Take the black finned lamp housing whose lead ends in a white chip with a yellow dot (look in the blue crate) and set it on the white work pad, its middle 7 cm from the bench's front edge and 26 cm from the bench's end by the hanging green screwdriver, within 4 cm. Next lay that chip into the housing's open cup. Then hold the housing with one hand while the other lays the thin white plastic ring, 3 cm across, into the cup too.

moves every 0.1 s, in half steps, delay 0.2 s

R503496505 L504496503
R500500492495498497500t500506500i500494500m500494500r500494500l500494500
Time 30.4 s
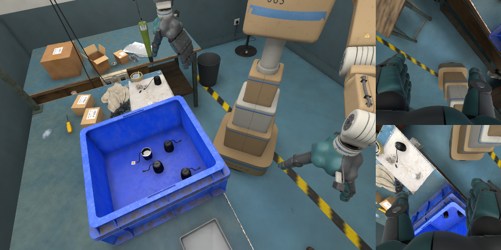C552 R471625453501600500592499460156t500404681i543593684m514593684r486593684l457593684e466568536 L597661316500600500408501539157t500597680i543407683m514407683r486407683l457407683e637600390

R493506474485496493500t500511500i500489500m500489500r500489500l500489500
R485514452474494489500t500511500i500489500m500489500r500489500l500489500
R476518434464492485500t500510499i500489500m500489500r500489500l500489500
R471518423456490483500t500509499i500489500m500489500r500489500l500489500
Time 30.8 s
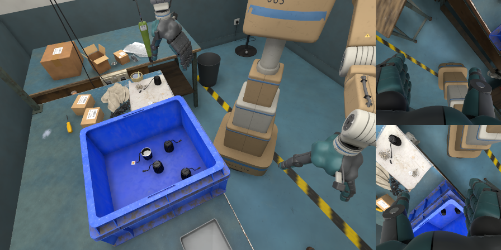C552 R469627447507599490592490463145t500412681i543584684m514584684r486584684l457584684e466568537 L597661316501600500408501539157t500597680i543407683m514407683r486407683l457407683e637600390

R467516418452492484500t500510499i500489499m500489499r500489499l500489499
R465510422449494488500t500510499i500490499m500490499r500490499l500490499
R464504424444496493500t500510500i500489500m500489500r500489500l500489500
R465498430444498497500t500511500i500488500m500488500r500488500l500488500
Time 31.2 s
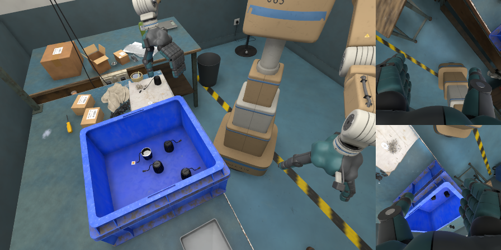C552 R462632428520589459592468476122t500423681i543571683m514571683r486571683l457571683e468575537 L597661316501600500408501539157t500597680i543407683m514407683r486407683l457407683e637600390

R463494438443502499500t500511500i500488500m500488500r500488500l500488500
R460488443445508501500t500511500i500488500m500488500r500488500l500488500
R460482447445512501500t500511500i500488500m500488500r500488500l500488500
R458476453446516504500t500511500i500488500m500488500r500488500l500488500
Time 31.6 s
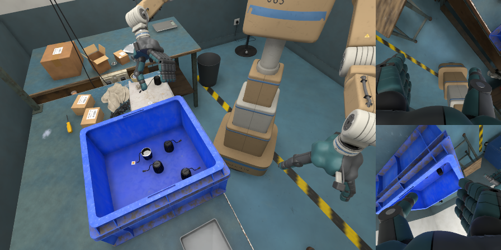C552 R453631413522565427591459491098t500434681i543557683m514557683r486557683l457557683e472583538 L597661316501600500408501539157t500597680i543407683m514407683r486407683l457407683e637600390

R457474459448522506500t500511500i500495500m500495500r500495500l500495500
R458468465450526506500t500511500i500495500m500495500r500495500l500495500
R457460469450530504500t500502500i500498500m500498500r500498500l500498500
R454456473454534505500t500510499i500493499m500493499r500493499l500493499
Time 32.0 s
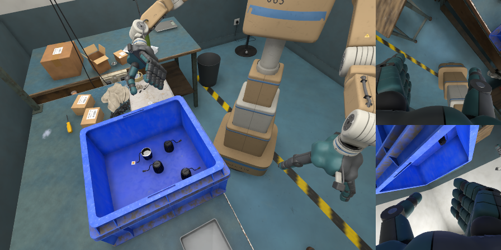C552 R443625403508532406591459494077t500445681i543548684m514548684r486548684l457548684e477593539 L597661316501600500408501539157t500597680i543407683m514407683r486407683l457407683e637600390

R450458476460538504500t500504500i500499500m500499500r500499500l500499500
R444468475469544504500t500505500
R440482472478550500500t500509499i500498500m500498500r500498500l500498500
R445484469484550497500t500501500i500501500m500501500r500501500l500501500
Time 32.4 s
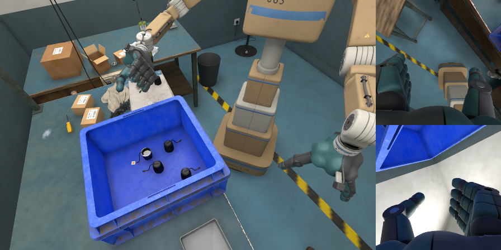C552 R432617397485506401589458483068t500450680i543544683m514544683r486544683l457544683e481601536 L597661316501600500408501539157t500597680i543407683m514407683r486407683l457407683e637600390

R452482466493548496500
R458482463499544496500
R473496460510534492500
R485506452519528487500
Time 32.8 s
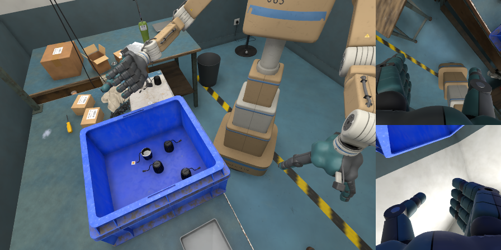C552 R418615389448500415576454454067t500452680i543545683m514545683r486545683l457545683e488614521 L597661316501600500408501539157t500597680i543407683m514407683r486407683l457407683e637600390

R491514445525524485500
R496516436536518483500
R501520433545512480500
R508522440547506477500
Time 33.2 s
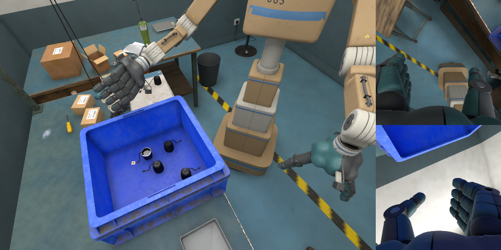C552 R414619377435522427561458433068t500452680i543545683m514545683r486545683l457545683e490616501 L597661316501600500408501539157t500597680i543407683m514407683r486407683l457407683e637600390

R511522455548502475500
R516518471550496475500
R520512480547492477500 L503496505
R526508491546490474500
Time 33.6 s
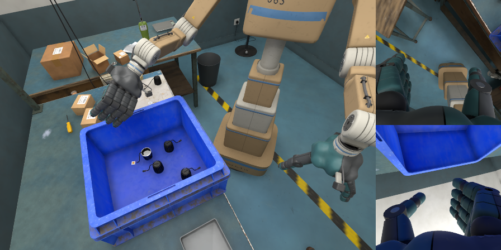C552 R416626365441557443554476419068t500452680i543545683m514545683r486545683l457545683e488607478 L597661316501600500408501539157t500597680i543407683m514407683r486407683l457407683e637601390

R533502498546488473500
R537494507544486472500
R544490513540484471500
R547484522537484469500
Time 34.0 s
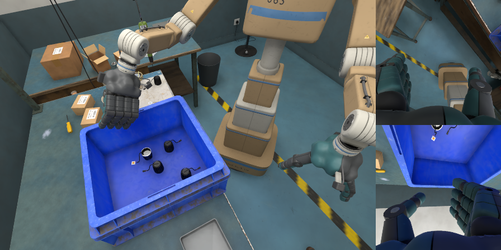C552 R423628364459583463560494420068t500452680i543545683m514545683r486545683l457545683e486594462 L597661316501600500408501539157t500597680i543407683m514407683r486407683l457407683e637601390

R546484525535486470500
R538488524525488476500
R529496520516492483500
R513500515510498492500
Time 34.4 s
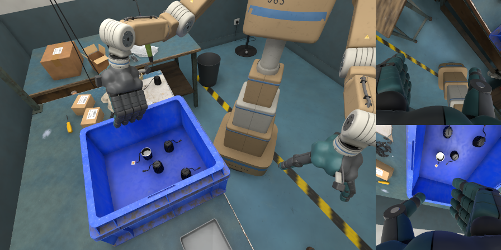C552 R431626368479596480568500427068t500452680i543545683m514545683r486545683l457545683e486583453 L597661316501600500408501539157t500597680i543407683m514407683r486407683l457407683e637601390

R507496507
R505496503500500500500
hold
hold
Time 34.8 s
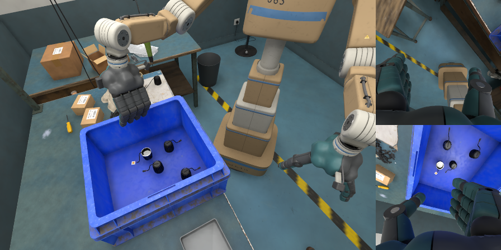C552 R434627370485598486570500428068t500452680i543545683m514545683r486545683l457545683e486579450 L597661316501600500408501539157t500597680i543407683m514407683r486407683l457407683e637601390

hold
R503500505 L504502503
R503510505e507498483 L504512503e490498490
R505522503e505510483 L503522505e492512490
R505530503e507520483 L503530505e492522490
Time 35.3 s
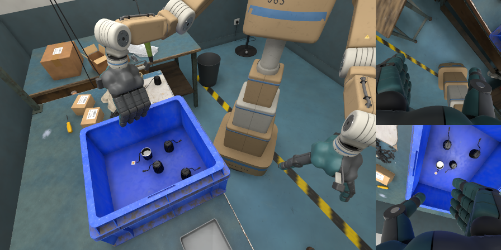C552 R433627370485598486570500428068t500452680i543545683m514545683r486545683l457545683e486579450 L597662316501600500408501539157t500597680i543407683m514407683r486407683l457407683e637601390

R505534503e505524485 L504536503e492524490
R505544505e507530485 L504546503e491526492
R505550505e507530485 L503550505e489528492
R505542503e507526485 L503542505e489526492
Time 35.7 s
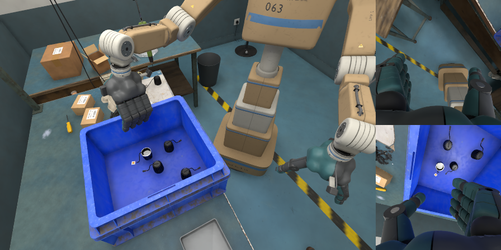C552 R433638370485598486570500428068t500452680i543545683m514545683r486545683l457545683e486589450 L597672316501600500408501539157t500597680i543407683m514407683r486407683l457407683e637611390

R505534503e505524485 L504536503e492524490
R505534503e505524485 L504536503e492524490
R503534505e505524485 L504536503e492526490
R503536505e505524485 L504536503e492526490
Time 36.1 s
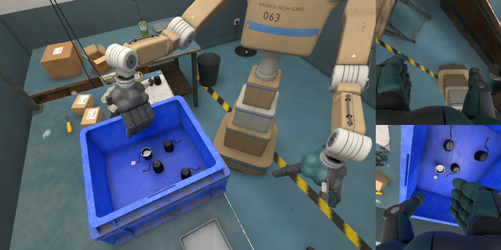C552 R434646370485598485570500428068t500452680i543545683m514545683r486545683l457545683e486596450 L597680316501600500408501539157t500597680i543407683m514407683r486407683l457407683e637618391

R505534503e505526485 L504534503e492526490
R505536503e505526485 L504536503e492526490
R505534503e505526485 L504536503e492526490
R503536505e505526485 L503538505e492526490
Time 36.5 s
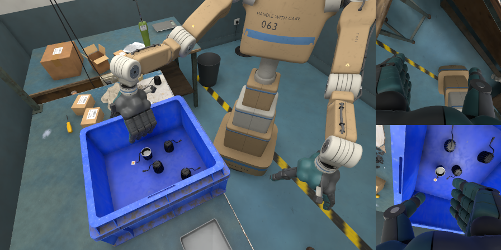C552 R434656370485598486570500428068t500452680i543545683m514545683r486545683l457545683e486607450 L597690316501600500408501539157t500597680i543407683m514407683r486407683l457407683e637629390

R503534505e505526485 L503536505e492526490
R503536505e505526485 L504538503e492526490
R505534503e505526485 L504536503e492526490
R505532503e505526485 L504532503e492526490
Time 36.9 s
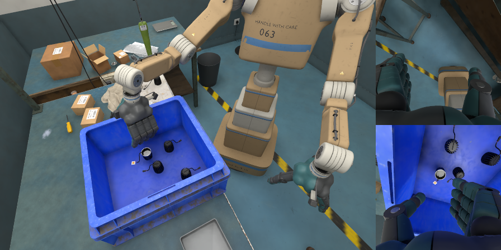C552 R433664370485598486570500428068t500452680i543545683m514545683r486545683l457545683e486614450 L597698316501600500408501539157t500597680i543407683m514407683r486407683l457407683e637636390

R504532503e503526484 L504532503e492528490
R504536503e503528484 L502536502e492528490
R504536503e505530485 L502538502e492530490
R505536503e503532486 L502538502e492532490
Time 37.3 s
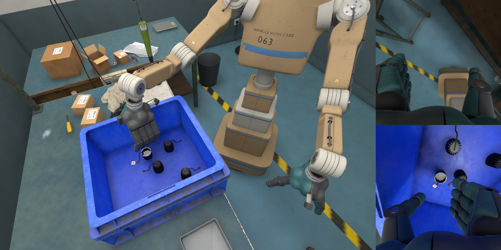C552 R433673370485598486570500428068t500452680i543545683m514545683r486545683l457545683e485623450 L598707316501600500408501539157t500597680i543407683m514407683r486407683l457407683e637645390

R505536505e503532486 L504538503e494532491
R503534505e503530486 L504534503e494530491
R504530503e503528486 L503532505e494530491
R504524503e501526484 L502524502e494528491
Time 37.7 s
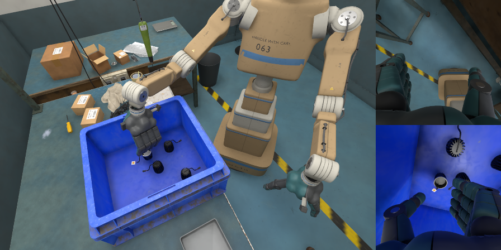C552 R434683370485598486570500428068t500452680i543545683m514545683r486545683l457545683e485635450 L598717316501600500408501539157t500597680i543407683m514407683r486407683l457407683e637657390

R504514503e501518484 L502516502e492520488
R504504503
hold
hold
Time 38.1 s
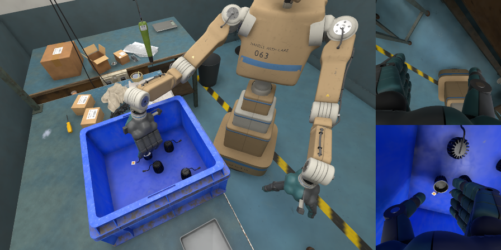C552 R433687370485598486570500428068t500452680i543545683m514545683r486545683l457545683e484641450 L597721316501600500408501539157t500597680i543407683m514407683r486407683l457407683e638664390

hold
hold
R504500503
R506512501
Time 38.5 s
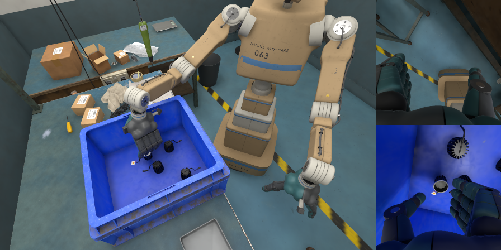C552 R433687370485598485570500428068t500452680i543545683m514545683r486545683l457545683e484641450 L597721316501600500408501539157t500597680i543407683m514407683r486407683l457407683e638664389

R508528500
R508536500
R506538501
R505536503
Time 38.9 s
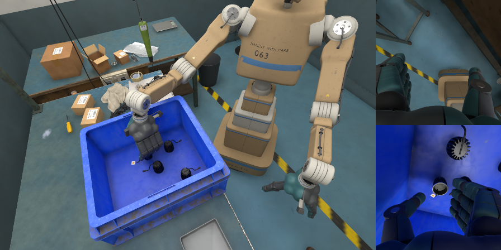C552 R434693369485598486570500428068t500452680i543545683m514545683r486545683l457545683e485643450 L597721316501600500408501539157t500597680i543407683m514407683r486407683l457407683e638664390

R505532503
R504526503
R504522503500502502500
R505512503
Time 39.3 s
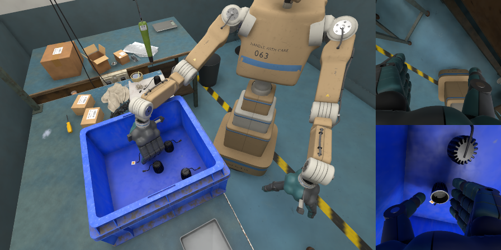C552 R434700369485598486570500428068t500452680i543545683m514545683r486545683l457545683e486646450 L597721316501600500408501539157t500597680i543407683m514407683r486407683l457407683e638664390

R505500503500500500500
hold
Rt500503500i500497500m500497500r500497500l500497500
R503496505t500508500i500492500m500492500r500492500l500492500
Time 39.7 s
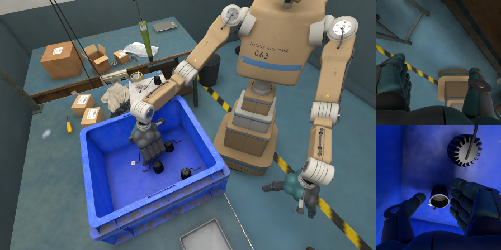C552 R435703369485598486569500428068t500452680i543545683m514545683r486545683l457545683e487647450 L597721316501600500408501539157t500597680i543407683m514407683r486407683l457407683e638664390

Rt500512500i500488500m500488500r500488500l500488500
Rt500512500i500488500m500488500r500488500l500488500
Rt500502500i500499500m500499500r500499500l500499500
Rt500506499i500498500m500498500r500498500l500498500
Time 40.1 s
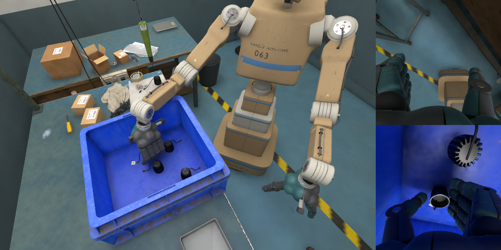C552 R435703369485598486569500428053t500458681i543537683m514537683r486537683l457537683e487647450 L597721316501600500408501539157t500597680i543407683m514407683r486407683l457407683e638664390

Rt500511497i500496499m500496499r500496499l500496499
Rt500514497i500493499m500493499r500493499l500493499
Rt500512497
Rm500494499r500494499
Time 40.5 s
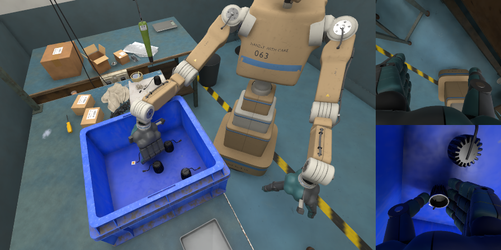C552 R435703369485598486569500428042t500465680i543533683m514533683r486533683l457533683e487647450 L597721316501600500408501539157t500597680i543407683m514407683r486407683l457407683e638664390

Rt500511498i500495499l500495499
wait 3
R504494503
R505492505
R507490505
hold
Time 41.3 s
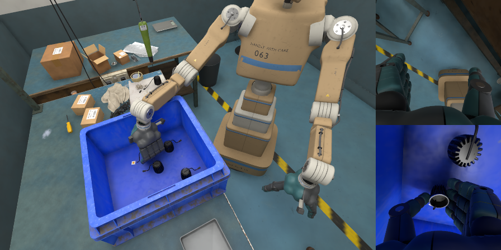C552 R435703369485598486569500428041t500465680i543532683m514532683r486532683l457532683e487647450 L597721316501600500408501539157t500597680i543407683m514407683r486407683l457407683e638664390

hold
hold
R504492503
R504484503e505478485 L504488503e493480493
R504472503e505466485 L504476503e491466492
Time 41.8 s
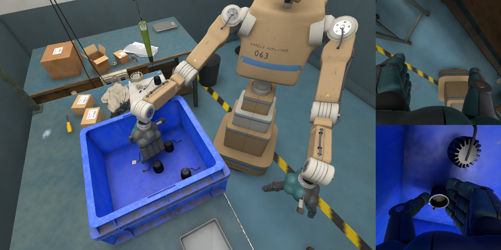C552 R435703370485598486569500428041t500465680i543532683m514532683r486532683l457532683e487647451 L597721316501600500408501539157t500597680i543407683m514407683r486407683l457407683e638664390

R504462503e507452485 L502464500e491452492
R504454503e507444485 L502458502e491446492
R504448503e505442485 L502450502e491444492
R504450503e505444485 L504452503e491446492
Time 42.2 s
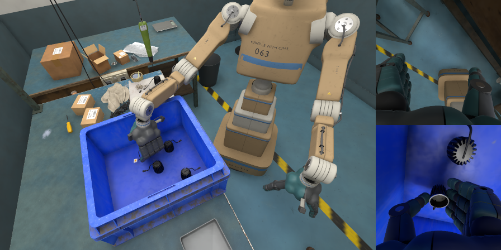C552 R435698369485598486569500428041t500465680i543532683m514532683r486532683l457532683e487643451 L597717316501600500408501539157t500597680i543407683m514407683r486407683l457407683e638660390

R503458505e507446485 L504458503e491448492
R505462503e507448485 L504462503e491448494
R505460503e507448485 L502462502e491446494
R505460503e507448485 L502464502e491448494
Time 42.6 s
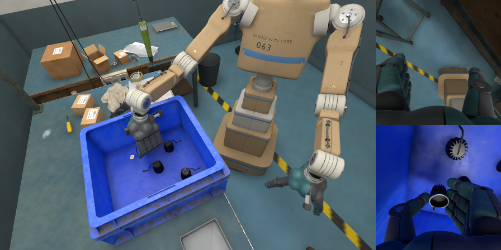C552 R435688369485598486569500428041t500465680i543532683m514532683r486532683l457532683e487632451 L597706316501600500408501539157t500597680i543407683m514407683r486407683l457407683e638649389

R503460505e507448485 L503464505e491448494
R504456503e507446485 L504458503e491448494
R505458503e507446485 L504460503e491448494
R505462505e507446485 L504462503e491448494
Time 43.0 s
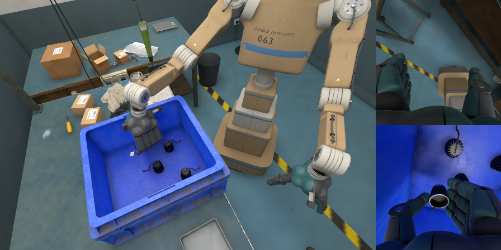C552 R435680369485598486569500428041t500465680i543532683m514532683r486532683l457532683e488623451 L597699316501600500408501539157t500597680i543407683m514407683r486407683l457407683e637640390

R505460505e507446485 L504460503e491446494
R505456503e507444485 L502458502e491444492
R505458503e507444485 L502460502e491444492
R503458505e505444485 L504460503e491446492
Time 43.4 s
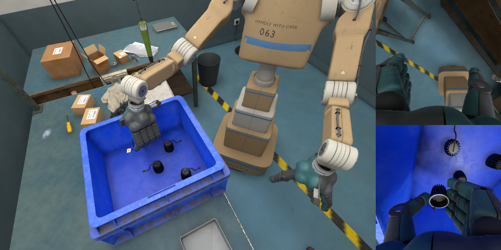C552 R435671369485598486569500428041t500465680i543532683m514532683r486532683l457532683e488615451 L597690316501600500408501539157t500597680i543407683m514407683r486407683l457407683e637632390

R503458505e505444485 L504460503e491446492
R505458503e505444485 L503460505e491446492
R505456503e507444483 L503460505e491446492
R505456503e505444483 L504460503e491446492
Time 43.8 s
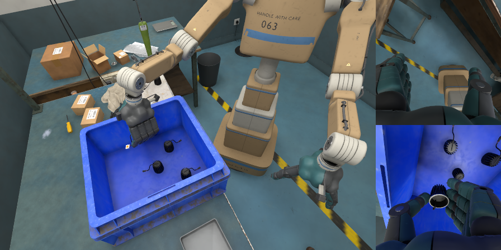C552 R435664370485598486569500428041t500465680i543532683m514532683r486532683l457532683e488608451 L597683316501600500408501539157t500597680i543407683m514407683r486407683l457407683e637625390

R505458503e505444483 L504460503e491446492
R505458505e505444483 L504460503e491446492
R505458505e505444485 L504460503e491446492
R503462505e507444483 L504464503e489444492
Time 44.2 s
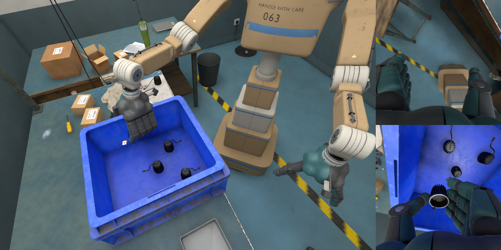C552 R435656369485598486569500428041t500465680i543532683m514532683r486532683l457532683e488600451 L597675316501600500408501539157t500597680i543407683m514407683r486407683l457407683e637617390

R505474503e507448483 L503476505e489450492
R505484503e507464483 L503486505e489464492
L504494503
hold
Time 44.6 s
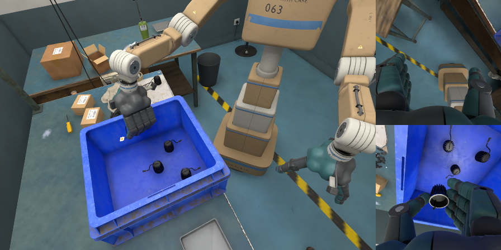C552 R435649369485598486569500428041t500465680i543532683m514532683r486532683l457532683e489591450 L597668316501600500408501539157t500597680i543407683m514407683r486407683l457407683e637608390

hold
hold
hold
R505490507
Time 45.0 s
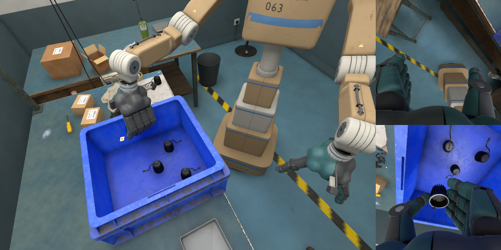C552 R435649369485598486569500428041t500465680i543532683m514532683r486532683l457532683e489591451 L597668316501600500408501539157t500597680i543407683m514407683r486407683l457407683e637608390

R504472513
R501452525
R497438546500500498500
R490434571503502496500
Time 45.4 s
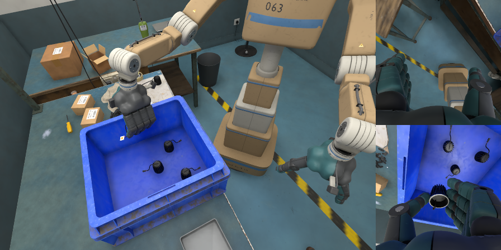C552 R435647370485598486569500428041t500465680i543532683m514532683r486532683l457532683e488591452 L597668316501600500408501539157t500597680i543407683m514407683r486407683l457407683e637608390

R486446589500504498500
R484464599498504500500
R487484606498504502500
R493496607497504504500
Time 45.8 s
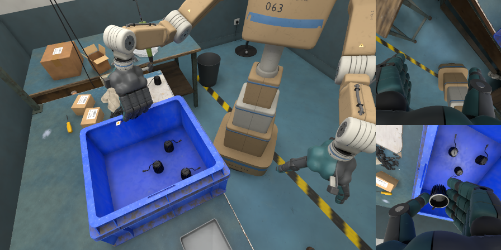C552 R432635386485598486568500427041t500465680i543532683m514532683r486532683l457532683e478596469 L597668316501600500408501539157t500597680i543407683m514407683r486407683l457407683e637608390

R506512605499504504500
R514520603
R521530600502502498500
R524536595504502499500
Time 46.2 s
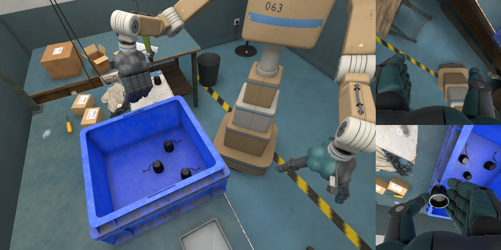C552 R431636409482597484567500425041t500466680i543532683m514532683r486532683l457532683e472601496 L597668316501600500408501539157t500597680i543407683m514407683r486407683l457407683e637608390

R523544590509502498500
R521548590509502496500
R517552587509502496500
R511558586509504496500
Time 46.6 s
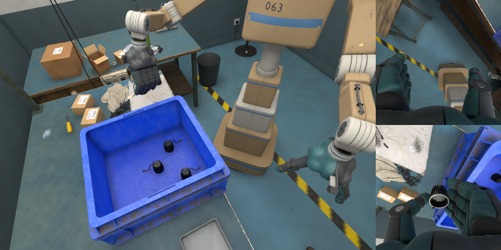C552 R435644427481597487566503425041t500465680i543532683m514532683r486532683l457532683e471601512 L597668316501600500408501539157t500597680i543407683m514407683r486407683l457407683e637607390

R508562583509504496500
R507562579507502495500
R505564578503502496500
R505566578500504498500
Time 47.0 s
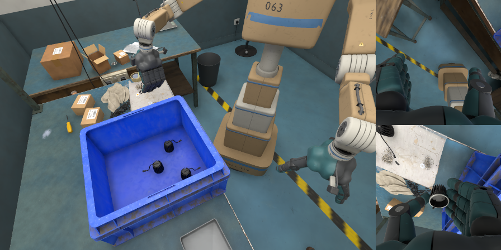C552 R438659448484599495564506423041t500466680i543532683m514532683r486532683l457532683e474600532 L597668316501600500408501539157t500597680i543407683m514407683r486407683l457407683e637607390

R505566578
R507566579498502502500
R509564579494502501500
R509564579492502500500
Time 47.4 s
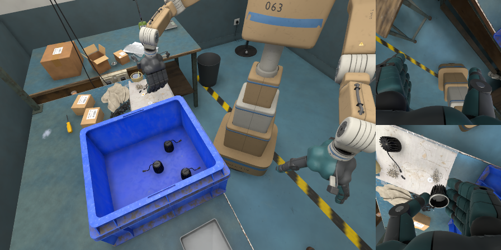C552 R438673463486599496562506422041t500466680i543532683m514532683r486532683l457532683e478599543 L597668316501600500408501539157t500597680i543407683m514407683r486407683l457407683e637607390

R509560577491500502500
R512558572493500503500
R511548559495500503500
R508536540496500501500
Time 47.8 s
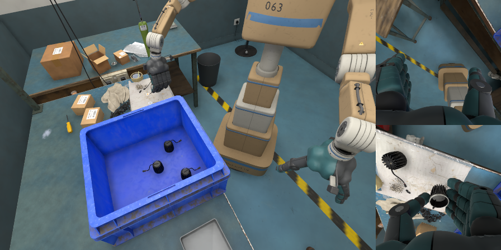C552 R440690482485598490561502421041t500466680i543532683m514532683r486532683l457532683e486596560 L597668316501600500408501539157t500597680i543407683m514407683r486407683l457407683e637607390

R507532526
R505526515500500502500
R504514509500500502500
hold
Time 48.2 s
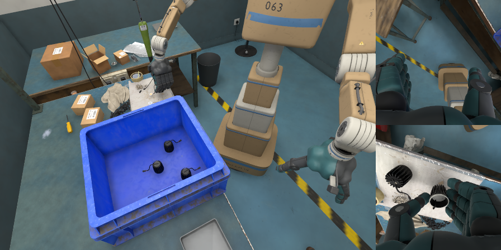C552 R441699489484598487561500421041t500465680i543532683m514532683r486532683l457532683e490598563 L597668316501600500408501539157t500597680i543407683m514407683r486407683l457407683e637607390

hold
hold
hold
hold
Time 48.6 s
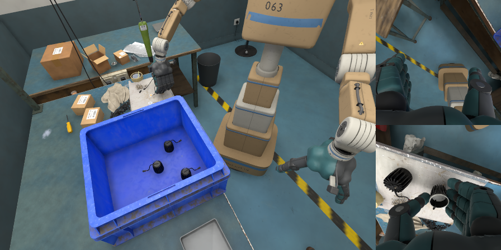C552 R441701491483598487561500421041t500466680i543532683m514532683r486532683l457532683e492600563 L597668316501600500408501539157t500597680i543407683m514407683r486407683l457407683e637607390

hold
R502496498
hold
R502496500
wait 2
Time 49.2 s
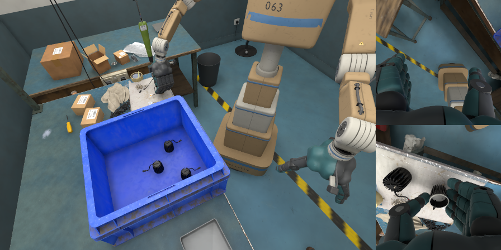C552 R441701490483598487561500421041t500466680i543532683m514532683r486532683l457532683e492600563 L597668316501600500408501539157t500597680i543407683m514407683r486407683l457407683e637607390

R502498500
R502500500
R502504500
R502504502
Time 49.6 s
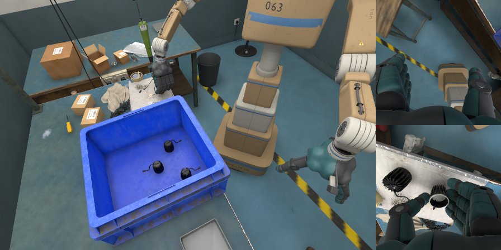C552 R441702490483598487561500421041t500466680i543532683m514532683r486532683l457532683e492601563 L597668316501600500408501539157t500597680i543407683m514407683r486407683l457407683e637607390

R502504502
R502504500
R504504501
R504496501
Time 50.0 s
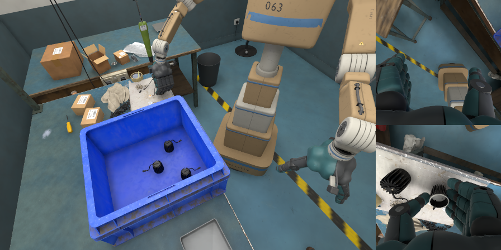C552 R441703490483598487561500421041t500465680i543532683m514532683r486532683l457532683e493602562 L597668316501600500408501539157t500597680i543407683m514407683r486407683l457407683e637607390

hold
R502496502
hold
hold
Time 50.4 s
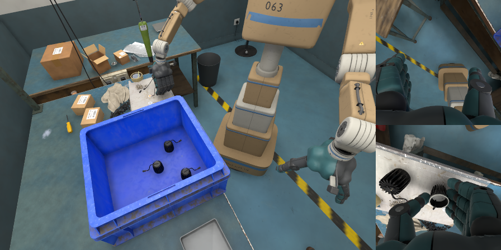C552 R441704490483598487561500421041t500465680i543532683m514532683r486532683l457532683e493603562 L597668316501600500408501539157t500597680i543407683m514407683r486407683l457407683e637607390

hold
Rt500509498m500495499r500495499
Rt500504500i500498500m500498500r500498500l500498500
Rt500499500i500501500m500501500r500501500l500501500
Rt500499500
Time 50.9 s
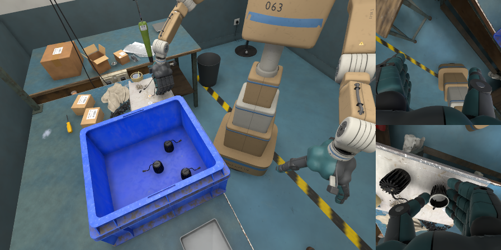C552 R441704490483598487561500421041t500465680i543532683m514532683r486532683l457532683e493603562 L597668316501600500408501539157t500597680i543407683m514407683r486407683l457407683e637607390

Rt500498500i500502500m500502500r500502500l500502500
Rt500498500i500503500m500503500r500503500l500503500
Rt500495500i500505500m500505500r500505500l500505500
Rt500490500i500508500m500509500r500509500l500508500
Rt500491500i500507500m500507500l500507500
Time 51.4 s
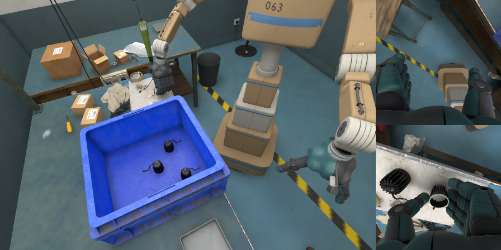C552 R441704490483598487561500421048t500462680i543536684m514536684r486536684l457536684e493603562 L597668316501600500408501539157t500597680i543407683m514407683r486407683l457407683e637607390

Rr500505500
hold
Rt500498500
hold
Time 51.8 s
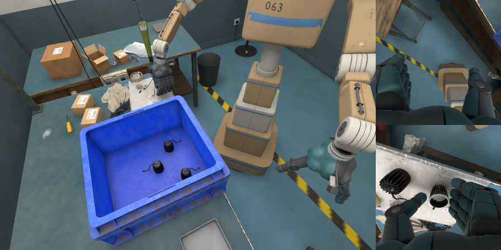C552 R441704490483598487561500421062t500454680i543543683m514543683r486543683l457543683e493603562 L597668316501600500408501539157t500597680i543407683m514407683r486407683l457407683e637607390

R502478500501508496500
R502458500502518490500
R500448500503526486500
R500452500504532482500
R500468500504538478500
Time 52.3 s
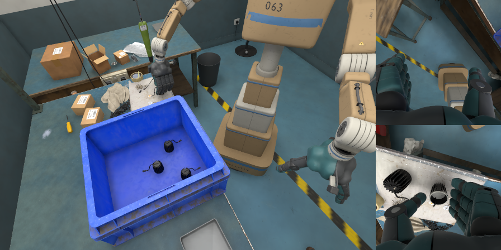C552 R441698490487599490554498416063t500454680i543543683m514543683r486543683l457543683e488597562 L597668316501600500408501539157t500597680i543407683m514407683r486407683l457407683e637607390

R500486502505544476500
R498494502505546475500
R498494502507546473500
R500496502507546475500
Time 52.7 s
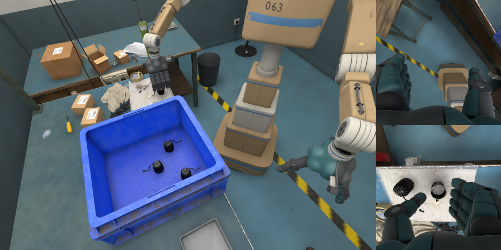C552 R441693490501600495525495403063t500454680i543543683m514543683r486543683l457543683e483595556 L597668316501600500408501539157t500597680i543407683m514407683r486407683l457407683e637607390

R500496502505544476500
R499496504504536480500
R501496504505526487500
R504496503504514493500
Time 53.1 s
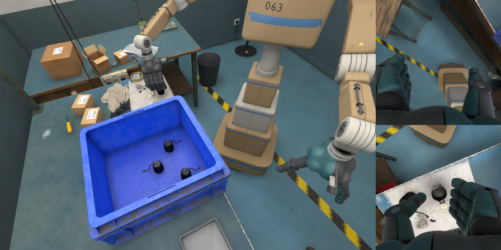C552 R440693490519598496490498401063t500454680i543543683m514543683r486543683l457543683e480598549 L597668316501600500408501539157t500597680i543407683m514407683r486407683l457407683e637607390

hold
hold
R502496502
hold
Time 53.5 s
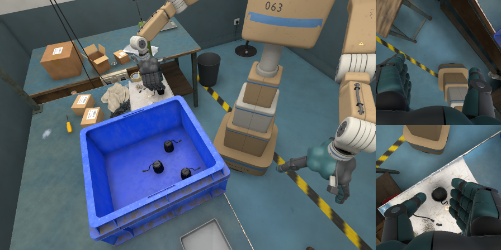C552 R440693490524597496481500402063t500454680i543543683m514543683r486543683l457543683e480598548 L597668316501600500408501539157t500597680i543407683m514407683r486407683l457407683e637607390

R504500503500508500500
R504504501500516502500
R504514503500514502500
R504524503498510502500
R504528501498506500500
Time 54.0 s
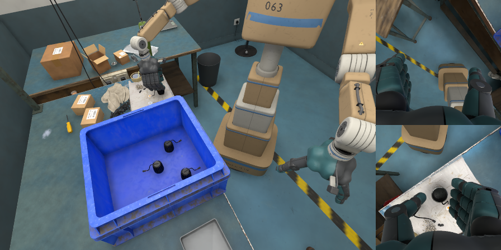C552 R440694490523597494475500403063t500454680i543543683m514543683r486543683l457543683e480599548 L597668316501600500408501539157t500597680i543407683m514407683r486407683l457407683e637607390

R502526500
R502516500
hold
hold
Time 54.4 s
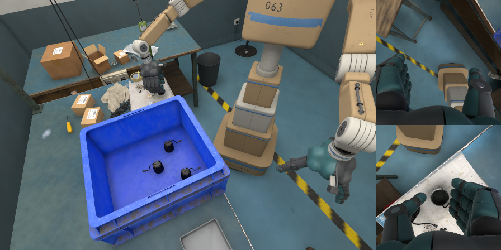C552 R440701490524597492471500404063t500454680i543543683m514543683r486543683l457543683e483604546 L597668316501600500408501539157t500597680i543407683m514407683r486407683l457407683e637607390

Rt500502500i500498500m500498500r500498500l500498500
Rt500507500i500493500m500493500r500493500l500493500
Rt500512500i500488500m500488500r500488500l500488500
Rt500512500i500489500m500489500r500489500l500489500
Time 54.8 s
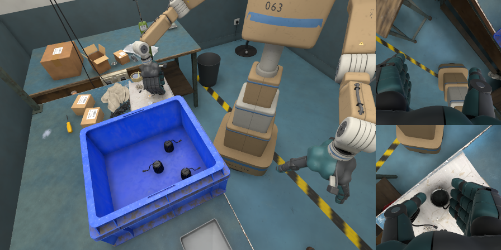C552 R440702490523597492471500404063t500454680i543543683m514543683r486543683l457543683e483604546 L597668316501600500408501539157t500597680i543407683m514407683r486407683l457407683e637607390

Rt500504500i500499500m500499500r500499500l500499500
R504496501t500508498i500497499m500497499r500497499l500497499
Rt500513497i500495499m500495499r500495499l500495499
Rt500514497i500493499m500493499r500493499l500493499
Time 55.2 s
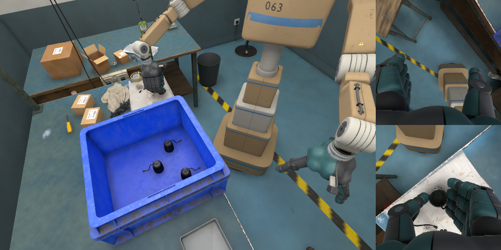C552 R440702490523597493471500404046t500462681i543534684m514534684r486534684l457534684e483604546 L597668316501600500408501539157t500597680i543407683m514407683r486407683l457407683e637607390

Rt500513497
hold
hold
hold
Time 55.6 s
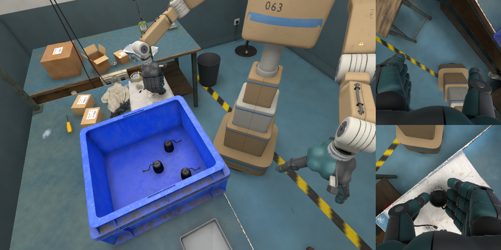C552 R441702490523597492471499404042t500464680i543532684m514532684r486532684l457532684e483604546 L597668316501600500408501539157t500597680i543407683m514407683r486407683l457407683e637607390

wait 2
R504496503
hold
R502496502
hold
R504494501 Lt500498500i500502500m500502500r500502500l500502500
R515482497502502500500 L498500512500506508500t500492500i500507500m500507500r500507500l500507500
R529468489502506498500 L491506525502514521500t500488500i500512500m500512500r500512500l500512500
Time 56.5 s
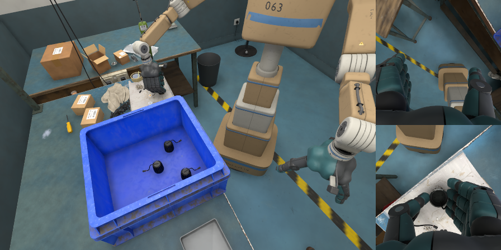C552 R441702491523597492471499404042t500464680i543532684m514532684r486532684l457532684e483604546 L597668316501600500408501539157t500597680i543407683m514407683r486407683l457407683e637607390

R557466479504510493500 L487512542502522531500t500489500i500512500m500512500r500512500l500512500
R584472470506514489500 L483516554502530539500t500490500i500511500m500511500r500511500l500511500
R596480466509516487500 L480520559504534544500t500490500i500511500m500511500r500511500l500511500
R599484463511518488500 L477520563503534547500t500490500i500511500m500511500r500511500l500511500
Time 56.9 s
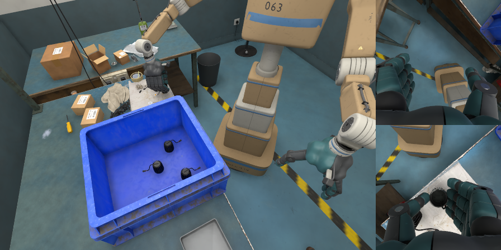C552 R449696487526596493465503406042t500464680i543532684m514532684r486532684l457532684e483601550 L594670323484599502415485551141t500586681i543419684m514419684r486419684l457419684e643614394

R599486463511520488500 L475520566500534549500t500490499i500511500m500511500r500511500l500511500
R599486463509522487500 L474518570500532549500t500491499i500511500m500511500r500511500l500511500
R599484463507524487500 L475516575500532549500t500491499i500511500m500511500r500511500l500511500
R598482460505524487500 L475514576498530549500t500490500i500511500m500511500r500511500l500511500
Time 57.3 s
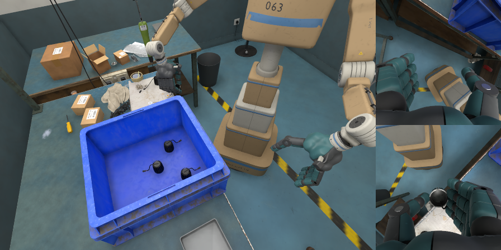C552 R474693478534594497450515414042t500464680i543532684m514532684r486532684l457532684e489608551 L587676339449585512445457572115t500573681i543433684m514433684r486433684l457433684e657626406

R596480458503524486500 L474512580498528551500t500489500i500511500m500511500r500511500l500511500
R595480456503526486500 L475510585498528553500t500488500i500511500m500511500r500511500l500511500
R593478453503528486500 L475510587498526553500t500489500i500511500m500511500r500511500l500511500
R592478447503532484500 L474510589495524554500t500489500i500512500m500512500r500512500l500512500
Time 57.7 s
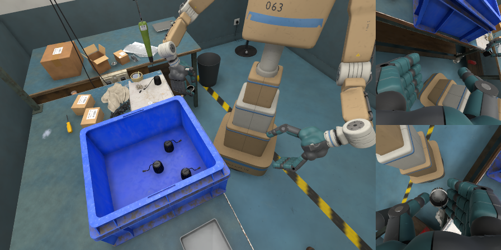C552 R495689468541591493437523426042t500464680i543532684m514532684r486532684l457532684e496617550 L580678356426562525481445581091t500563681i543446684m514446684r486446684l457446684e663633416

R587476444503534484500 L476512589493524554500t500489500i500505500m500505500r500505500l500505500
R583474441503536486500 L478514591492522551500t500488500i500505500m500505500r500505500l500505500
R580472436504540489500 L475514595490522551500t500496499i500503499m500503499r500503499l500503499
R578470434504544489500 L475514597488522551500t500499500i500502500m500502500r500502500l500502500
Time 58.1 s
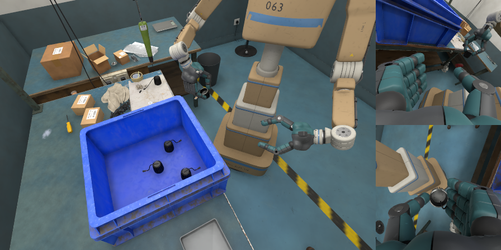C552 R514685455547587484422532446042t500464680i543532684m514532684r486532684l457532684e507627545 L574681376413532537518450585071t500552681i543455684m514455684r486455684l457455684e662638426

R575468431502546488500 L475512597488520549500t500496500i500501500m500501500r500501500l500501500
R573466429502548488500 L474508599488518549500t500492499i500503500m500503500r500503500l500503500
R571464431504550491500 L473500597489516545500t500499500i500501500m500501500r500501500l500501500
R568462434504550491500 L473496593490514541500t500498500i500501500m500501500r500501500l500501500
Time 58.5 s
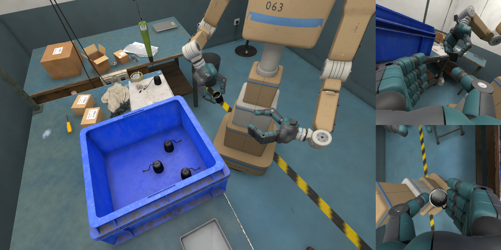C552 R530678440546584470411540477042t500464680i543532684m514532684r486532684l457532684e525638537 L568684398413502549546471584065t500548680i543458684m514458684r486458684l457458684e654640432

R558466446502542490500 L473492576492510531500i500499500m500499500r500499500l500499500
R542474462502530492500 L477490553495506517500t500499500
R524486480501516494500 L486492528498504508500
L496496509500502502500
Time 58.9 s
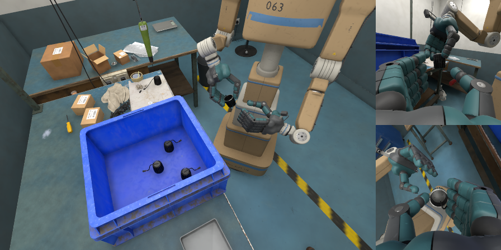C552 R542672427540582459412546507042t500464680i543532684m514532684r486532684l457532684e548644526 L562683415418485555557488582062t500546680i543458684m514458684r486458684l457458684e646641436

R502496500498500500500 L500498500
hold
hold
hold
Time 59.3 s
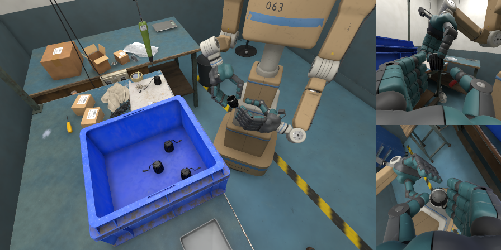C552 R543671426539581457412547509042t500464680i543532684m514532684r486532684l457532684e550644525 L561683416418484555557489581063t500546680i543458684m514458684r486458684l457458684e645640435

R502498502 L504496503
R502500502 L504494503
L504494503
hold
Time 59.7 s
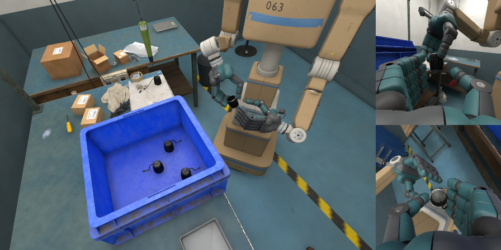C552 R543671427540581457412547509042t500464680i543532684m514532684r486532684l457532684e550644525 L561682416418484555557488581063t500546680i543458684m514458684r486458684l457458684e645641436

hold
L484496507
L467498512
L464496517
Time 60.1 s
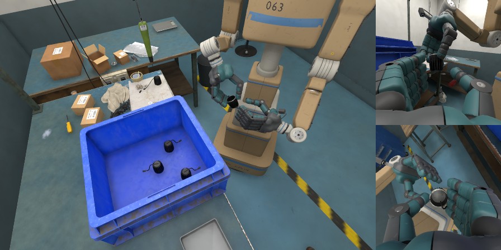C552 R543671427540581457412547509042t500464680i543532684m514532684r486532684l457532684e550644525 L561682416418484555557488581063t500546680i543458684m514458684r486458684l457458684e646641436

L467494520
L471492521
L478490520
L489492512
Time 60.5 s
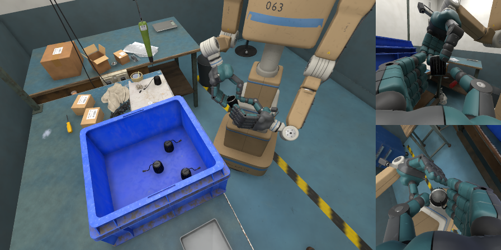C552 R543671427540581457412547509042t500464680i543532684m514532684r486532684l457532684e550644525 L553682419418484556557488581063t500546680i543458684m514458684r486458684l457458684e641640437

hold
L502498500
Lt500497500i500503500m500503500r500503500l500503500
Lt500492500i500509500m500509500r500509500l500509500
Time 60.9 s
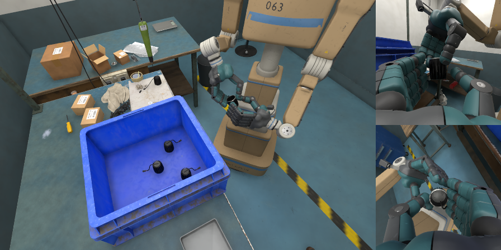C552 R543671427540581457412547509042t500464680i543532684m514532684r486532684l457532684e550644525 L550681422418484556557488581063t500546680i543458684m514458684r486458684l457458684e639640439

Lt500488500i500512500m500512500r500512500l500512500
Lt500488500i500512500m500512500r500512500l500512500
Lt500488500i500511500m500511500r500511500l500511500
Lt500494500i500505500m500499500r500505500l500505500
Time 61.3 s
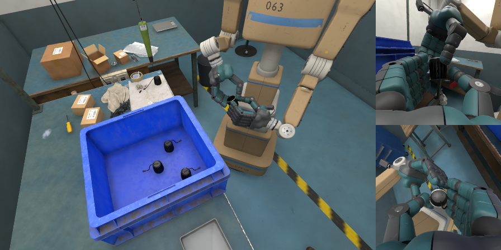C552 R543671427540581457412547509042t500464680i543532684m514532684r486532684l457532684e550644525 L550681421418484555557488581044t500538680i543468684m514468684r486468684l457468684e639640439

Lt500499500i500501500m500501500r500501500l500501500
Lt500492498i500503499m500503499r500503499l500503499
Lt500485496i500506498m500506498r500506498l500506498
Lt500481494i500509497m500509497r500509497l500509497
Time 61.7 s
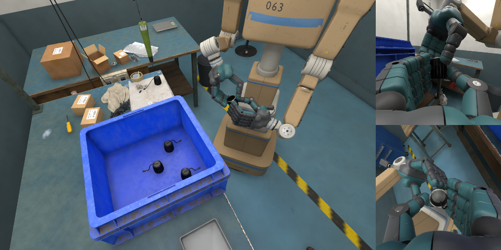C552 R543671427540581458412547509042t500464680i543532684m514532684r486532684l457532684e550644525 L550682421418484555557488581040t500536681i543470684m514470684r486470684l457470684e639640439

hold
Lt500481494i500509497m500510497r500510497l500509497
hold
hold
Rt500511498i500495499m500495499r500495499l500495499
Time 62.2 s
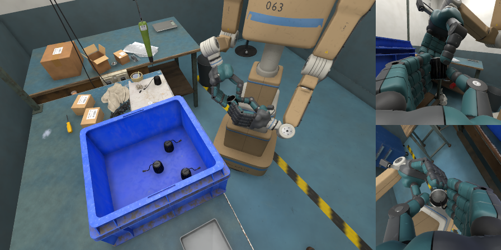C552 R543671427540581457412547509042t500464680i543532684m514532684r486532684l457532684e550644525 L550681421418484555557488581038t500534680i543471684m514471684r486471684l457471684e639640439

Rt500504499i500500499m500500499r500499499l500500499
Rt500497500i500504500m500504500r500504500l500504500
Rt500494500i500506500m500506500r500506500l500506500
R502498500502502502500m500505500r500505500
Rt500495500i500503500
R504498501500500500500t500498500m500501500l500501500
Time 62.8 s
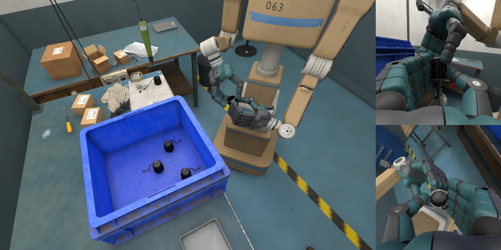C552 R543671427539582458412547509051t500461680i543537684m514537684r486537684l457537684e551644525 L550682422418484555557488581038t500534680i543471684m514471684r486471684l457471684e639640439

hold
R500498510500496500500
R498500528502490502500
R496504540504486503500
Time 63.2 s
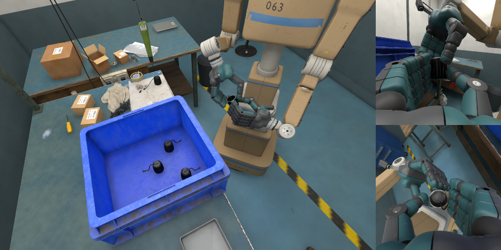C552 R543672427539582458412547509054t500459680i543538684m514538684r486538684l457538684e550644525 L550682421418484556557488581038t500534680i543471684m514471684r486471684l457471684e639640439

R493504546505484503500
R493504546505484503500
R493506546504482501500 L502496500
R493510537506480501500t500504500i500495500m500495500r500495500l500495500
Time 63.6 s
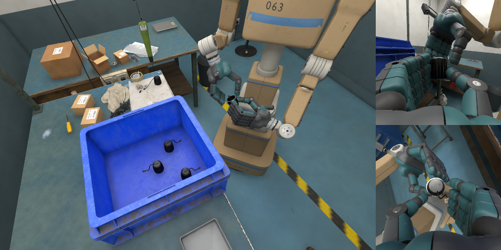C552 R541673437542584465410544500054t500459680i543538684m514538684r486538684l457538684e544643532 L550682421418484556557488581038t500534680i543471684m514471684r486471684l457471684e639640439

R487516524507478504500
R484520507505478505500t500504500i500495500m500495500r500495500l500495500
R484522497505480505500t500500501i500499500m500499500r500499500l500499500
R489516494505486503500t500504500i500499500m500499500r500499500l500499500
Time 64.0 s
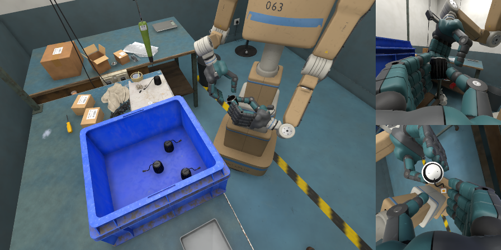C552 R539676442544586475410543489048t500461680i543534683m514534683r486534683l457534683e538642534 L550681421418484555557488581038t500534680i543471684m514471684r486471684l457471684e639640439

R496506497t500502500i500499500m500499500r500499500l500499500
Rt500503500
Rt500507498i500496499m500496499r500496499l500496499
Rt500502500i500499500m500499500r500499500l500499500
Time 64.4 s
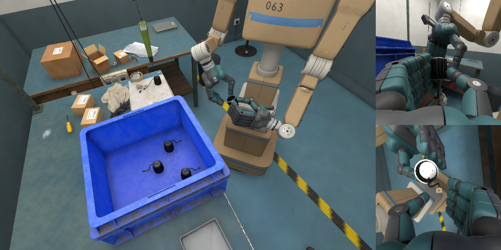C552 R536680441545587481411542482044t500463680i543533683m514533683r486533683l457533683e534642529 L550682421418484555557488581038t500534680i543471684m514471684r486471684l457471684e639640439

hold
R505500497498502500500t500503501i500496501m500496501r500496501l500496501
R508504491496510497500i500496500m500496500r500496500l500496500
R511508488495516497500t500504500i500495500m500495500r500495500l500495500
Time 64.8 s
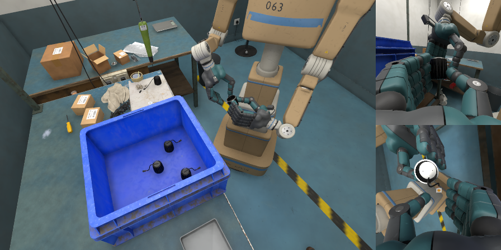C552 R536680441545587480411542483039t500466680i543531683m514531683r486531683l457531683e535642529 L550681421418484555557488581038t500534680i543471684m514471684r486471684l457471684e639640439

R513508488493518496500t500505500i500496500m500496500r500496500l500496500
R513510486493518496500t500503500i500499500m500499500r500499500l500499500
R513512486493518496500i500498500m500498500r500498500l500498500
R513514488493516496500t500502500
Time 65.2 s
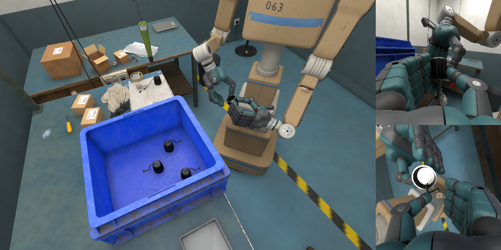C552 R538682438545585472411544491031t500470680i543526684m514526684r486526684l457526684e538642532 L550681421418484556557488581038t500534680i543471684m514471684r486471684l457471684e639640439

R514514493496510499500t500506498i500497499m500497499r500497499l500497499
R513516495498504500500t500502500i500499500m500499500r500499500l500499500
R513516495t500501500
R509510498
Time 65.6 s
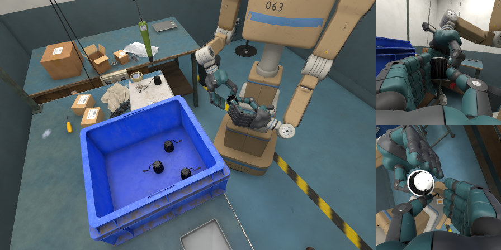C552 R541686435544583464411546498025t500473680i543524683m514524683r486524683l457524683e547643533 L550681421418484555557488581038t500534680i543471684m514471684r486471684l457471684e639640439

R506502499t500498501
hold
Rt500498501
Rt500504500i500495500m500495500r500495500l500495500
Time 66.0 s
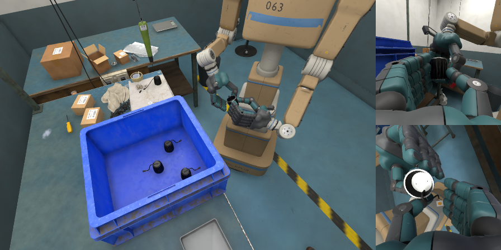C552 R542688435544582464411546497026t500473680i543525683m514525683r486525683l457525683e548643533 L550682421418484556557489581038t500534680i543471684m514471684r486471684l457471684e639640439

hold
Rt500505500i500495500m500495500r500495500l500495500
Rt500504500i500495500m500495500r500495500l500495500
Rt500504500i500495500m500495500r500495500l500495500
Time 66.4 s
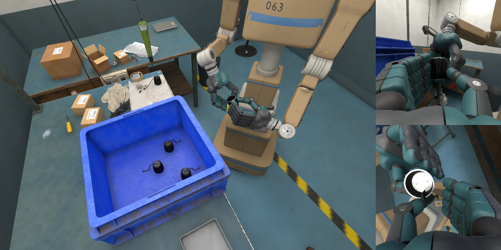C552 R542688435544582464411546497019t500475680i543521683m514521683r486521683l457521683e548643533 L550681421418484556557489581038t500534680i543471684m514471684r486471684l457471684e639640439

Rt500504500i500495500m500495500r500495500l500495500
R502498500t500504500i500495500m500495500r500495500l500495500
Rt500499500i500495500m500495500r500501500l500495500
Ri500495500m500495500r500501500l500495500
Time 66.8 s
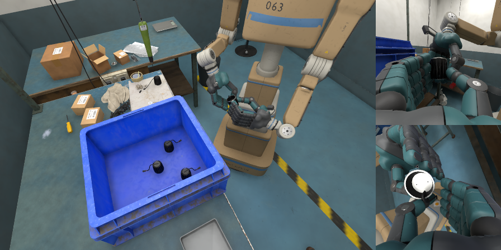C552 R542688435544582464411546497011t500479680i543516684m514516684r486516684l457516684e549643533 L550681421418484556557488581038t500534680i543471684m514471684r486471684l457471684e639640439

Ri500495500m500495500l500495500
Ri500495500m500495500l500495500
Ri500494500m500494500l500494500
hold
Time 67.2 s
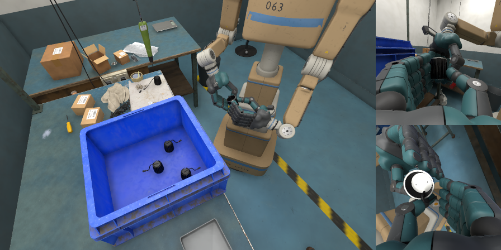C552 R542688435544582464411546498009t500478680i543512684m514512684r486512684l457512684e548643533 L550681421418484556557488581038t500534680i543471684m514471684r486471684l457471684e639640439

Ri500494499m500494499l500494499
Ri500494499m500494499l500494499
hold
Ri500494500m500494500l500494500
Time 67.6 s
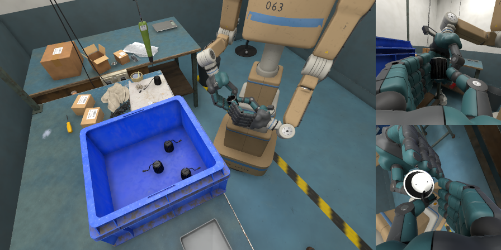C552 R542688435544582464411546498006t500478680i543510684m514510684r486510684l457510684e548643533 L550681421418484556557488581038t500534680i543471684m514471684r486471684l457471684e639640439

hold
Ri500498500m500498500r500504500l500498500
Rt500504499i500498499m500498499r500498499l500498499
Rt500507497i500496498m500496498r500496498l500496498
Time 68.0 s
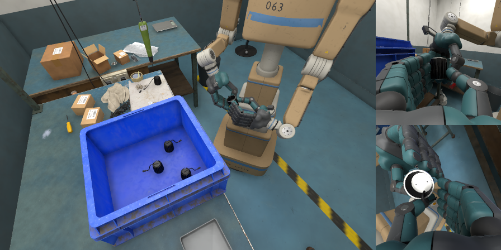C552 R542688435543582464411546498005t500478680i543508684m514508684r486508684l457508684e549643533 L550682421418484556557488581038t500534680i543471684m514471684r486471684l457471684e639640439

Rt500506499i500497499m500497499r500497499l500497499
Rt500503499i500498499m500498499r500498499l500498499
Rt500502500
hold
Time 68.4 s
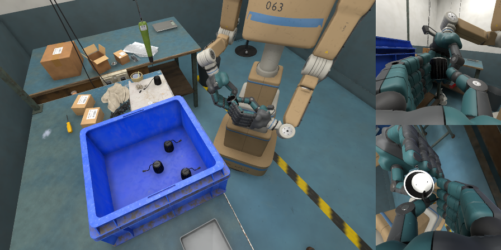C552 R542688435543582464411546498000t500481679i543506683m514506683r486506683l457506683e549643533 L550682421418484555557488581038t500534680i543471684m514471684r486471684l457471684e639640439

hold
R493482507500498500500
R483464513502496502500
R476456516504492503500
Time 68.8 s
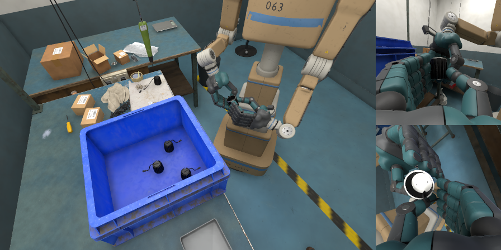C552 R542688435544582464411546498000t500481679i543506683m514506683r486506683l457506683e549643533 L550682421418484555557488581038t500534680i543471684m514471684r486471684l457471684e639640439

R479452512506488501500t500502499i500499500m500499500r500499500l500499500 L502496500498500500500
R482448507509480504500t500502499
R485448501511474506500t500503499 L504498501498498502500
R489458496500466508500t500503499i500498500m500498500r500498500l500498500 L504498499
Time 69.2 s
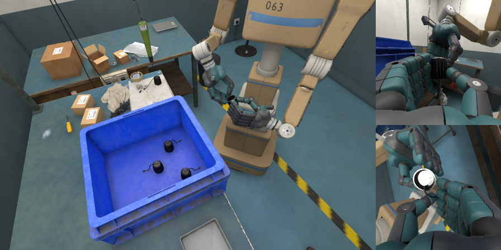C552 R536677438544585472411544491000t500483679i543505683m514505683r486505683l457505683e533642532 L550681421418485556557489581038t500534680i543471684m514471684r486471684l457471684e639640439

R490474490488458510500 L504496499498500502500
R488486487479454512500t500503499 L504494501496500501500
R486490487473452513500t500504499i500498499m500498499r500498499l500498499
R488490487469450512500t500505499 L502496500498500500500
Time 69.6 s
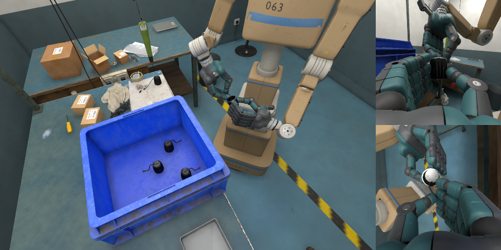C552 R533671436544587479414535462000t500484679i543504683m514504683r486504683l457504683e525641525 L550681421418485555557491582038t500534680i543471684m514471684r486471684l457471684e640641440

R491490486469450512500t500505498i500498499m500498499r500498499l500498499 L502496500496500501500
R497490483471452515500t500505498i500497499m500497499r500498499l500497499 L504496499
R504490480471452515500t500506498r500497499 L504498499498498502500
R508490481471450515500 L504496499496498501500
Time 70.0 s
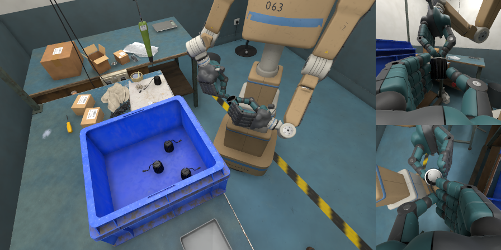C552 R530670433544586476433514427000t500485678i543504683m514504683r486504683l457504683e522640524 L550682421418486556557493582038t500534680i543471684m514471684r486471684l457471684e640641440

R507492483473450515500 L504496501496500501500
R507490485472452517500 L504496501496500501500
R507490483470452516500 L504496499496500501500
R509490484470450516500 L504496499496498501500
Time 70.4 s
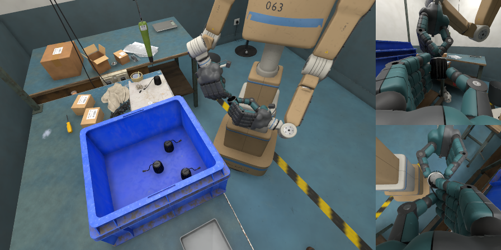C552 R531668429544586474465490407000t500485678i543503683m514503683r486503683l457503683e523641520 L551682420418487555556496583038t500534680i543471684m514471684r486471684l457471684e640641441

R509490485472452517500 L502496500496498501500
R514488493472452517500 L504498501
R519488498472450517500 L504498501498500502500
R520490502472450517500 L504496499496500501500
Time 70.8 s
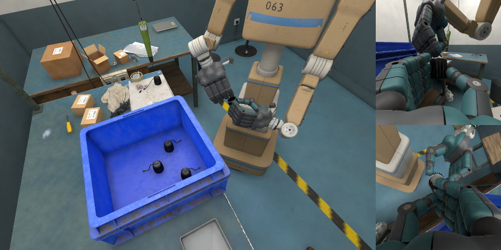C552 R532667426543586472499469405000t500485678i543503683m514503683r486503683l457503683e525642518 L551682420417488555555499583038t500534680i543471684m514471684r486471684l457471684e641641441

R520490502472452517500 L502496498496500501500
R520490502472452519500 L502496500496500501500
R520490502474452519500 L504496501496498501500
R520490502474452519500 L504496499496498501500
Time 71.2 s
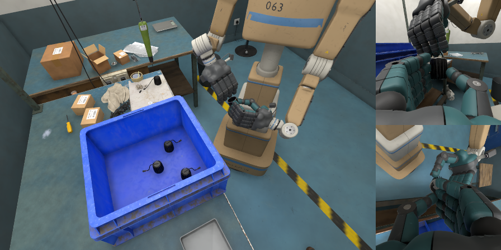C552 R537665425543585469543451424000t500485678i543503683m514503683r486503683l457503683e531643517 L551682419417489555555502583038t500534680i543471684m514471684r486471684l457471684e641641441

R518490504474452519500
R513494507474450517500m500497499 L502496498498500502500
R506500509474450517500 L502496500498500502500
R502502511474452519500 L502496500496500501500
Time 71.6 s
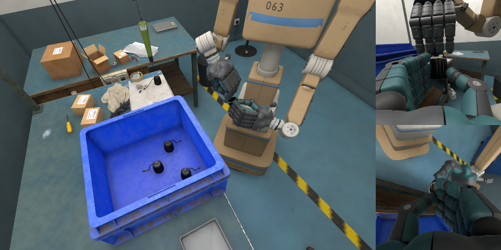C552 R540664426543584468573447457000t500485678i543503683m514503683r486503683l457503683e536644517 L551682419417490555555504584038t500534680i543471684m514471684r486471684l457471684e642641441

R502500513472452519500i500497499l500497499
R504500513474452519500 L504496501498498500500
R504502513473452521500
R504500511476454520500t500506498r500497499 L502496500498500502500
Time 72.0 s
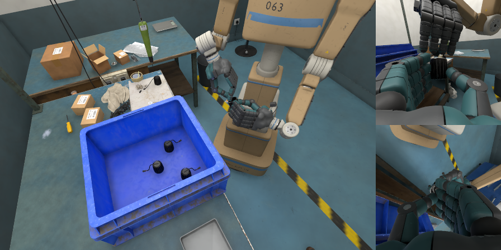C552 R540664428543584466588452494000t500485678i543503683m514503683r486503683l457503683e536644520 L551682419417491555555506584038t500534680i543471684m514471684r486471684l457471684e642641442

R502500511478458518500
R500500508481466515500 L502496498
R503500507488476510500
R503498505495488505500
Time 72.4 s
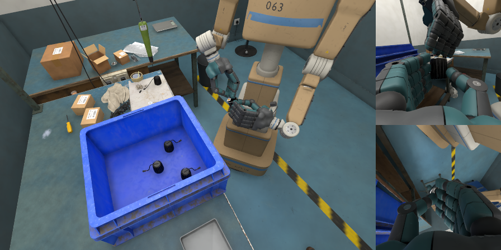C552 R540665430543583465589469534000t500485679i543503683m514503683r486503683l457503683e537644525 L551682418417491555554507584038t500534680i543471684m514471684r486471684l457471684e642641442

R502498502498496502500
R502496500t500505498
Rt500502500i500499500m500499500r500499500l500499500
Rt500501500
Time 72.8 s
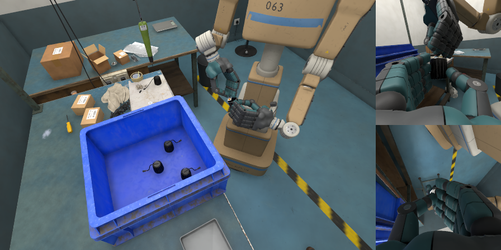C552 R540665431543583465587472540000t500485679i543503683m514503683r486503683l457503683e536643525 L551682418417491555554507584038t500534680i543471684m514471684r486471684l457471684e642641442

hold
hold
R503498505500492500500
R504498509500486500500
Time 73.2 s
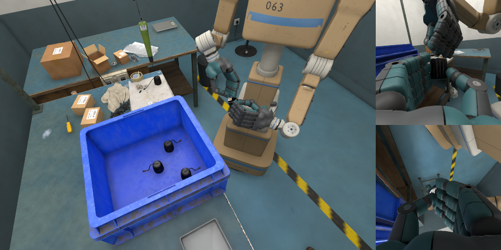C552 R540665431543583465587472540000t500485679i543503683m514503683r486503683l457503683e536643525 L551682418417491555554507584038t500534680i543471684m514471684r486471684l457471684e642641442

R504498509500482498500
R504498509500482498500
R504498509500482498500t500502499m500498499 Lt500482495
R504498509500484498500
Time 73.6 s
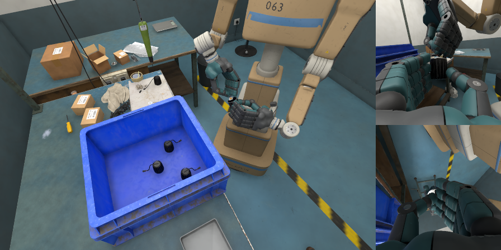C552 R540666432548583471581471550000t500485679i543503683m514503683r486503683l457503683e532643524 L551682418417491555554507584038t500534680i543471684m514471684r486471684l457471684e642641442

R507504505500488498500
R510508502500492500500
R508504500
hold
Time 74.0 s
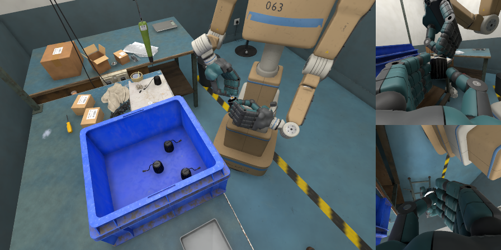C552 R541667433551582475576470558000t500485679i543503683m514503683r486503683l457503683e531643523 L551682418417491555554507584038t500534680i543471684m514471684r486471684l457471684e642641442

hold
hold
R504500501
R506502499
R507504497
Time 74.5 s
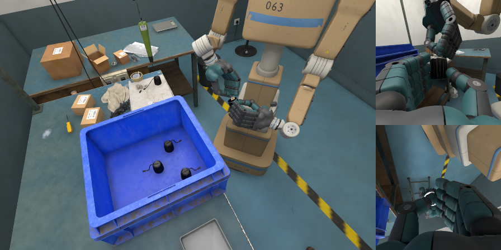C552 R542667433551582476576470558000t500485679i543503683m514503683r486503683l457503683e532643522 L551682418417491555554507584038t500534680i543471684m514471684r486471684l457471684e642641442

R507506497
R505506497500500500500
R504504499
R506504499
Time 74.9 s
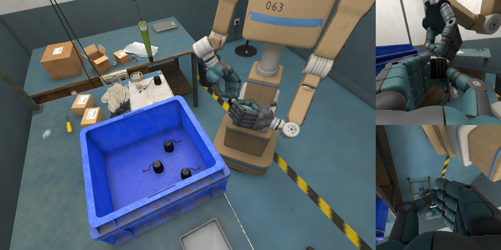C552 R543669432551582476576470558000t500485679i543503683m514503683r486503683l457503683e535644521 L551682418417491555554507584038t500534680i543471684m514471684r486471684l457471684e642641442

R507504497
R502496500
Rt500503499i500498499r500498499l500498499
R502496502
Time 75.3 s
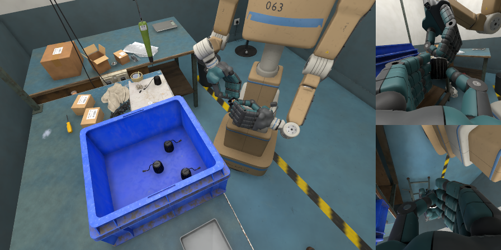C552 R543670432551582476576470558000t500485679i543503683m514503683r486503683l457503683e535644521 L552682418417492555554507584038t500534680i543471684m514471684r486471684l457471684e642641442

hold
hold
hold
Rr500499499
Rt500499500i500504500m500504500r500504500l500504500
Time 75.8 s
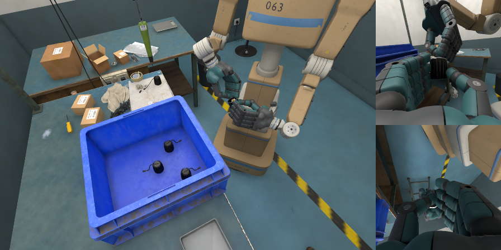C552 R543670432551582476576470558000t500485679i543503683m514503683r486503683l457503683e535644521 L551682418417491555554507584038t500534680i543471684m514471684r486471684l457471684e642641442

Rt500493501i500513500m500512500r500512500l500513500
Rt500490502i500518501m500520502r500520502l500518501
Rt500489501i500515500m500515500r500515500l500515500
Rt500490501i500509500m500509500r500509500l500509500
Rt500491502
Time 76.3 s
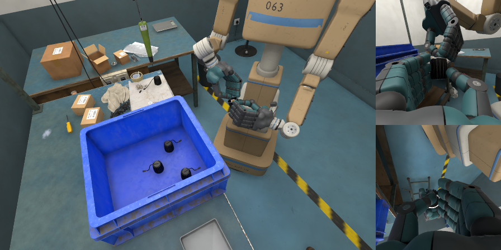C552 R543670432551582476576470558010t500481679i543516684m514516684r486516684l457516684e535644521 L551682418417492555554507584038t500534680i543471684m514471684r486471684l457471684e642642442

hold
R502496500t500494501i500501500m500501500r500501500l500501500
R499488504500502500500t500495501
R499482506500504500500
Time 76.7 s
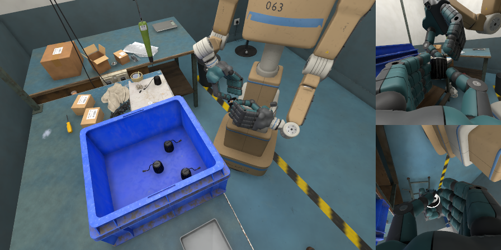C552 R543669432551582476576470558021t500475680i543522683m514522683r486522683l457522683e535644521 L551682418417492555554507584038t500534680i543471684m514471684r486471684l457471684e642642442

R502484502500510500500t500500501
R506488499500516502500t500503500
R509490498500518502500
R509490498500518502500
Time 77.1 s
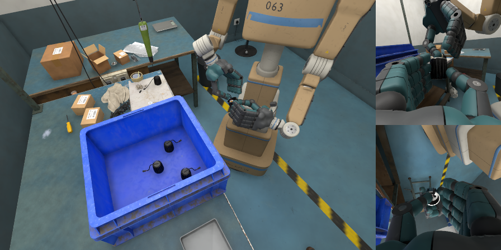C552 R542667433550582473579470553026t500471681i543522683m514522683r486522683l457522683e535644523 L551682418417491555554507584038t500534680i543471684m514471684r486471684l457471684e642642442

R509490498500516502500
R507492497500514502500
R504494499500510502500
hold
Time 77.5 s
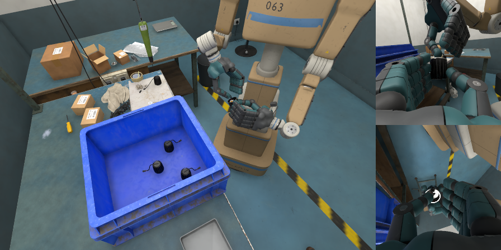C552 R543665432544583466586471543023t500473681i543522683m514522683r486522683l457522683e542644524 L551682418417491555554507584038t500534680i543471684m514471684r486471684l457471684e642641442

hold
hold
R504500499
R509502498
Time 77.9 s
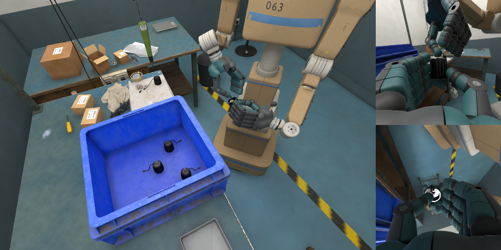C552 R543665432543583465587472540023t500473681i543522683m514522683r486522683l457522683e543644524 L551682418417491555554507584038t500534680i543471684m514471684r486471684l457471684e642641442

R511502496
R509502496
R509504496
R509504496
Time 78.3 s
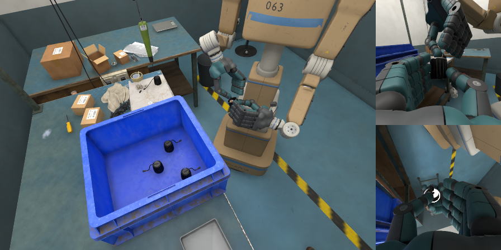C552 R545666431543583465587472540023t500474681i543522683m514522683r486522683l457522683e546645523 L551682418417491555554507584038t500534680i543471684m514471684r486471684l457471684e642641442

R509504496
R509504496
R509506498
R509506498
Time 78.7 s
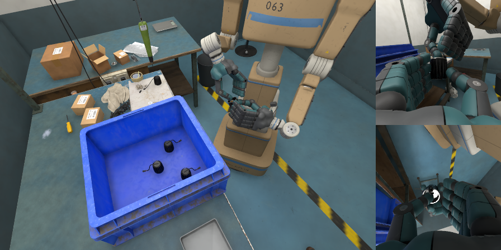C552 R546668429543583465587472540023t500474681i543522683m514522683r486522683l457522683e550645521 L551682418417491555554507584038t500534680i543471684m514471684r486471684l457471684e642641442

R509504498
R507506497
R509506498
R509506498500498500500t500501499
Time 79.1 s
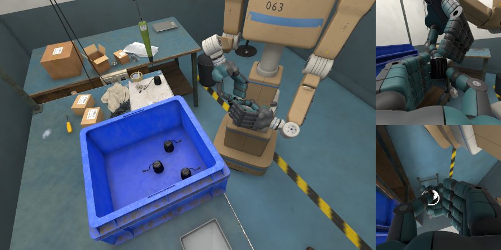C552 R547669429543583465587472540023t500474681i543522683m514522683r486522683l457522683e553645520 L551682418417491555554507584038t500534680i543471684m514471684r486471684l457471684e642641442

R508504500
Rt500501499
Rt500501500
hold
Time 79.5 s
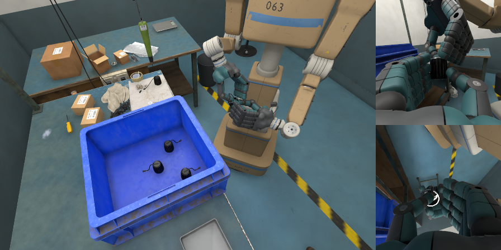C552 R548670428543583465587472541022t500474680i543522683m514522683r486522683l457522683e556645519 L552682418417492555554507584038t500534680i543471684m514471684r486471684l457471684e642641442

hold
R499490504
R493478507500502500500
R486468509
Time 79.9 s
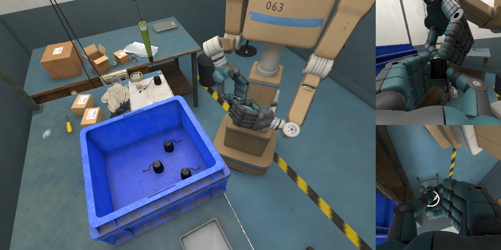C552 R548670428543583465587472541022t500474680i543522683m514522683r486522683l457522683e555645519 L552682418417491555554508584038t500534680i543471684m514471684r486471684l457471684e642641442

R482464509
R479466504
R478468498
R482476496500500500500
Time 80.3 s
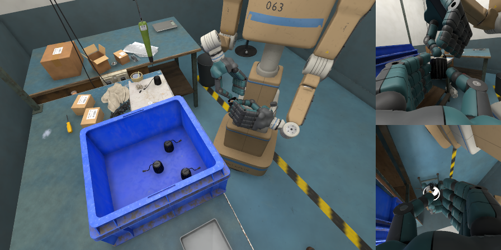C552 R545664430542583465587472540022t500475680i543522683m514522683r486522683l457522683e547645521 L551681418417491555554507584038t500534680i543471684m514471684r486471684l457471684e642641442

hold
hold
hold
hold
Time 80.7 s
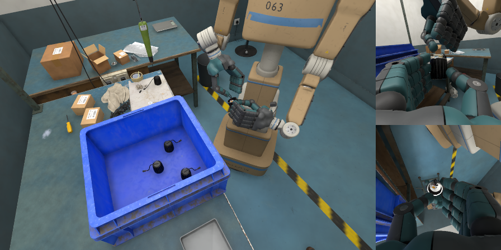C552 R541661429543584465587472540022t500475680i543522683m514522683r486522683l457522683e537644521 L551682418417491555554507584038t500534680i543471684m514471684r486471684l457471684e642642442

R485494513508508500500
R464494527516516499500
R447506538527524499500
R438522547535532497500
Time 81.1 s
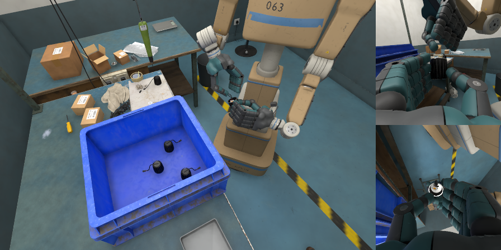C552 R539660431541585467589470535022t500475680i543522683m514522683r486522683l457522683e534644522 L552682418417491555554507584038t500534680i543471684m514471684r486471684l457471684e642642442

R433528552537538497500
R434526554538540502500
R436524555538542504500
R436520555536544505500
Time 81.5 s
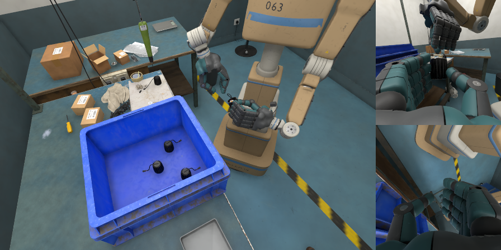C552 R523666443535592482593464498022t500475680i543522683m514522683r486522683l457522683e513636530 L551682418417491555554507584038t500534680i543471684m514471684r486471684l457471684e642641442

R438516557533544507500
R440514557533544509500
R441512551531544510500
R440510547528546512500
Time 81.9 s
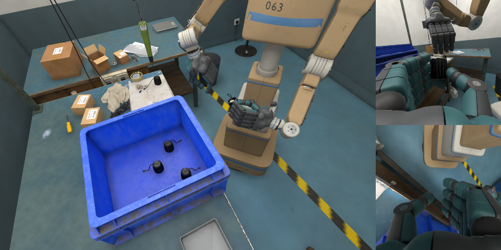C552 R510670454529596495588471463022t500475680i543522683m514522683r486522683l457522683e504629535 L551682418417491555554507584038t500534680i543471684m514471684r486471684l457471684e642642442

R438512543524548511500 L502494498
R438514537522550511500 L498492498
R437516528520550512500 L495488495500502500500
R435516520516552513500 L491484492502504500500
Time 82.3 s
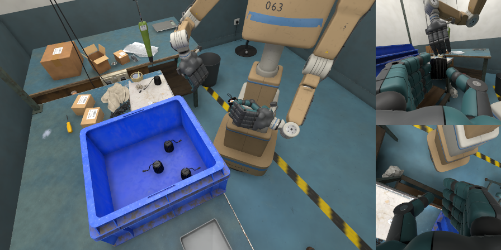C552 R494675465522597507566490426022t500475680i543522683m514522683r486522683l457522683e494620541 L551681418417491555554507584038t500534680i543471684m514471684r486471684l457471684e642641441

R433518511512552513500 L490482490502504498500
R429522508512552513500 L486478489502504498500
R427522506510552512500 L484476487
R428522502505554513500 L484474487502504500500
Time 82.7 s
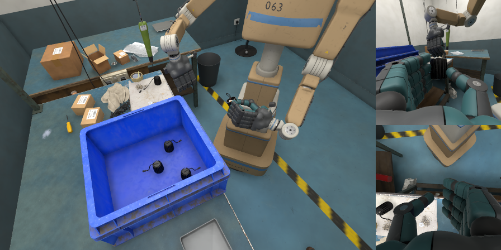C552 R480679467518598510536503407022t500475680i543522683m514522683r486522683l457522683e490616541 L549679416418491557556506582038t500534680i543471684m514471684r486471684l457471684e640640439

R426522502505554513500 L482472486502504500500
R429522500504552513500 L482472486502504498500
R427520498502554513500 L483474484504504499500
R427518500500554512500 L482474486502504500500
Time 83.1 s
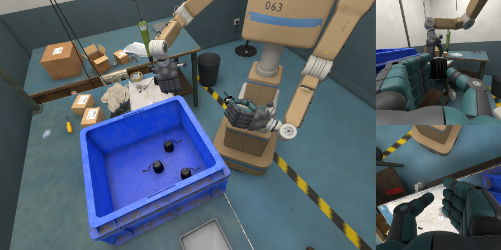C552 R461686468513599509490511401022t500475680i543522683m514522683r486522683l457522683e486613537 L543673412420491559559504581038t500534680i543471684m514471684r486471684l457471684e636638434

R427516500499554514500 L484476487502504500500
R429514500499554514500 L486478489502504498500
R430514502498554512500 L490480490502504498500
R430512502496552511500 L491482492
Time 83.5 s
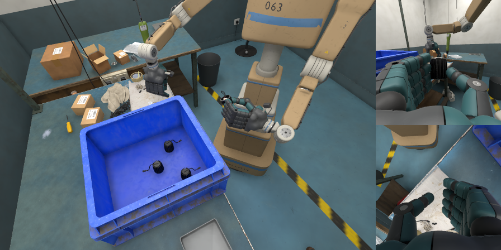C552 R444691467508599506449510415022t500475680i543522683m514522683r486522683l457522683e483612533 L539668409422490561562502579038t500534680i543471684m514471684r486471684l457471684e633635428

R432514503496552511500 L495486495
R438516504496550511500 L498488498
R454518505496538509500
R471516504496524507500
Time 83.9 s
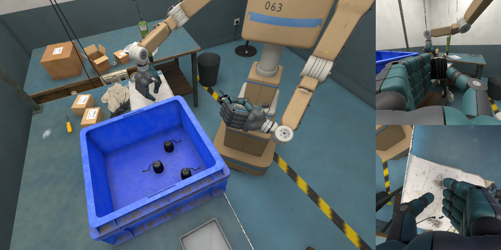C552 R429695468504600502419504442022t500475680i543522683m514522683r486522683l457522683e480610528 L537666407422490562562501578038t500534680i543471684m514471684r486471684l457471684e631634426

R487508502499512506500 L504496503502502500500
hold
hold
hold
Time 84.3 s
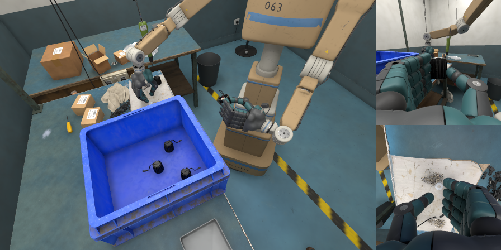C552 R424698468501600501412501452022t500475680i543522683m514522683r486522683l457522683e480611526 L537666407423490563563500578038t500534680i543471684m514471684r486471684l457471684e631633425

hold
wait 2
R504494499
hold
hold
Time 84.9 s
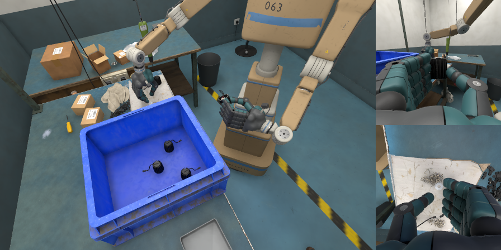C552 R424698468500600501412500452022t500475680i543522683m514522683r486522683l457522683e480611526 L537666407423490563563500578038t500534680i543471684m514471684r486471684l457471684e631633425

hold
R493506493494500509500
R485518483488500518500
R485526483488500520500
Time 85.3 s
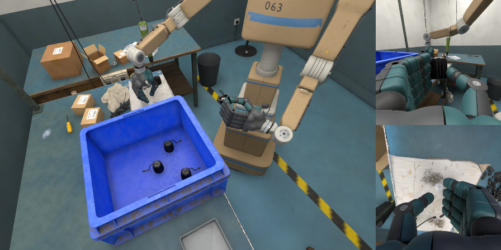C552 R423699467498600499412497452022t500475680i543522683m514522683r486522683l457522683e481611527 L537666407423490563563500578038t500534680i543471684m514471684r486471684l457471684e631633425

R487528485488500518500
R494528491493500513500
R500522498
R502510500
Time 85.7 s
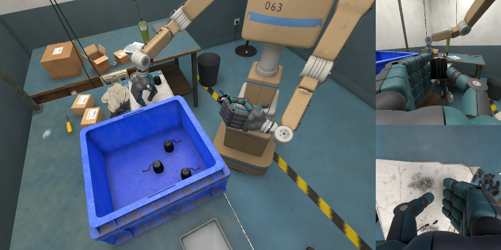C552 R420706464486599492414484452022t500475680i543522683m514522683r486522683l457522683e484615527 L537666407423490563563500578038t500534680i543471684m514471684r486471684l457471684e631633425

R502500502
hold
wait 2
R504498501
hold
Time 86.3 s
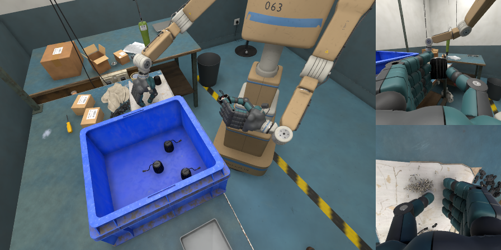C552 R420707464485599492414483452022t500475680i543522683m514522683r486522683l457522683e485616527 L537666407423490563563500578038t500534680i543471684m514471684r486471684l457471684e631633425

R502498500
R502498502
R502498502
R500498502
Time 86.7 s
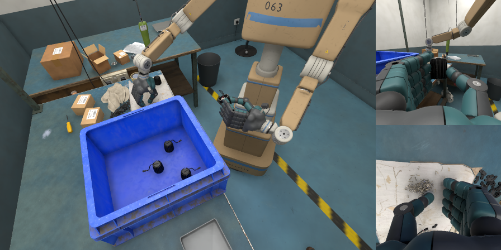C552 R420708463485599492414483452022t500475680i543522683m514522683r486522683l457522683e485617526 L537666407423490563563500578038t500534680i543471684m514471684r486471684l457471684e631633425

R495498505t500499500
R492498509
R490498510
R490498510
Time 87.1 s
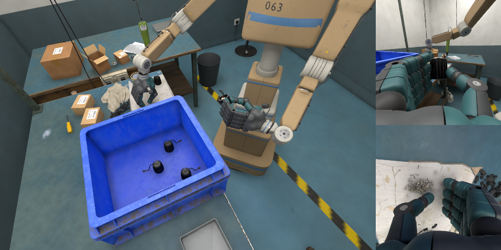C552 R419708464485599492414483452021t500475680i543522683m514522683r486522683l457522683e485616526 L537666407423490563563500578038t500534680i543471684m514471684r486471684l457471684e631633425

R490496510
R490496510t500498501
R490496508
R493496507
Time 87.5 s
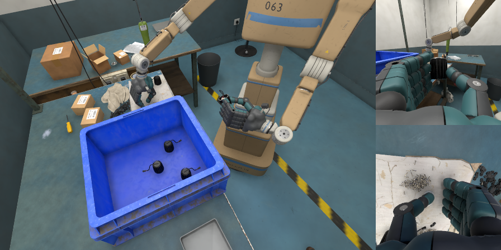C552 R416708466485599492414483452021t500475680i543522683m514522683r486522683l457522683e484615525 L537666407423490563563500578038t500534680i543471684m514471684r486471684l457471684e631633425

hold
hold
hold
R512488502503500496500
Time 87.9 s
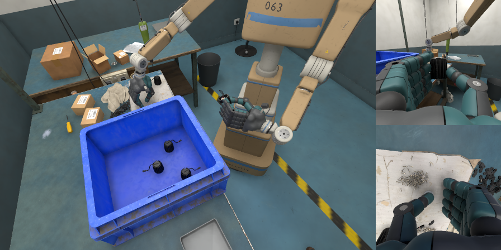C552 R415708467485599492414483452022t500474680i543522683m514522683r486522683l457522683e483615525 L537666407423490563563500578038t500534680i543471684m514471684r486471684l457471684e631633425

R520484504505500493500
R529486506509500485500t500500501
R535494507510500480500t500501500
R528502504507500483500
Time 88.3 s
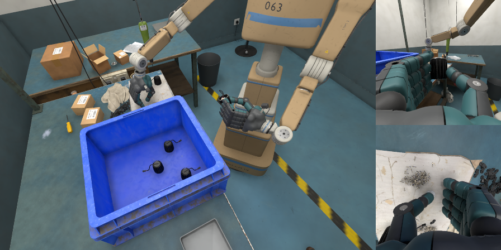C552 R417707467489599495413488452023t500474681i543522683m514522683r486522683l457522683e482614524 L537666407423490563563500578038t500534680i543471684m514471684r486471684l457471684e631633425

R516508501504500491500
R508506502
R504498501
hold
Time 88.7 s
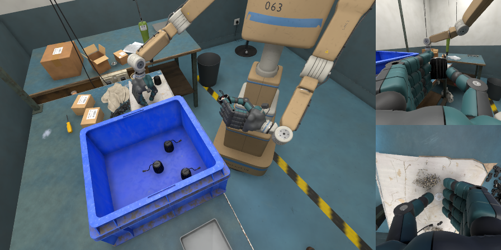C552 R422708468500600499413500452022t500474681i543522683m514522683r486522683l457522683e482615520 L537666407423490563563500578038t500534680i543471684m514471684r486471684l457471684e631633426

hold
hold
hold
R502494502
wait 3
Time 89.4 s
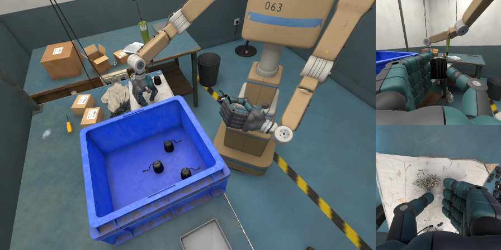C552 R422708468500600499413499452022t500474681i543522683m514522683r486522683l457522683e482615520 L537666407423490563563500578038t500534680i543471684m514471684r486471684l457471684e631633426

R497494505
R492494509
R490494510
R492496509
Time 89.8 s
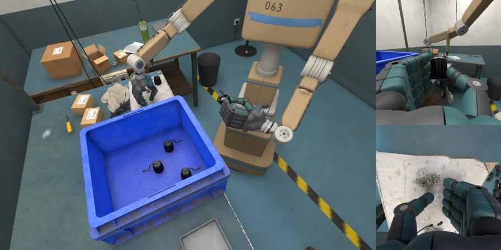C552 R421708469500600499413499452022t500474681i543522683m514522683r486522683l457522683e482614520 L537666407423490563563500578038t500534680i543471684m514471684r486471684l457471684e631633426

hold
hold
hold
R504494503
hold
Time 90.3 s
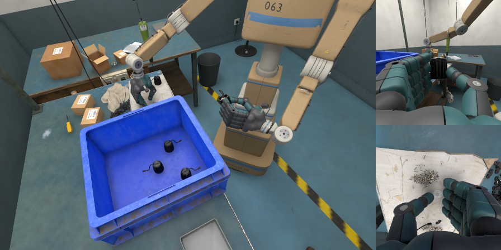C552 R419708470500600499413499452022t500474681i543522683m514522683r486522683l457522683e481614519 L537666407423490563563500578038t500534680i543471684m514471684r486471684l457471684e631633426

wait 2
R504496503
R504498501
R504500501
R504500501
R504500503
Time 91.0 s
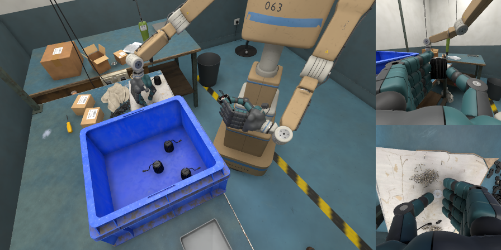C552 R419709470500600499413499452022t500474681i543522683m514522683r486522683l457522683e481614519 L537666407423490563563500578038t500534680i543471684m514471684r486471684l457471684e631633426

R504500503
R504500501t500506500i500495500m500495500r500495500l500495500
hold
Ri500495500m500495500r500495500l500495500
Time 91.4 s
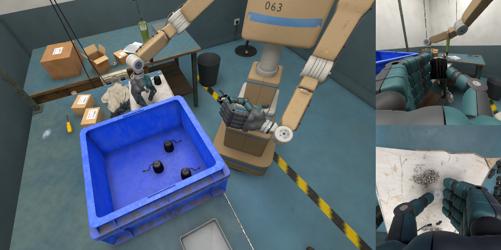C552 R419709470500600499413500452021t500475681i543522683m514522683r486522683l457522683e481614519 L537666407423490563563500578038t500534680i543471684m514471684r486471684l457471684e631633426

Rt500506500i500495500m500495500r500495500l500495500
Rt500506500i500495500m500495500r500495500l500495500
Rt500506500i500495500m500495500r500495500l500495500
Rt500506500i500495500m500495500r500495500l500495500
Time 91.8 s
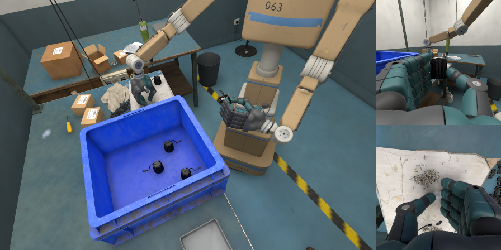C552 R419709470500600500413500452011t500480681i543516683m514516683r486516683l457516683e481614518 L537666407423490563563500578038t500534680i543471684m514471684r486471684l457471684e631633425

Rt500506500i500495500m500495500r500495500l500495500
Rt500506500i500495500m500495500r500495500l500495500
Rt500502499i500499500m500499500r500499500l500499500
Rt500505498i500499499m500499499r500499499l500499499
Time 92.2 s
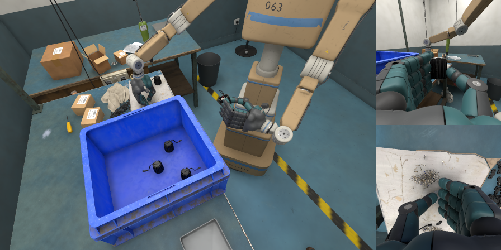C552 R419709470500600500413500452000t500485681i543510683m514510683r486510683l457510683e481614518 L537666407423490563563500578038t500534680i543471684m514471684r486471684l457471684e631633425

Rt500508497i500498499m500498499r500498499l500498499
Rt500510496i500496499m500496499r500496499l500496499
hold
hold
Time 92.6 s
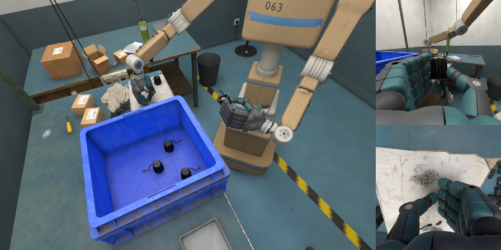C552 R419710470500600500413500452000t500486680i543510684m514510684r486510684l457510684e481614518 L537666407423490563563500578038t500534680i543471684m514471684r486471684l457471684e631633425

Ri500496498m500496498r500496498
hold
R504494501
R502492500
R502482502
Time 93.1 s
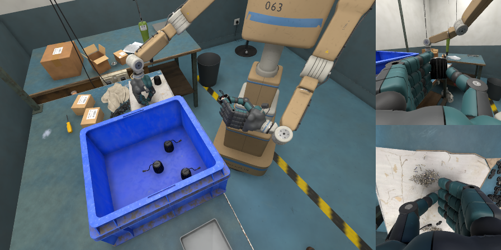C552 R419709470500600499413500452000t500486680i543510684m514510684r486510684l457510684e481614519 L537666407423490563563500578038t500534680i543471684m514471684r486471684l457471684e631633425

R504468503
R505468503
R504482503
hold
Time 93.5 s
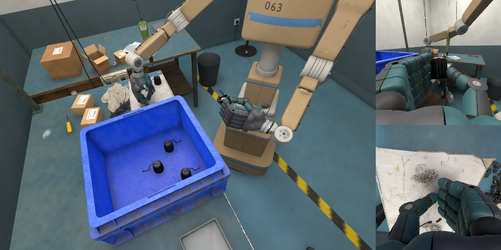C552 R419706470500600499413499452000t500486680i543510684m514510684r486510684l457510684e481613521 L537666407423490563563500578038t500534680i543471684m514471684r486471684l457471684e631633426

hold
hold
hold
R511472496
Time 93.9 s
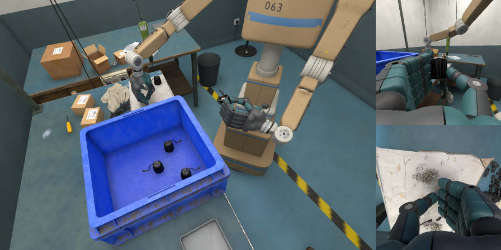C552 R419705470500600499413499452000t500486680i543510684m514510684r486510684l457510684e480612522 L537666407423490563563500578038t500534680i543471684m514471684r486471684l457471684e631633425

R523448488500500498500
R542434476503498496500
R560428467504498493500
R571424459504498493500
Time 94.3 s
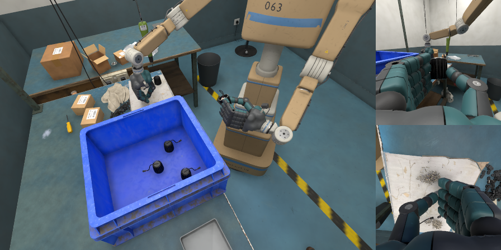C552 R424696467501600500413501451000t500486680i543510684m514510684r486510684l457510684e480610526 L537666407423490563563500578038t500534680i543471684m514471684r486471684l457471684e631633425

R573424462504498493500
R571422461504498491500
R569420461502500490500
R567418460500500490500
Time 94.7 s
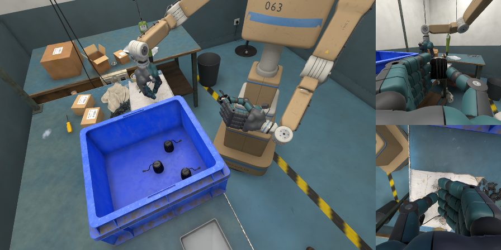C552 R437682459504600502413505450000t500486680i543510684m514510684r486510684l457510684e479609528 L537666407423490563563500578038t500534680i543471684m514471684r486471684l457471684e631633425

R562416463498500491500
R564414464496500489500
R566414464496500489500
R568418465496500489500
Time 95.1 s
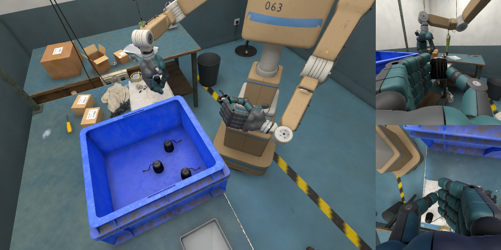C552 R451665451510600502414509450000t500486680i543510684m514510684r486510684l457510684e476605527 L537666407423490563563500578038t500534680i543471684m514471684r486471684l457471684e631633425

R571422463495500487500
R575430460493500484500
R582440457493500482500
R589458452491498482500
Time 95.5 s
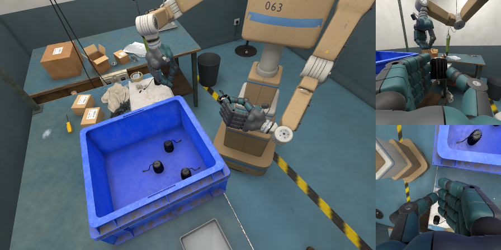C552 R468647441519598497415515449000t500486680i543510684m514510684r486510684l457510684e472600522 L537666407423490563563500578038t500534680i543471684m514471684r486471684l457471684e631633425

R591474445487498481500
R593488443485498481500
R593496443485498483500
R594498447485498485500
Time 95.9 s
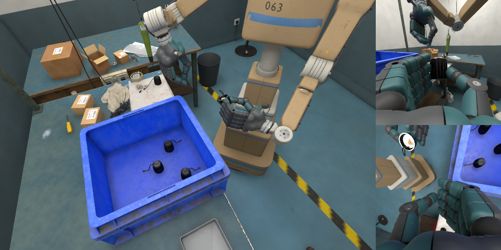C552 R487641430531594490418521447000t500486680i543510684m514510684r486510684l457510684e476608513 L537666407423490563563500578038t500534680i543471684m514471684r486471684l457471684e631633426

R595500456482498488500
R598500469477498491500
R595498482477496493500
R581500494480496496500
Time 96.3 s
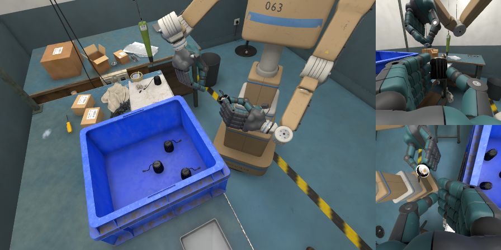C552 R508642419540589478421521443000t500486680i543510684m514510684r486510684l457510684e487621507 L537666407423490563563500578038t500534680i543471684m514471684r486471684l457471684e631633426

R564506498484498499500
R547516497488500500500
R534520494494500501500
R521514496498500500500
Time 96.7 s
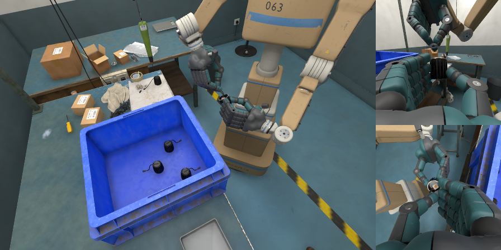C552 R522643418541585467422514439000t500486680i543510684m514510684r486510684l457510684e499630509 L537666407423490563563500578038t500534680i543471684m514471684r486471684l457471684e631633426

hold
hold
hold
hold
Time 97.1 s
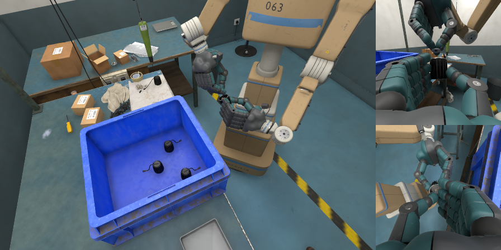C552 R524645417541585467422514439000t500486680i543510684m514510684r486510684l457510684e503633508 L537666407423490563563500578038t500534680i543471684m514471684r486471684l457471684e630633426

hold
R502500500
hold
hold
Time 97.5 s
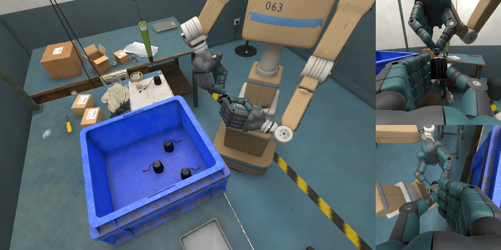C552 R524645417541585467422514439000t500486680i543510684m514510684r486510684l457510684e503633508 L537666407423490563563500578038t500534680i543471684m514471684r486471684l457471684e631633426

hold
R506498501
R508500500 Lt500483496i500509498m500510497r500510497l500509498
R510504500
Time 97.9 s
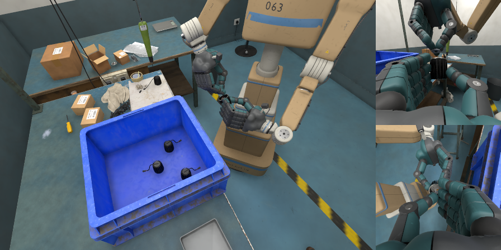C552 R524646417541585467422514439000t500486680i543510684m514510684r486510684l457510684e504633508 L537666407423490563563500578038t500534680i543471684m514471684r486471684l457471684e631633426

R510504500
R510504500
R510504500498498502500
R510504500
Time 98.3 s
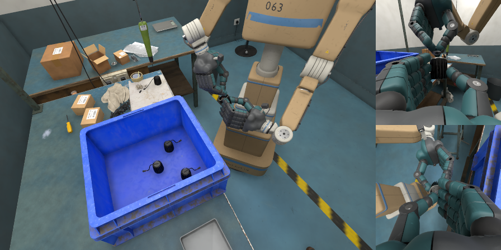C552 R526647416541585467422514439000t500486680i543510684m514510684r486510684l457510684e507635508 L537666407423490563563500578038t500535680i543471684m514471684r486471684l457471684e631633426

R509504498500500500500
R507506497
R507506497
R509504498
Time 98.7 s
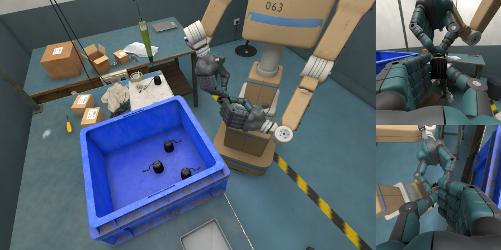C552 R527649416541585466422514439000t500486680i543510684m514510684r486510684l457510684e510637507 L537666407423490563563500578038t500535680i543471684m514471684r486471684l457471684e631633426

R509504498
R506506499
R506506499
R502496500
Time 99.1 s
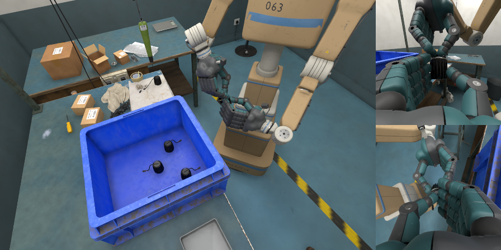C552 R528651415541585466422514439000t500486681i543510684m514510684r486510684l457510684e513638506 L537666407423490563563500578038t500535680i543471684m514471684r486471684l457471684e631633426

R502494502
hold
L504496503
hold
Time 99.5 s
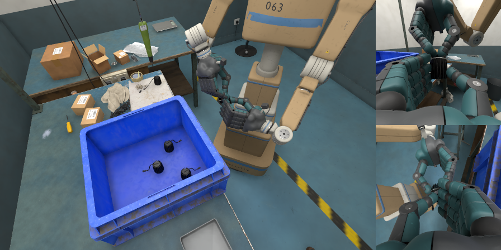C552 R528651415541585466422513439000t500486681i543510684m514510684r486510684l457510684e513638507 L537666407423490563563500578038t500535680i543471684m514471684r486471684l457471684e630633426

hold
Rl500497498
Rt500507497i500498499m500498499r500498499l500498499
Rt500501498i500503499m500503499r500503499l500503499
Rt500495500i500507500m500507500r500507500l500507500
Rt500494500i500507500m500507500r500507500l500507500
Rt500493501i500507501
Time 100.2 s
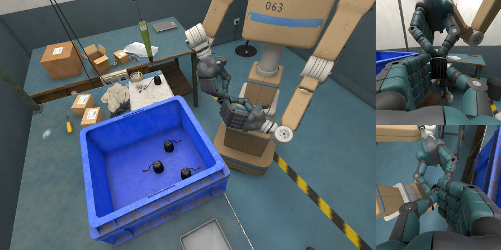C552 R528651415541585466422513439000t500486680i543510683m514510683r486510683l457510683e513638507 L537666407423490563563500578038t500535680i543471684m514471684r486471684l457471684e631633426

Ri500506501
R500498500t500498500i500506501
hold
R497492504i500506501
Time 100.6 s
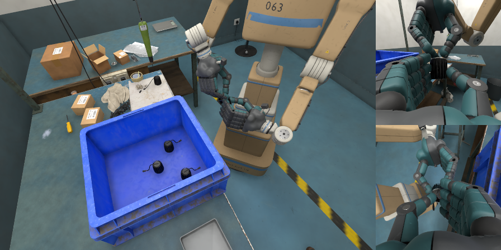C552 R529651415542585466423513438009t500480681i543515683m514515683r486515683l457515683e513638507 L537666407423490563563500578038t500535680i543471684m514471684r486471684l457471684e630633425

R493482507
R490476508
R492474511500504498500t500498500i500503501m500501500r500501500l500501500
R494478509501510496500t500493500i500507500m500506500r500506500l500506500
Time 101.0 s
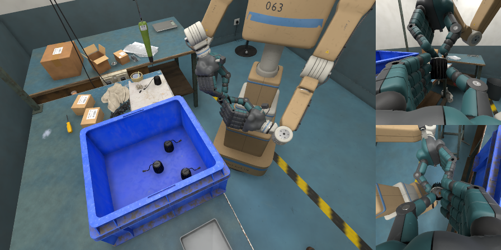C552 R527648416541585466422513439012t500480680i543518683m514518683r486518683l457518683e509636508 L537666407423490563563500578038t500535680i543471684m514471684r486471684l457471684e631633426

R496486507504518493500t500487500i500512500m500512500r500512500l500512500
R501492504504526489500t500483500i500516500m500516500r500516500l500516500
R503498505505534485500t500480500i500518500m500518500r500518500l500518500
R505500505504538482500t500482500i500516500m500516500r500516500l500516500
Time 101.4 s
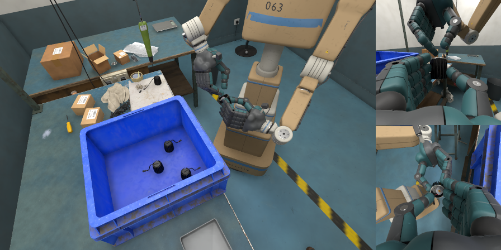C552 R525645417541583463416519450031t500471681i543528683m514528683r486528683l457528683e504633512 L537666407423490563563500578038t500535680i543471684m514471684r486471684l457471684e631633426

R505500503504540482500i500510500m500510500r500510500l500510500
R503502505505542483500
R505502503506542481500t500496500
R505500503504538482500
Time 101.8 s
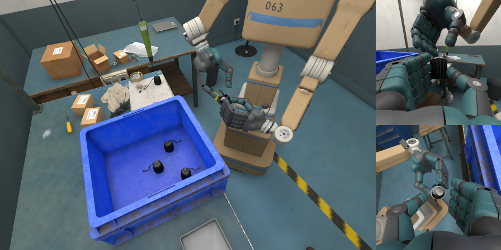C552 R526646418539580454408533478061t500455681i543542684m514542684r486542684l457542684e505634520 L537666407423490563563500578038t500535680i543471684m514471684r486471684l457471684e631633425

R504500503503534484500
R504500503502528488500
R504498503502522492500
R504498503501512496500
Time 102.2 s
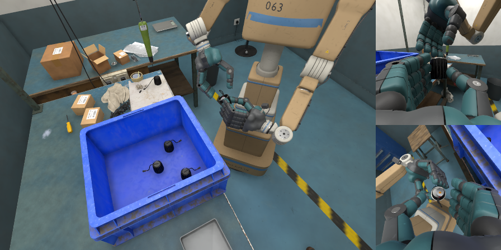C552 R526647418536576446410544504063t500454681i543543684m514543684r486543684l457543684e509634526 L537666407423490563563500578038t500535680i543471684m514471684r486471684l457471684e630633425

R504496501500504498500
hold
hold
R509512498
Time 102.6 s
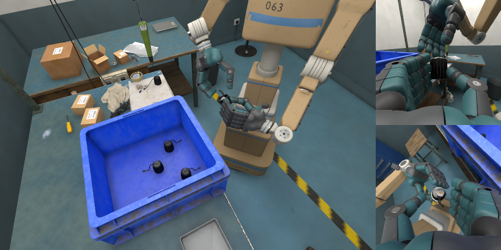C552 R526647418534576445412546509063t500454681i543543684m514543684r486543684l457543684e510635527 L537666407423490563563500578038t500535680i543471684m514471684r486471684l457471684e630633425

R516528493500498500500
R518532489
R518530489
R516526491
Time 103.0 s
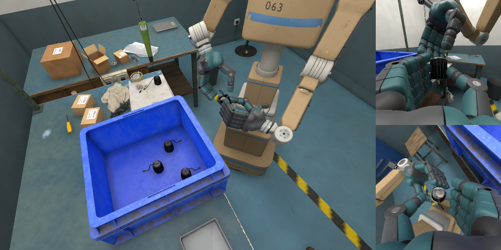C552 R528651417535576445412547509063t500454681i543543684m514543684r486543684l457543684e516638526 L537666407423490563563500578038t500535680i543471684m514471684r486471684l457471684e631633425

R514522493
R509510496
hold
hold
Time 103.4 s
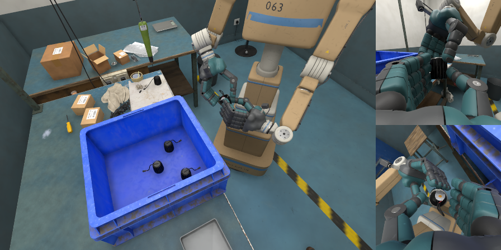C552 R530657414535576445412547509063t500454681i543543684m514543684r486543684l457543684e527642523 L537666407423490563563500578038t500535680i543471684m514471684r486471684l457471684e630633425

Rt500503500i500497500m500497500r500497500l500497500
Rt500509500i500492500m500492500r500492500l500492500
R504498501t500501500i500499500m500499500r500499500l500499500
Rt500505499i500498500m500498500r500498500l500498500
Rt500503500i500498500m500498500r500498500l500498500
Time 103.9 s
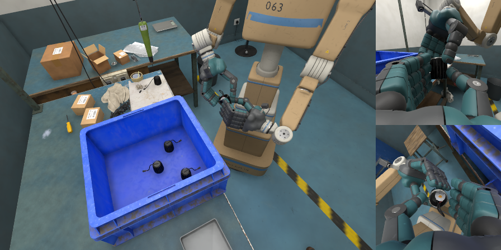C552 R530657415535576445412547509059t500456681i543540684m514540684r486540684l457540684e527642523 L537666407423490563563500578038t500535680i543471684m514471684r486471684l457471684e630633425

Rt500505500i500495500m500495500r500495500l500495500
Rt500505500i500495500m500495500r500495500l500495500
Rt500505500i500495500m500495500r500495500l500495500
Rt500501500i500499500m500499500r500499500l500499500
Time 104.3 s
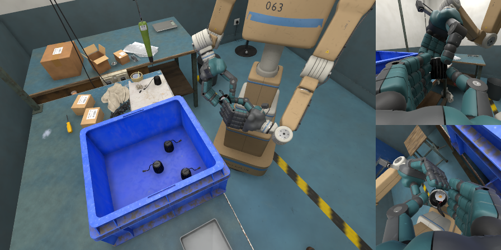C552 R530657414535576445412547509049t500461680i543535684m514535684r486535684l457535684e528642523 L537666407423490563563500578038t500535680i543471684m514471684r486471684l457471684e630633425

Rt500505499i500499500m500499500r500499500l500499500
Rt500510497i500497499m500497499r500497499l500497499
Rt500513497i500496499m500496499r500496499l500496499
Rt500511497
Rt500512497i500495499m500494499r500494499l500495499
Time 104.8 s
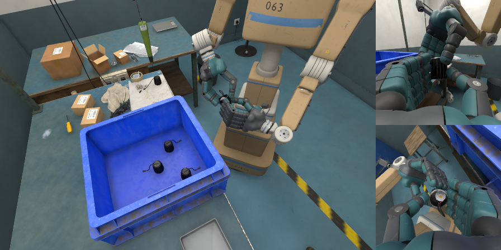C552 R530657414535576445412547509045t500463680i543533684m514533684r486534684l457533684e528642523 L537666407423490563563500578038t500535680i543471684m514471684r486471684l457471684e630633425

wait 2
Ri500495499l500495499 Lt500491498i500504499m500505499r500505499l500504499
Lt500500501i500499500m500499500r500499500l500499500
Lt500501500
Lt500502500i500498500m500498500r500498500l500498500
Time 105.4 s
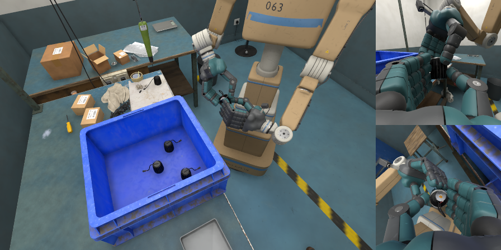C552 R530657414535576445412547509042t500465680i543533683m514533683r486533683l457533683e528642523 L537666407423490563563500578038t500535680i543471684m514471684r486471684l457471684e630633425

Li500498500m500498500r500498500l500498500
Lt500503500i500497500m500497500r500497500l500497500
Lt500509500i500491500m500490500r500490500l500491500
Lt500507500m500492500r500491500
Lt500505500r500494500
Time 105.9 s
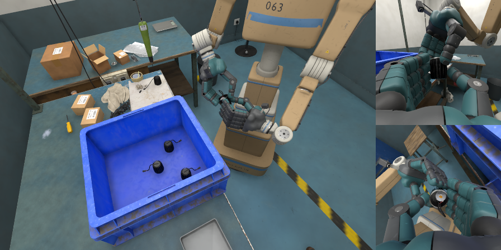C552 R530657415535576445412547509042t500465680i543533683m514533683r486533683l457533683e528642523 L537666407423490563563500578045t500538681i543467684m514467684r486467684l457467684e630633425

hold
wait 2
L509496498
L519498487
L531500480
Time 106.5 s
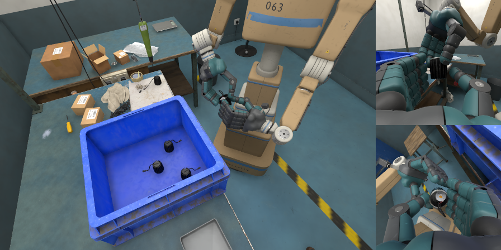C552 R530657414535576445412547509042t500465680i543533683m514533683r486533683l457533683e528642523 L537666407423490563563500578058t500543681i543460684m514460684r486460684l457460684e631633425

L538502473
R498500512500498502500 L540502473
R490504531499496504500 L531498480
R481516553503492507500 L520498490
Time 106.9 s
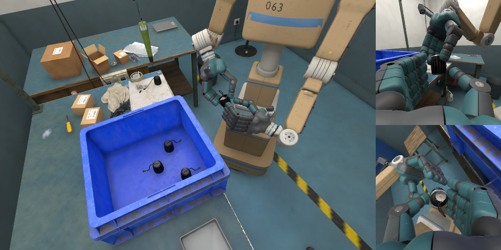C552 R530657415535576445412546508042t500465680i543533683m514533683r486533683l457533683e527642524 L544667402423490563563500578058t500543681i543460684m514460684r486460684l457460684e634632420

R475530573504486509500
R474540580506482509500
R473546582508480510500
R468546579510478510500
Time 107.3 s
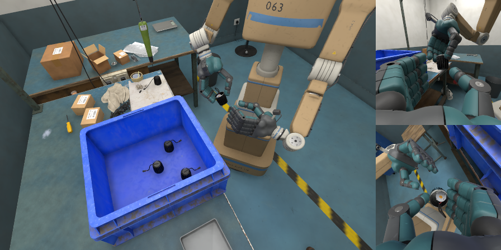C552 R526663427535579450409541502042t500465680i543533683m514533683r486533683l457533683e518635539 L547667399423490563563500578058t500543681i543460684m514460684r486460684l457460684e635631419

R463544574511478508500
R452544568511478508500
R440542564508480510500 L504496501
R430536555508480512500
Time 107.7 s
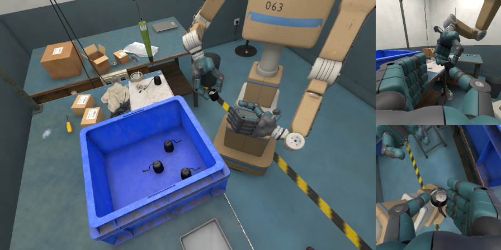C552 R518674444537585462407535489042t500465680i543533683m514533683r486533683l457533683e509625551 L547667399423490563563500578058t500543681i543460684m514460684r486460684l457460684e635631419

R423532550508482512500
R418528545506484511500
R416524542504486513500
R416520542503486515500
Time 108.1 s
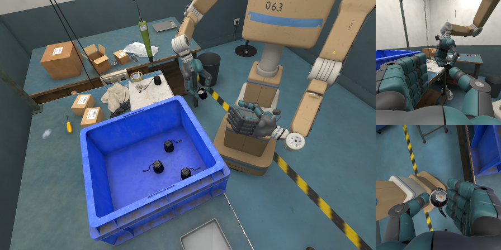C552 R501683456535589471407529477042t500465680i543533683m514533683r486533683l457533683e498614555 L547667399423490563563500578058t500543681i543460684m514460684r486460684l457460684e635631418

R416518544503488515500
R415516546501488515500
R417514549501488515500
R417510549501490515500
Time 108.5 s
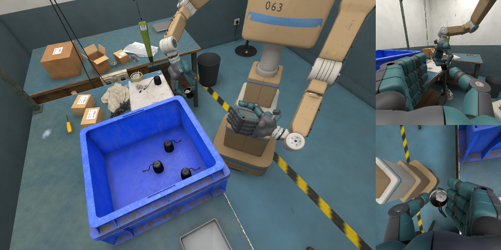C552 R482688466529593477408521468042t500465680i543533683m514533683r486533683l457533683e491605557 L547667399423490563563500578058t500543681i543460684m514460684r486460684l457460684e635631419

R416508551499490514500
R418508553499490514500
R418506553499490514500
R422506552499492514500
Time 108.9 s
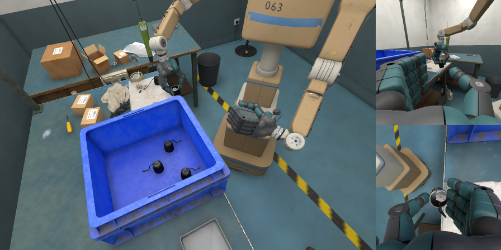C552 R463692477522595478409512460042t500465680i543533683m514533683r486533683l457533683e486597558 L547667399423490563563500578058t500543681i543460684m514460684r486460684l457460684e635631419

R432506546499494514500
R448508537500494512500
R464512529500496508500
R476516520501498506500
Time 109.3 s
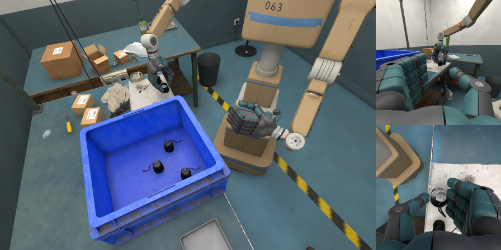C552 R446694487515597479411503454042t500465680i543533683m514533683r486533683l457533683e484593559 L547667399423490563563500578058t500543681i543460684m514460684r486460684l457460684e635631418

R485522513
R492518509
R499508504500500502500
hold
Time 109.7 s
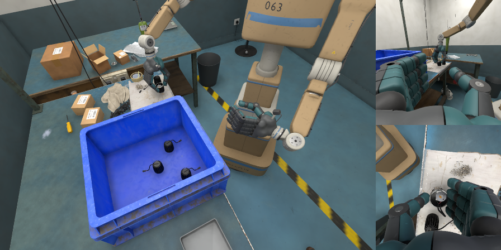C552 R440698491512597479412501452042t500465680i543533683m514533683r486533683l457533683e484596557 L547667399423490563563500578058t500543681i543460684m514460684r486460684l457460684e635631418

hold
hold
hold
hold
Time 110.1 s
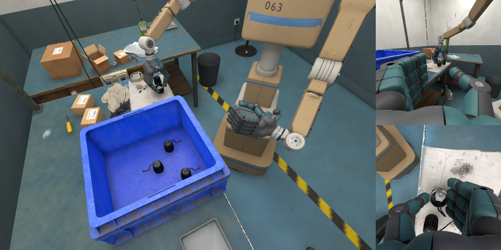C552 R440700491512597479412500452042t500465680i543533683m514533683r486533683l457533683e485597557 L547667399423490563563500578058t500543681i543460684m514460684r486460684l457460684e635631418

R502494502
hold
hold
hold
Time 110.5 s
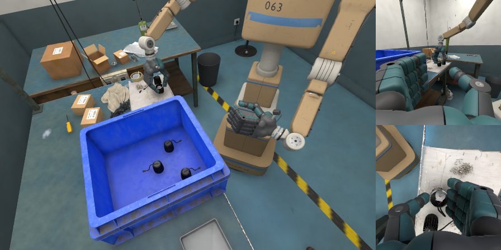C552 R440700491511597479412500452042t500465680i543533683m514533683r486533683l457533683e485597557 L547667399423490563563500578058t500543681i543460684m514460684r486460684l457460684e635631418

R502496500
R502500500
R504504501
R504504501
R502504500
R502504500
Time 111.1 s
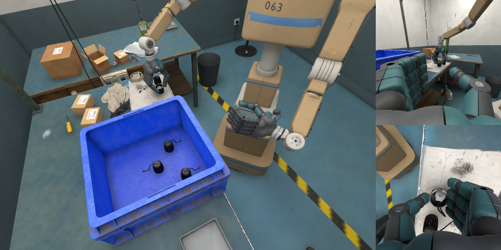C552 R440701491512597479412500452042t500465680i543533683m514533683r486533683l457533683e485598557 L547667399423490563563500578058t500543681i543460684m514460684r486460684l457460684e635631418

R504496503
R502494502
hold
hold
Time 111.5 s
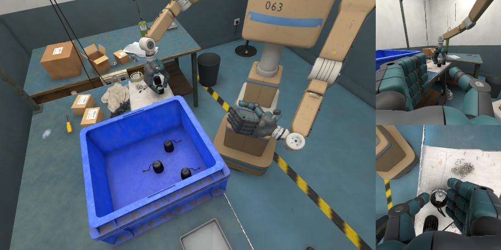C552 R440701491511597479412500452042t500465680i543533683m514533683r486533683l457533683e486599557 L547667399423490563563500578058t500543681i543460684m514460684r486460684l457460684e635631418

hold
hold
Rt500507499i500497499m500496499r500496499l500497499
Rt500502500i500499500m500499500r500499500l500499500
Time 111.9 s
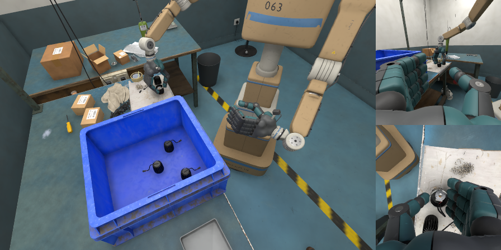C552 R440701491511597479412500452042t500465680i543533683m514533683r486533683l457533683e485599557 L547667399423490563563500578058t500543681i543460684m514460684r486460684l457460684e635631418

Rt500499500i500501500m500501500r500501500l500501500
Rt500499500i500502500m500502500r500502500l500502500
Rt500498500i500502500m500502500r500502500l500502500
Rt500498500i500503500m500503500r500503500l500503500
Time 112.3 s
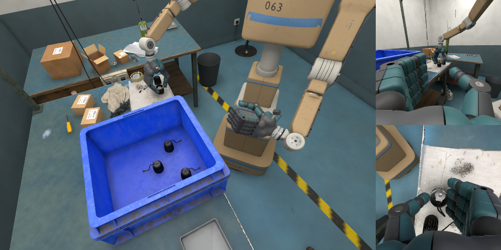C552 R440701491511597479412500452044t500463680i543533683m514533683r486533684l457533683e485599557 L547667399423490563563500578058t500543681i543460684m514460684r486460684l457460684e635631418

Rt500493500i500506500m500506500r500507500l500506500
Rt500490500i500508500m500508500r500509500l500508500
Rt500492500r500507500
Rt500495500r500504500
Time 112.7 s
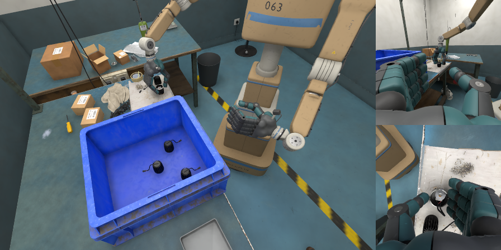C552 R440701491511597479412500452052t500460680i543538684m514538684r486538684l457538684e485598557 L547667399423490563563500578058t500543681i543460684m514460684r486460684l457460684e635631418

hold
hold
R502492500
R504478501
R504462501
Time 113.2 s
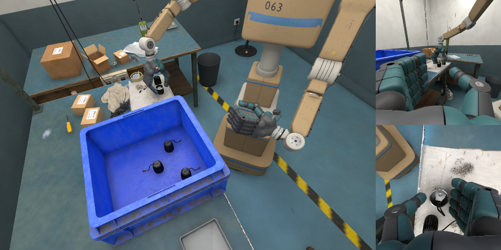C552 R440701491511597479412500452063t500454680i543543683m514543683r486543683l457543683e485598557 L547667399423490563563500578058t500543681i543460684m514460684r486460684l457460684e635631418

R504450503
R502444500
R502434500
R504428501
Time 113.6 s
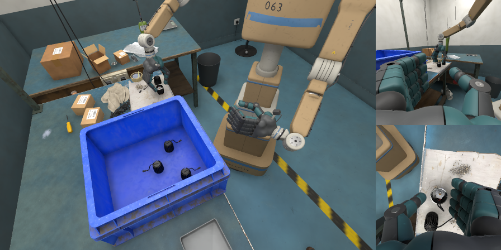C552 R440693491511597479412500452063t500454680i543543683m514543683r486543683l457543683e482588560 L547667399423490563563500578058t500543681i543460684m514460684r486460684l457460684e635631418

R504440501
R504456501
R504476501
R502490502500500500500
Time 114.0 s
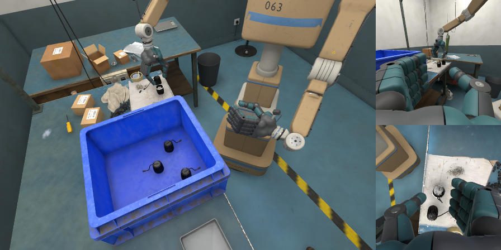C552 R440680491511597479412500452063t500454680i543543683m514543683r486543683l457543683e478573561 L547667399423489563563500578058t500543681i543460684m514460684r486460684l457460684e635631418

hold
hold
R504496501
hold
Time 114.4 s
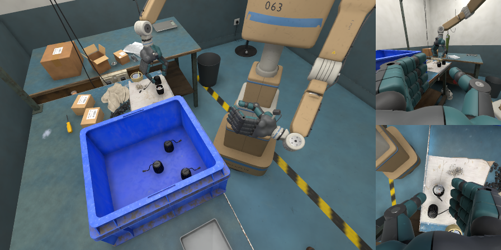C552 R440679491511597479412500452063t500454680i543543683m514543683r486543683l457543683e477572561 L547667399423490563563500578058t500543681i543460684m514460684r486460684l457460684e635631418

hold
hold
hold
hold
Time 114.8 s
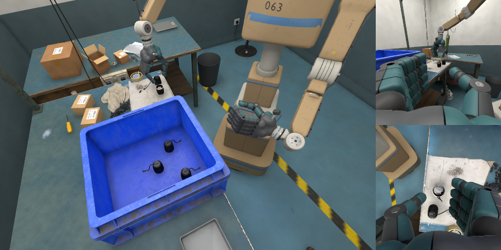C552 R440679491511597479412500452063t500454680i543543683m514543683r486543683l457543683e477572561 L547667399423490563563500578058t500543681i543460684m514460684r486460684l457460684e635631418

hold
hold
hold
hold
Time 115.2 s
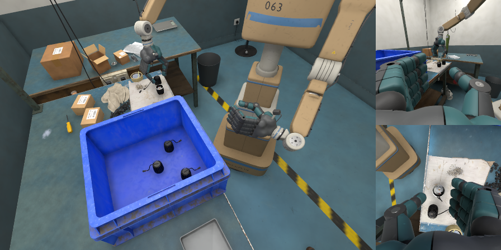C552 R440679491511597479412500452063t500454680i543543683m514543683r486543683l457543683e477572561 L547667399423490563563500578058t500543681i543460684m514460684r486460684l457460684e635631418

done
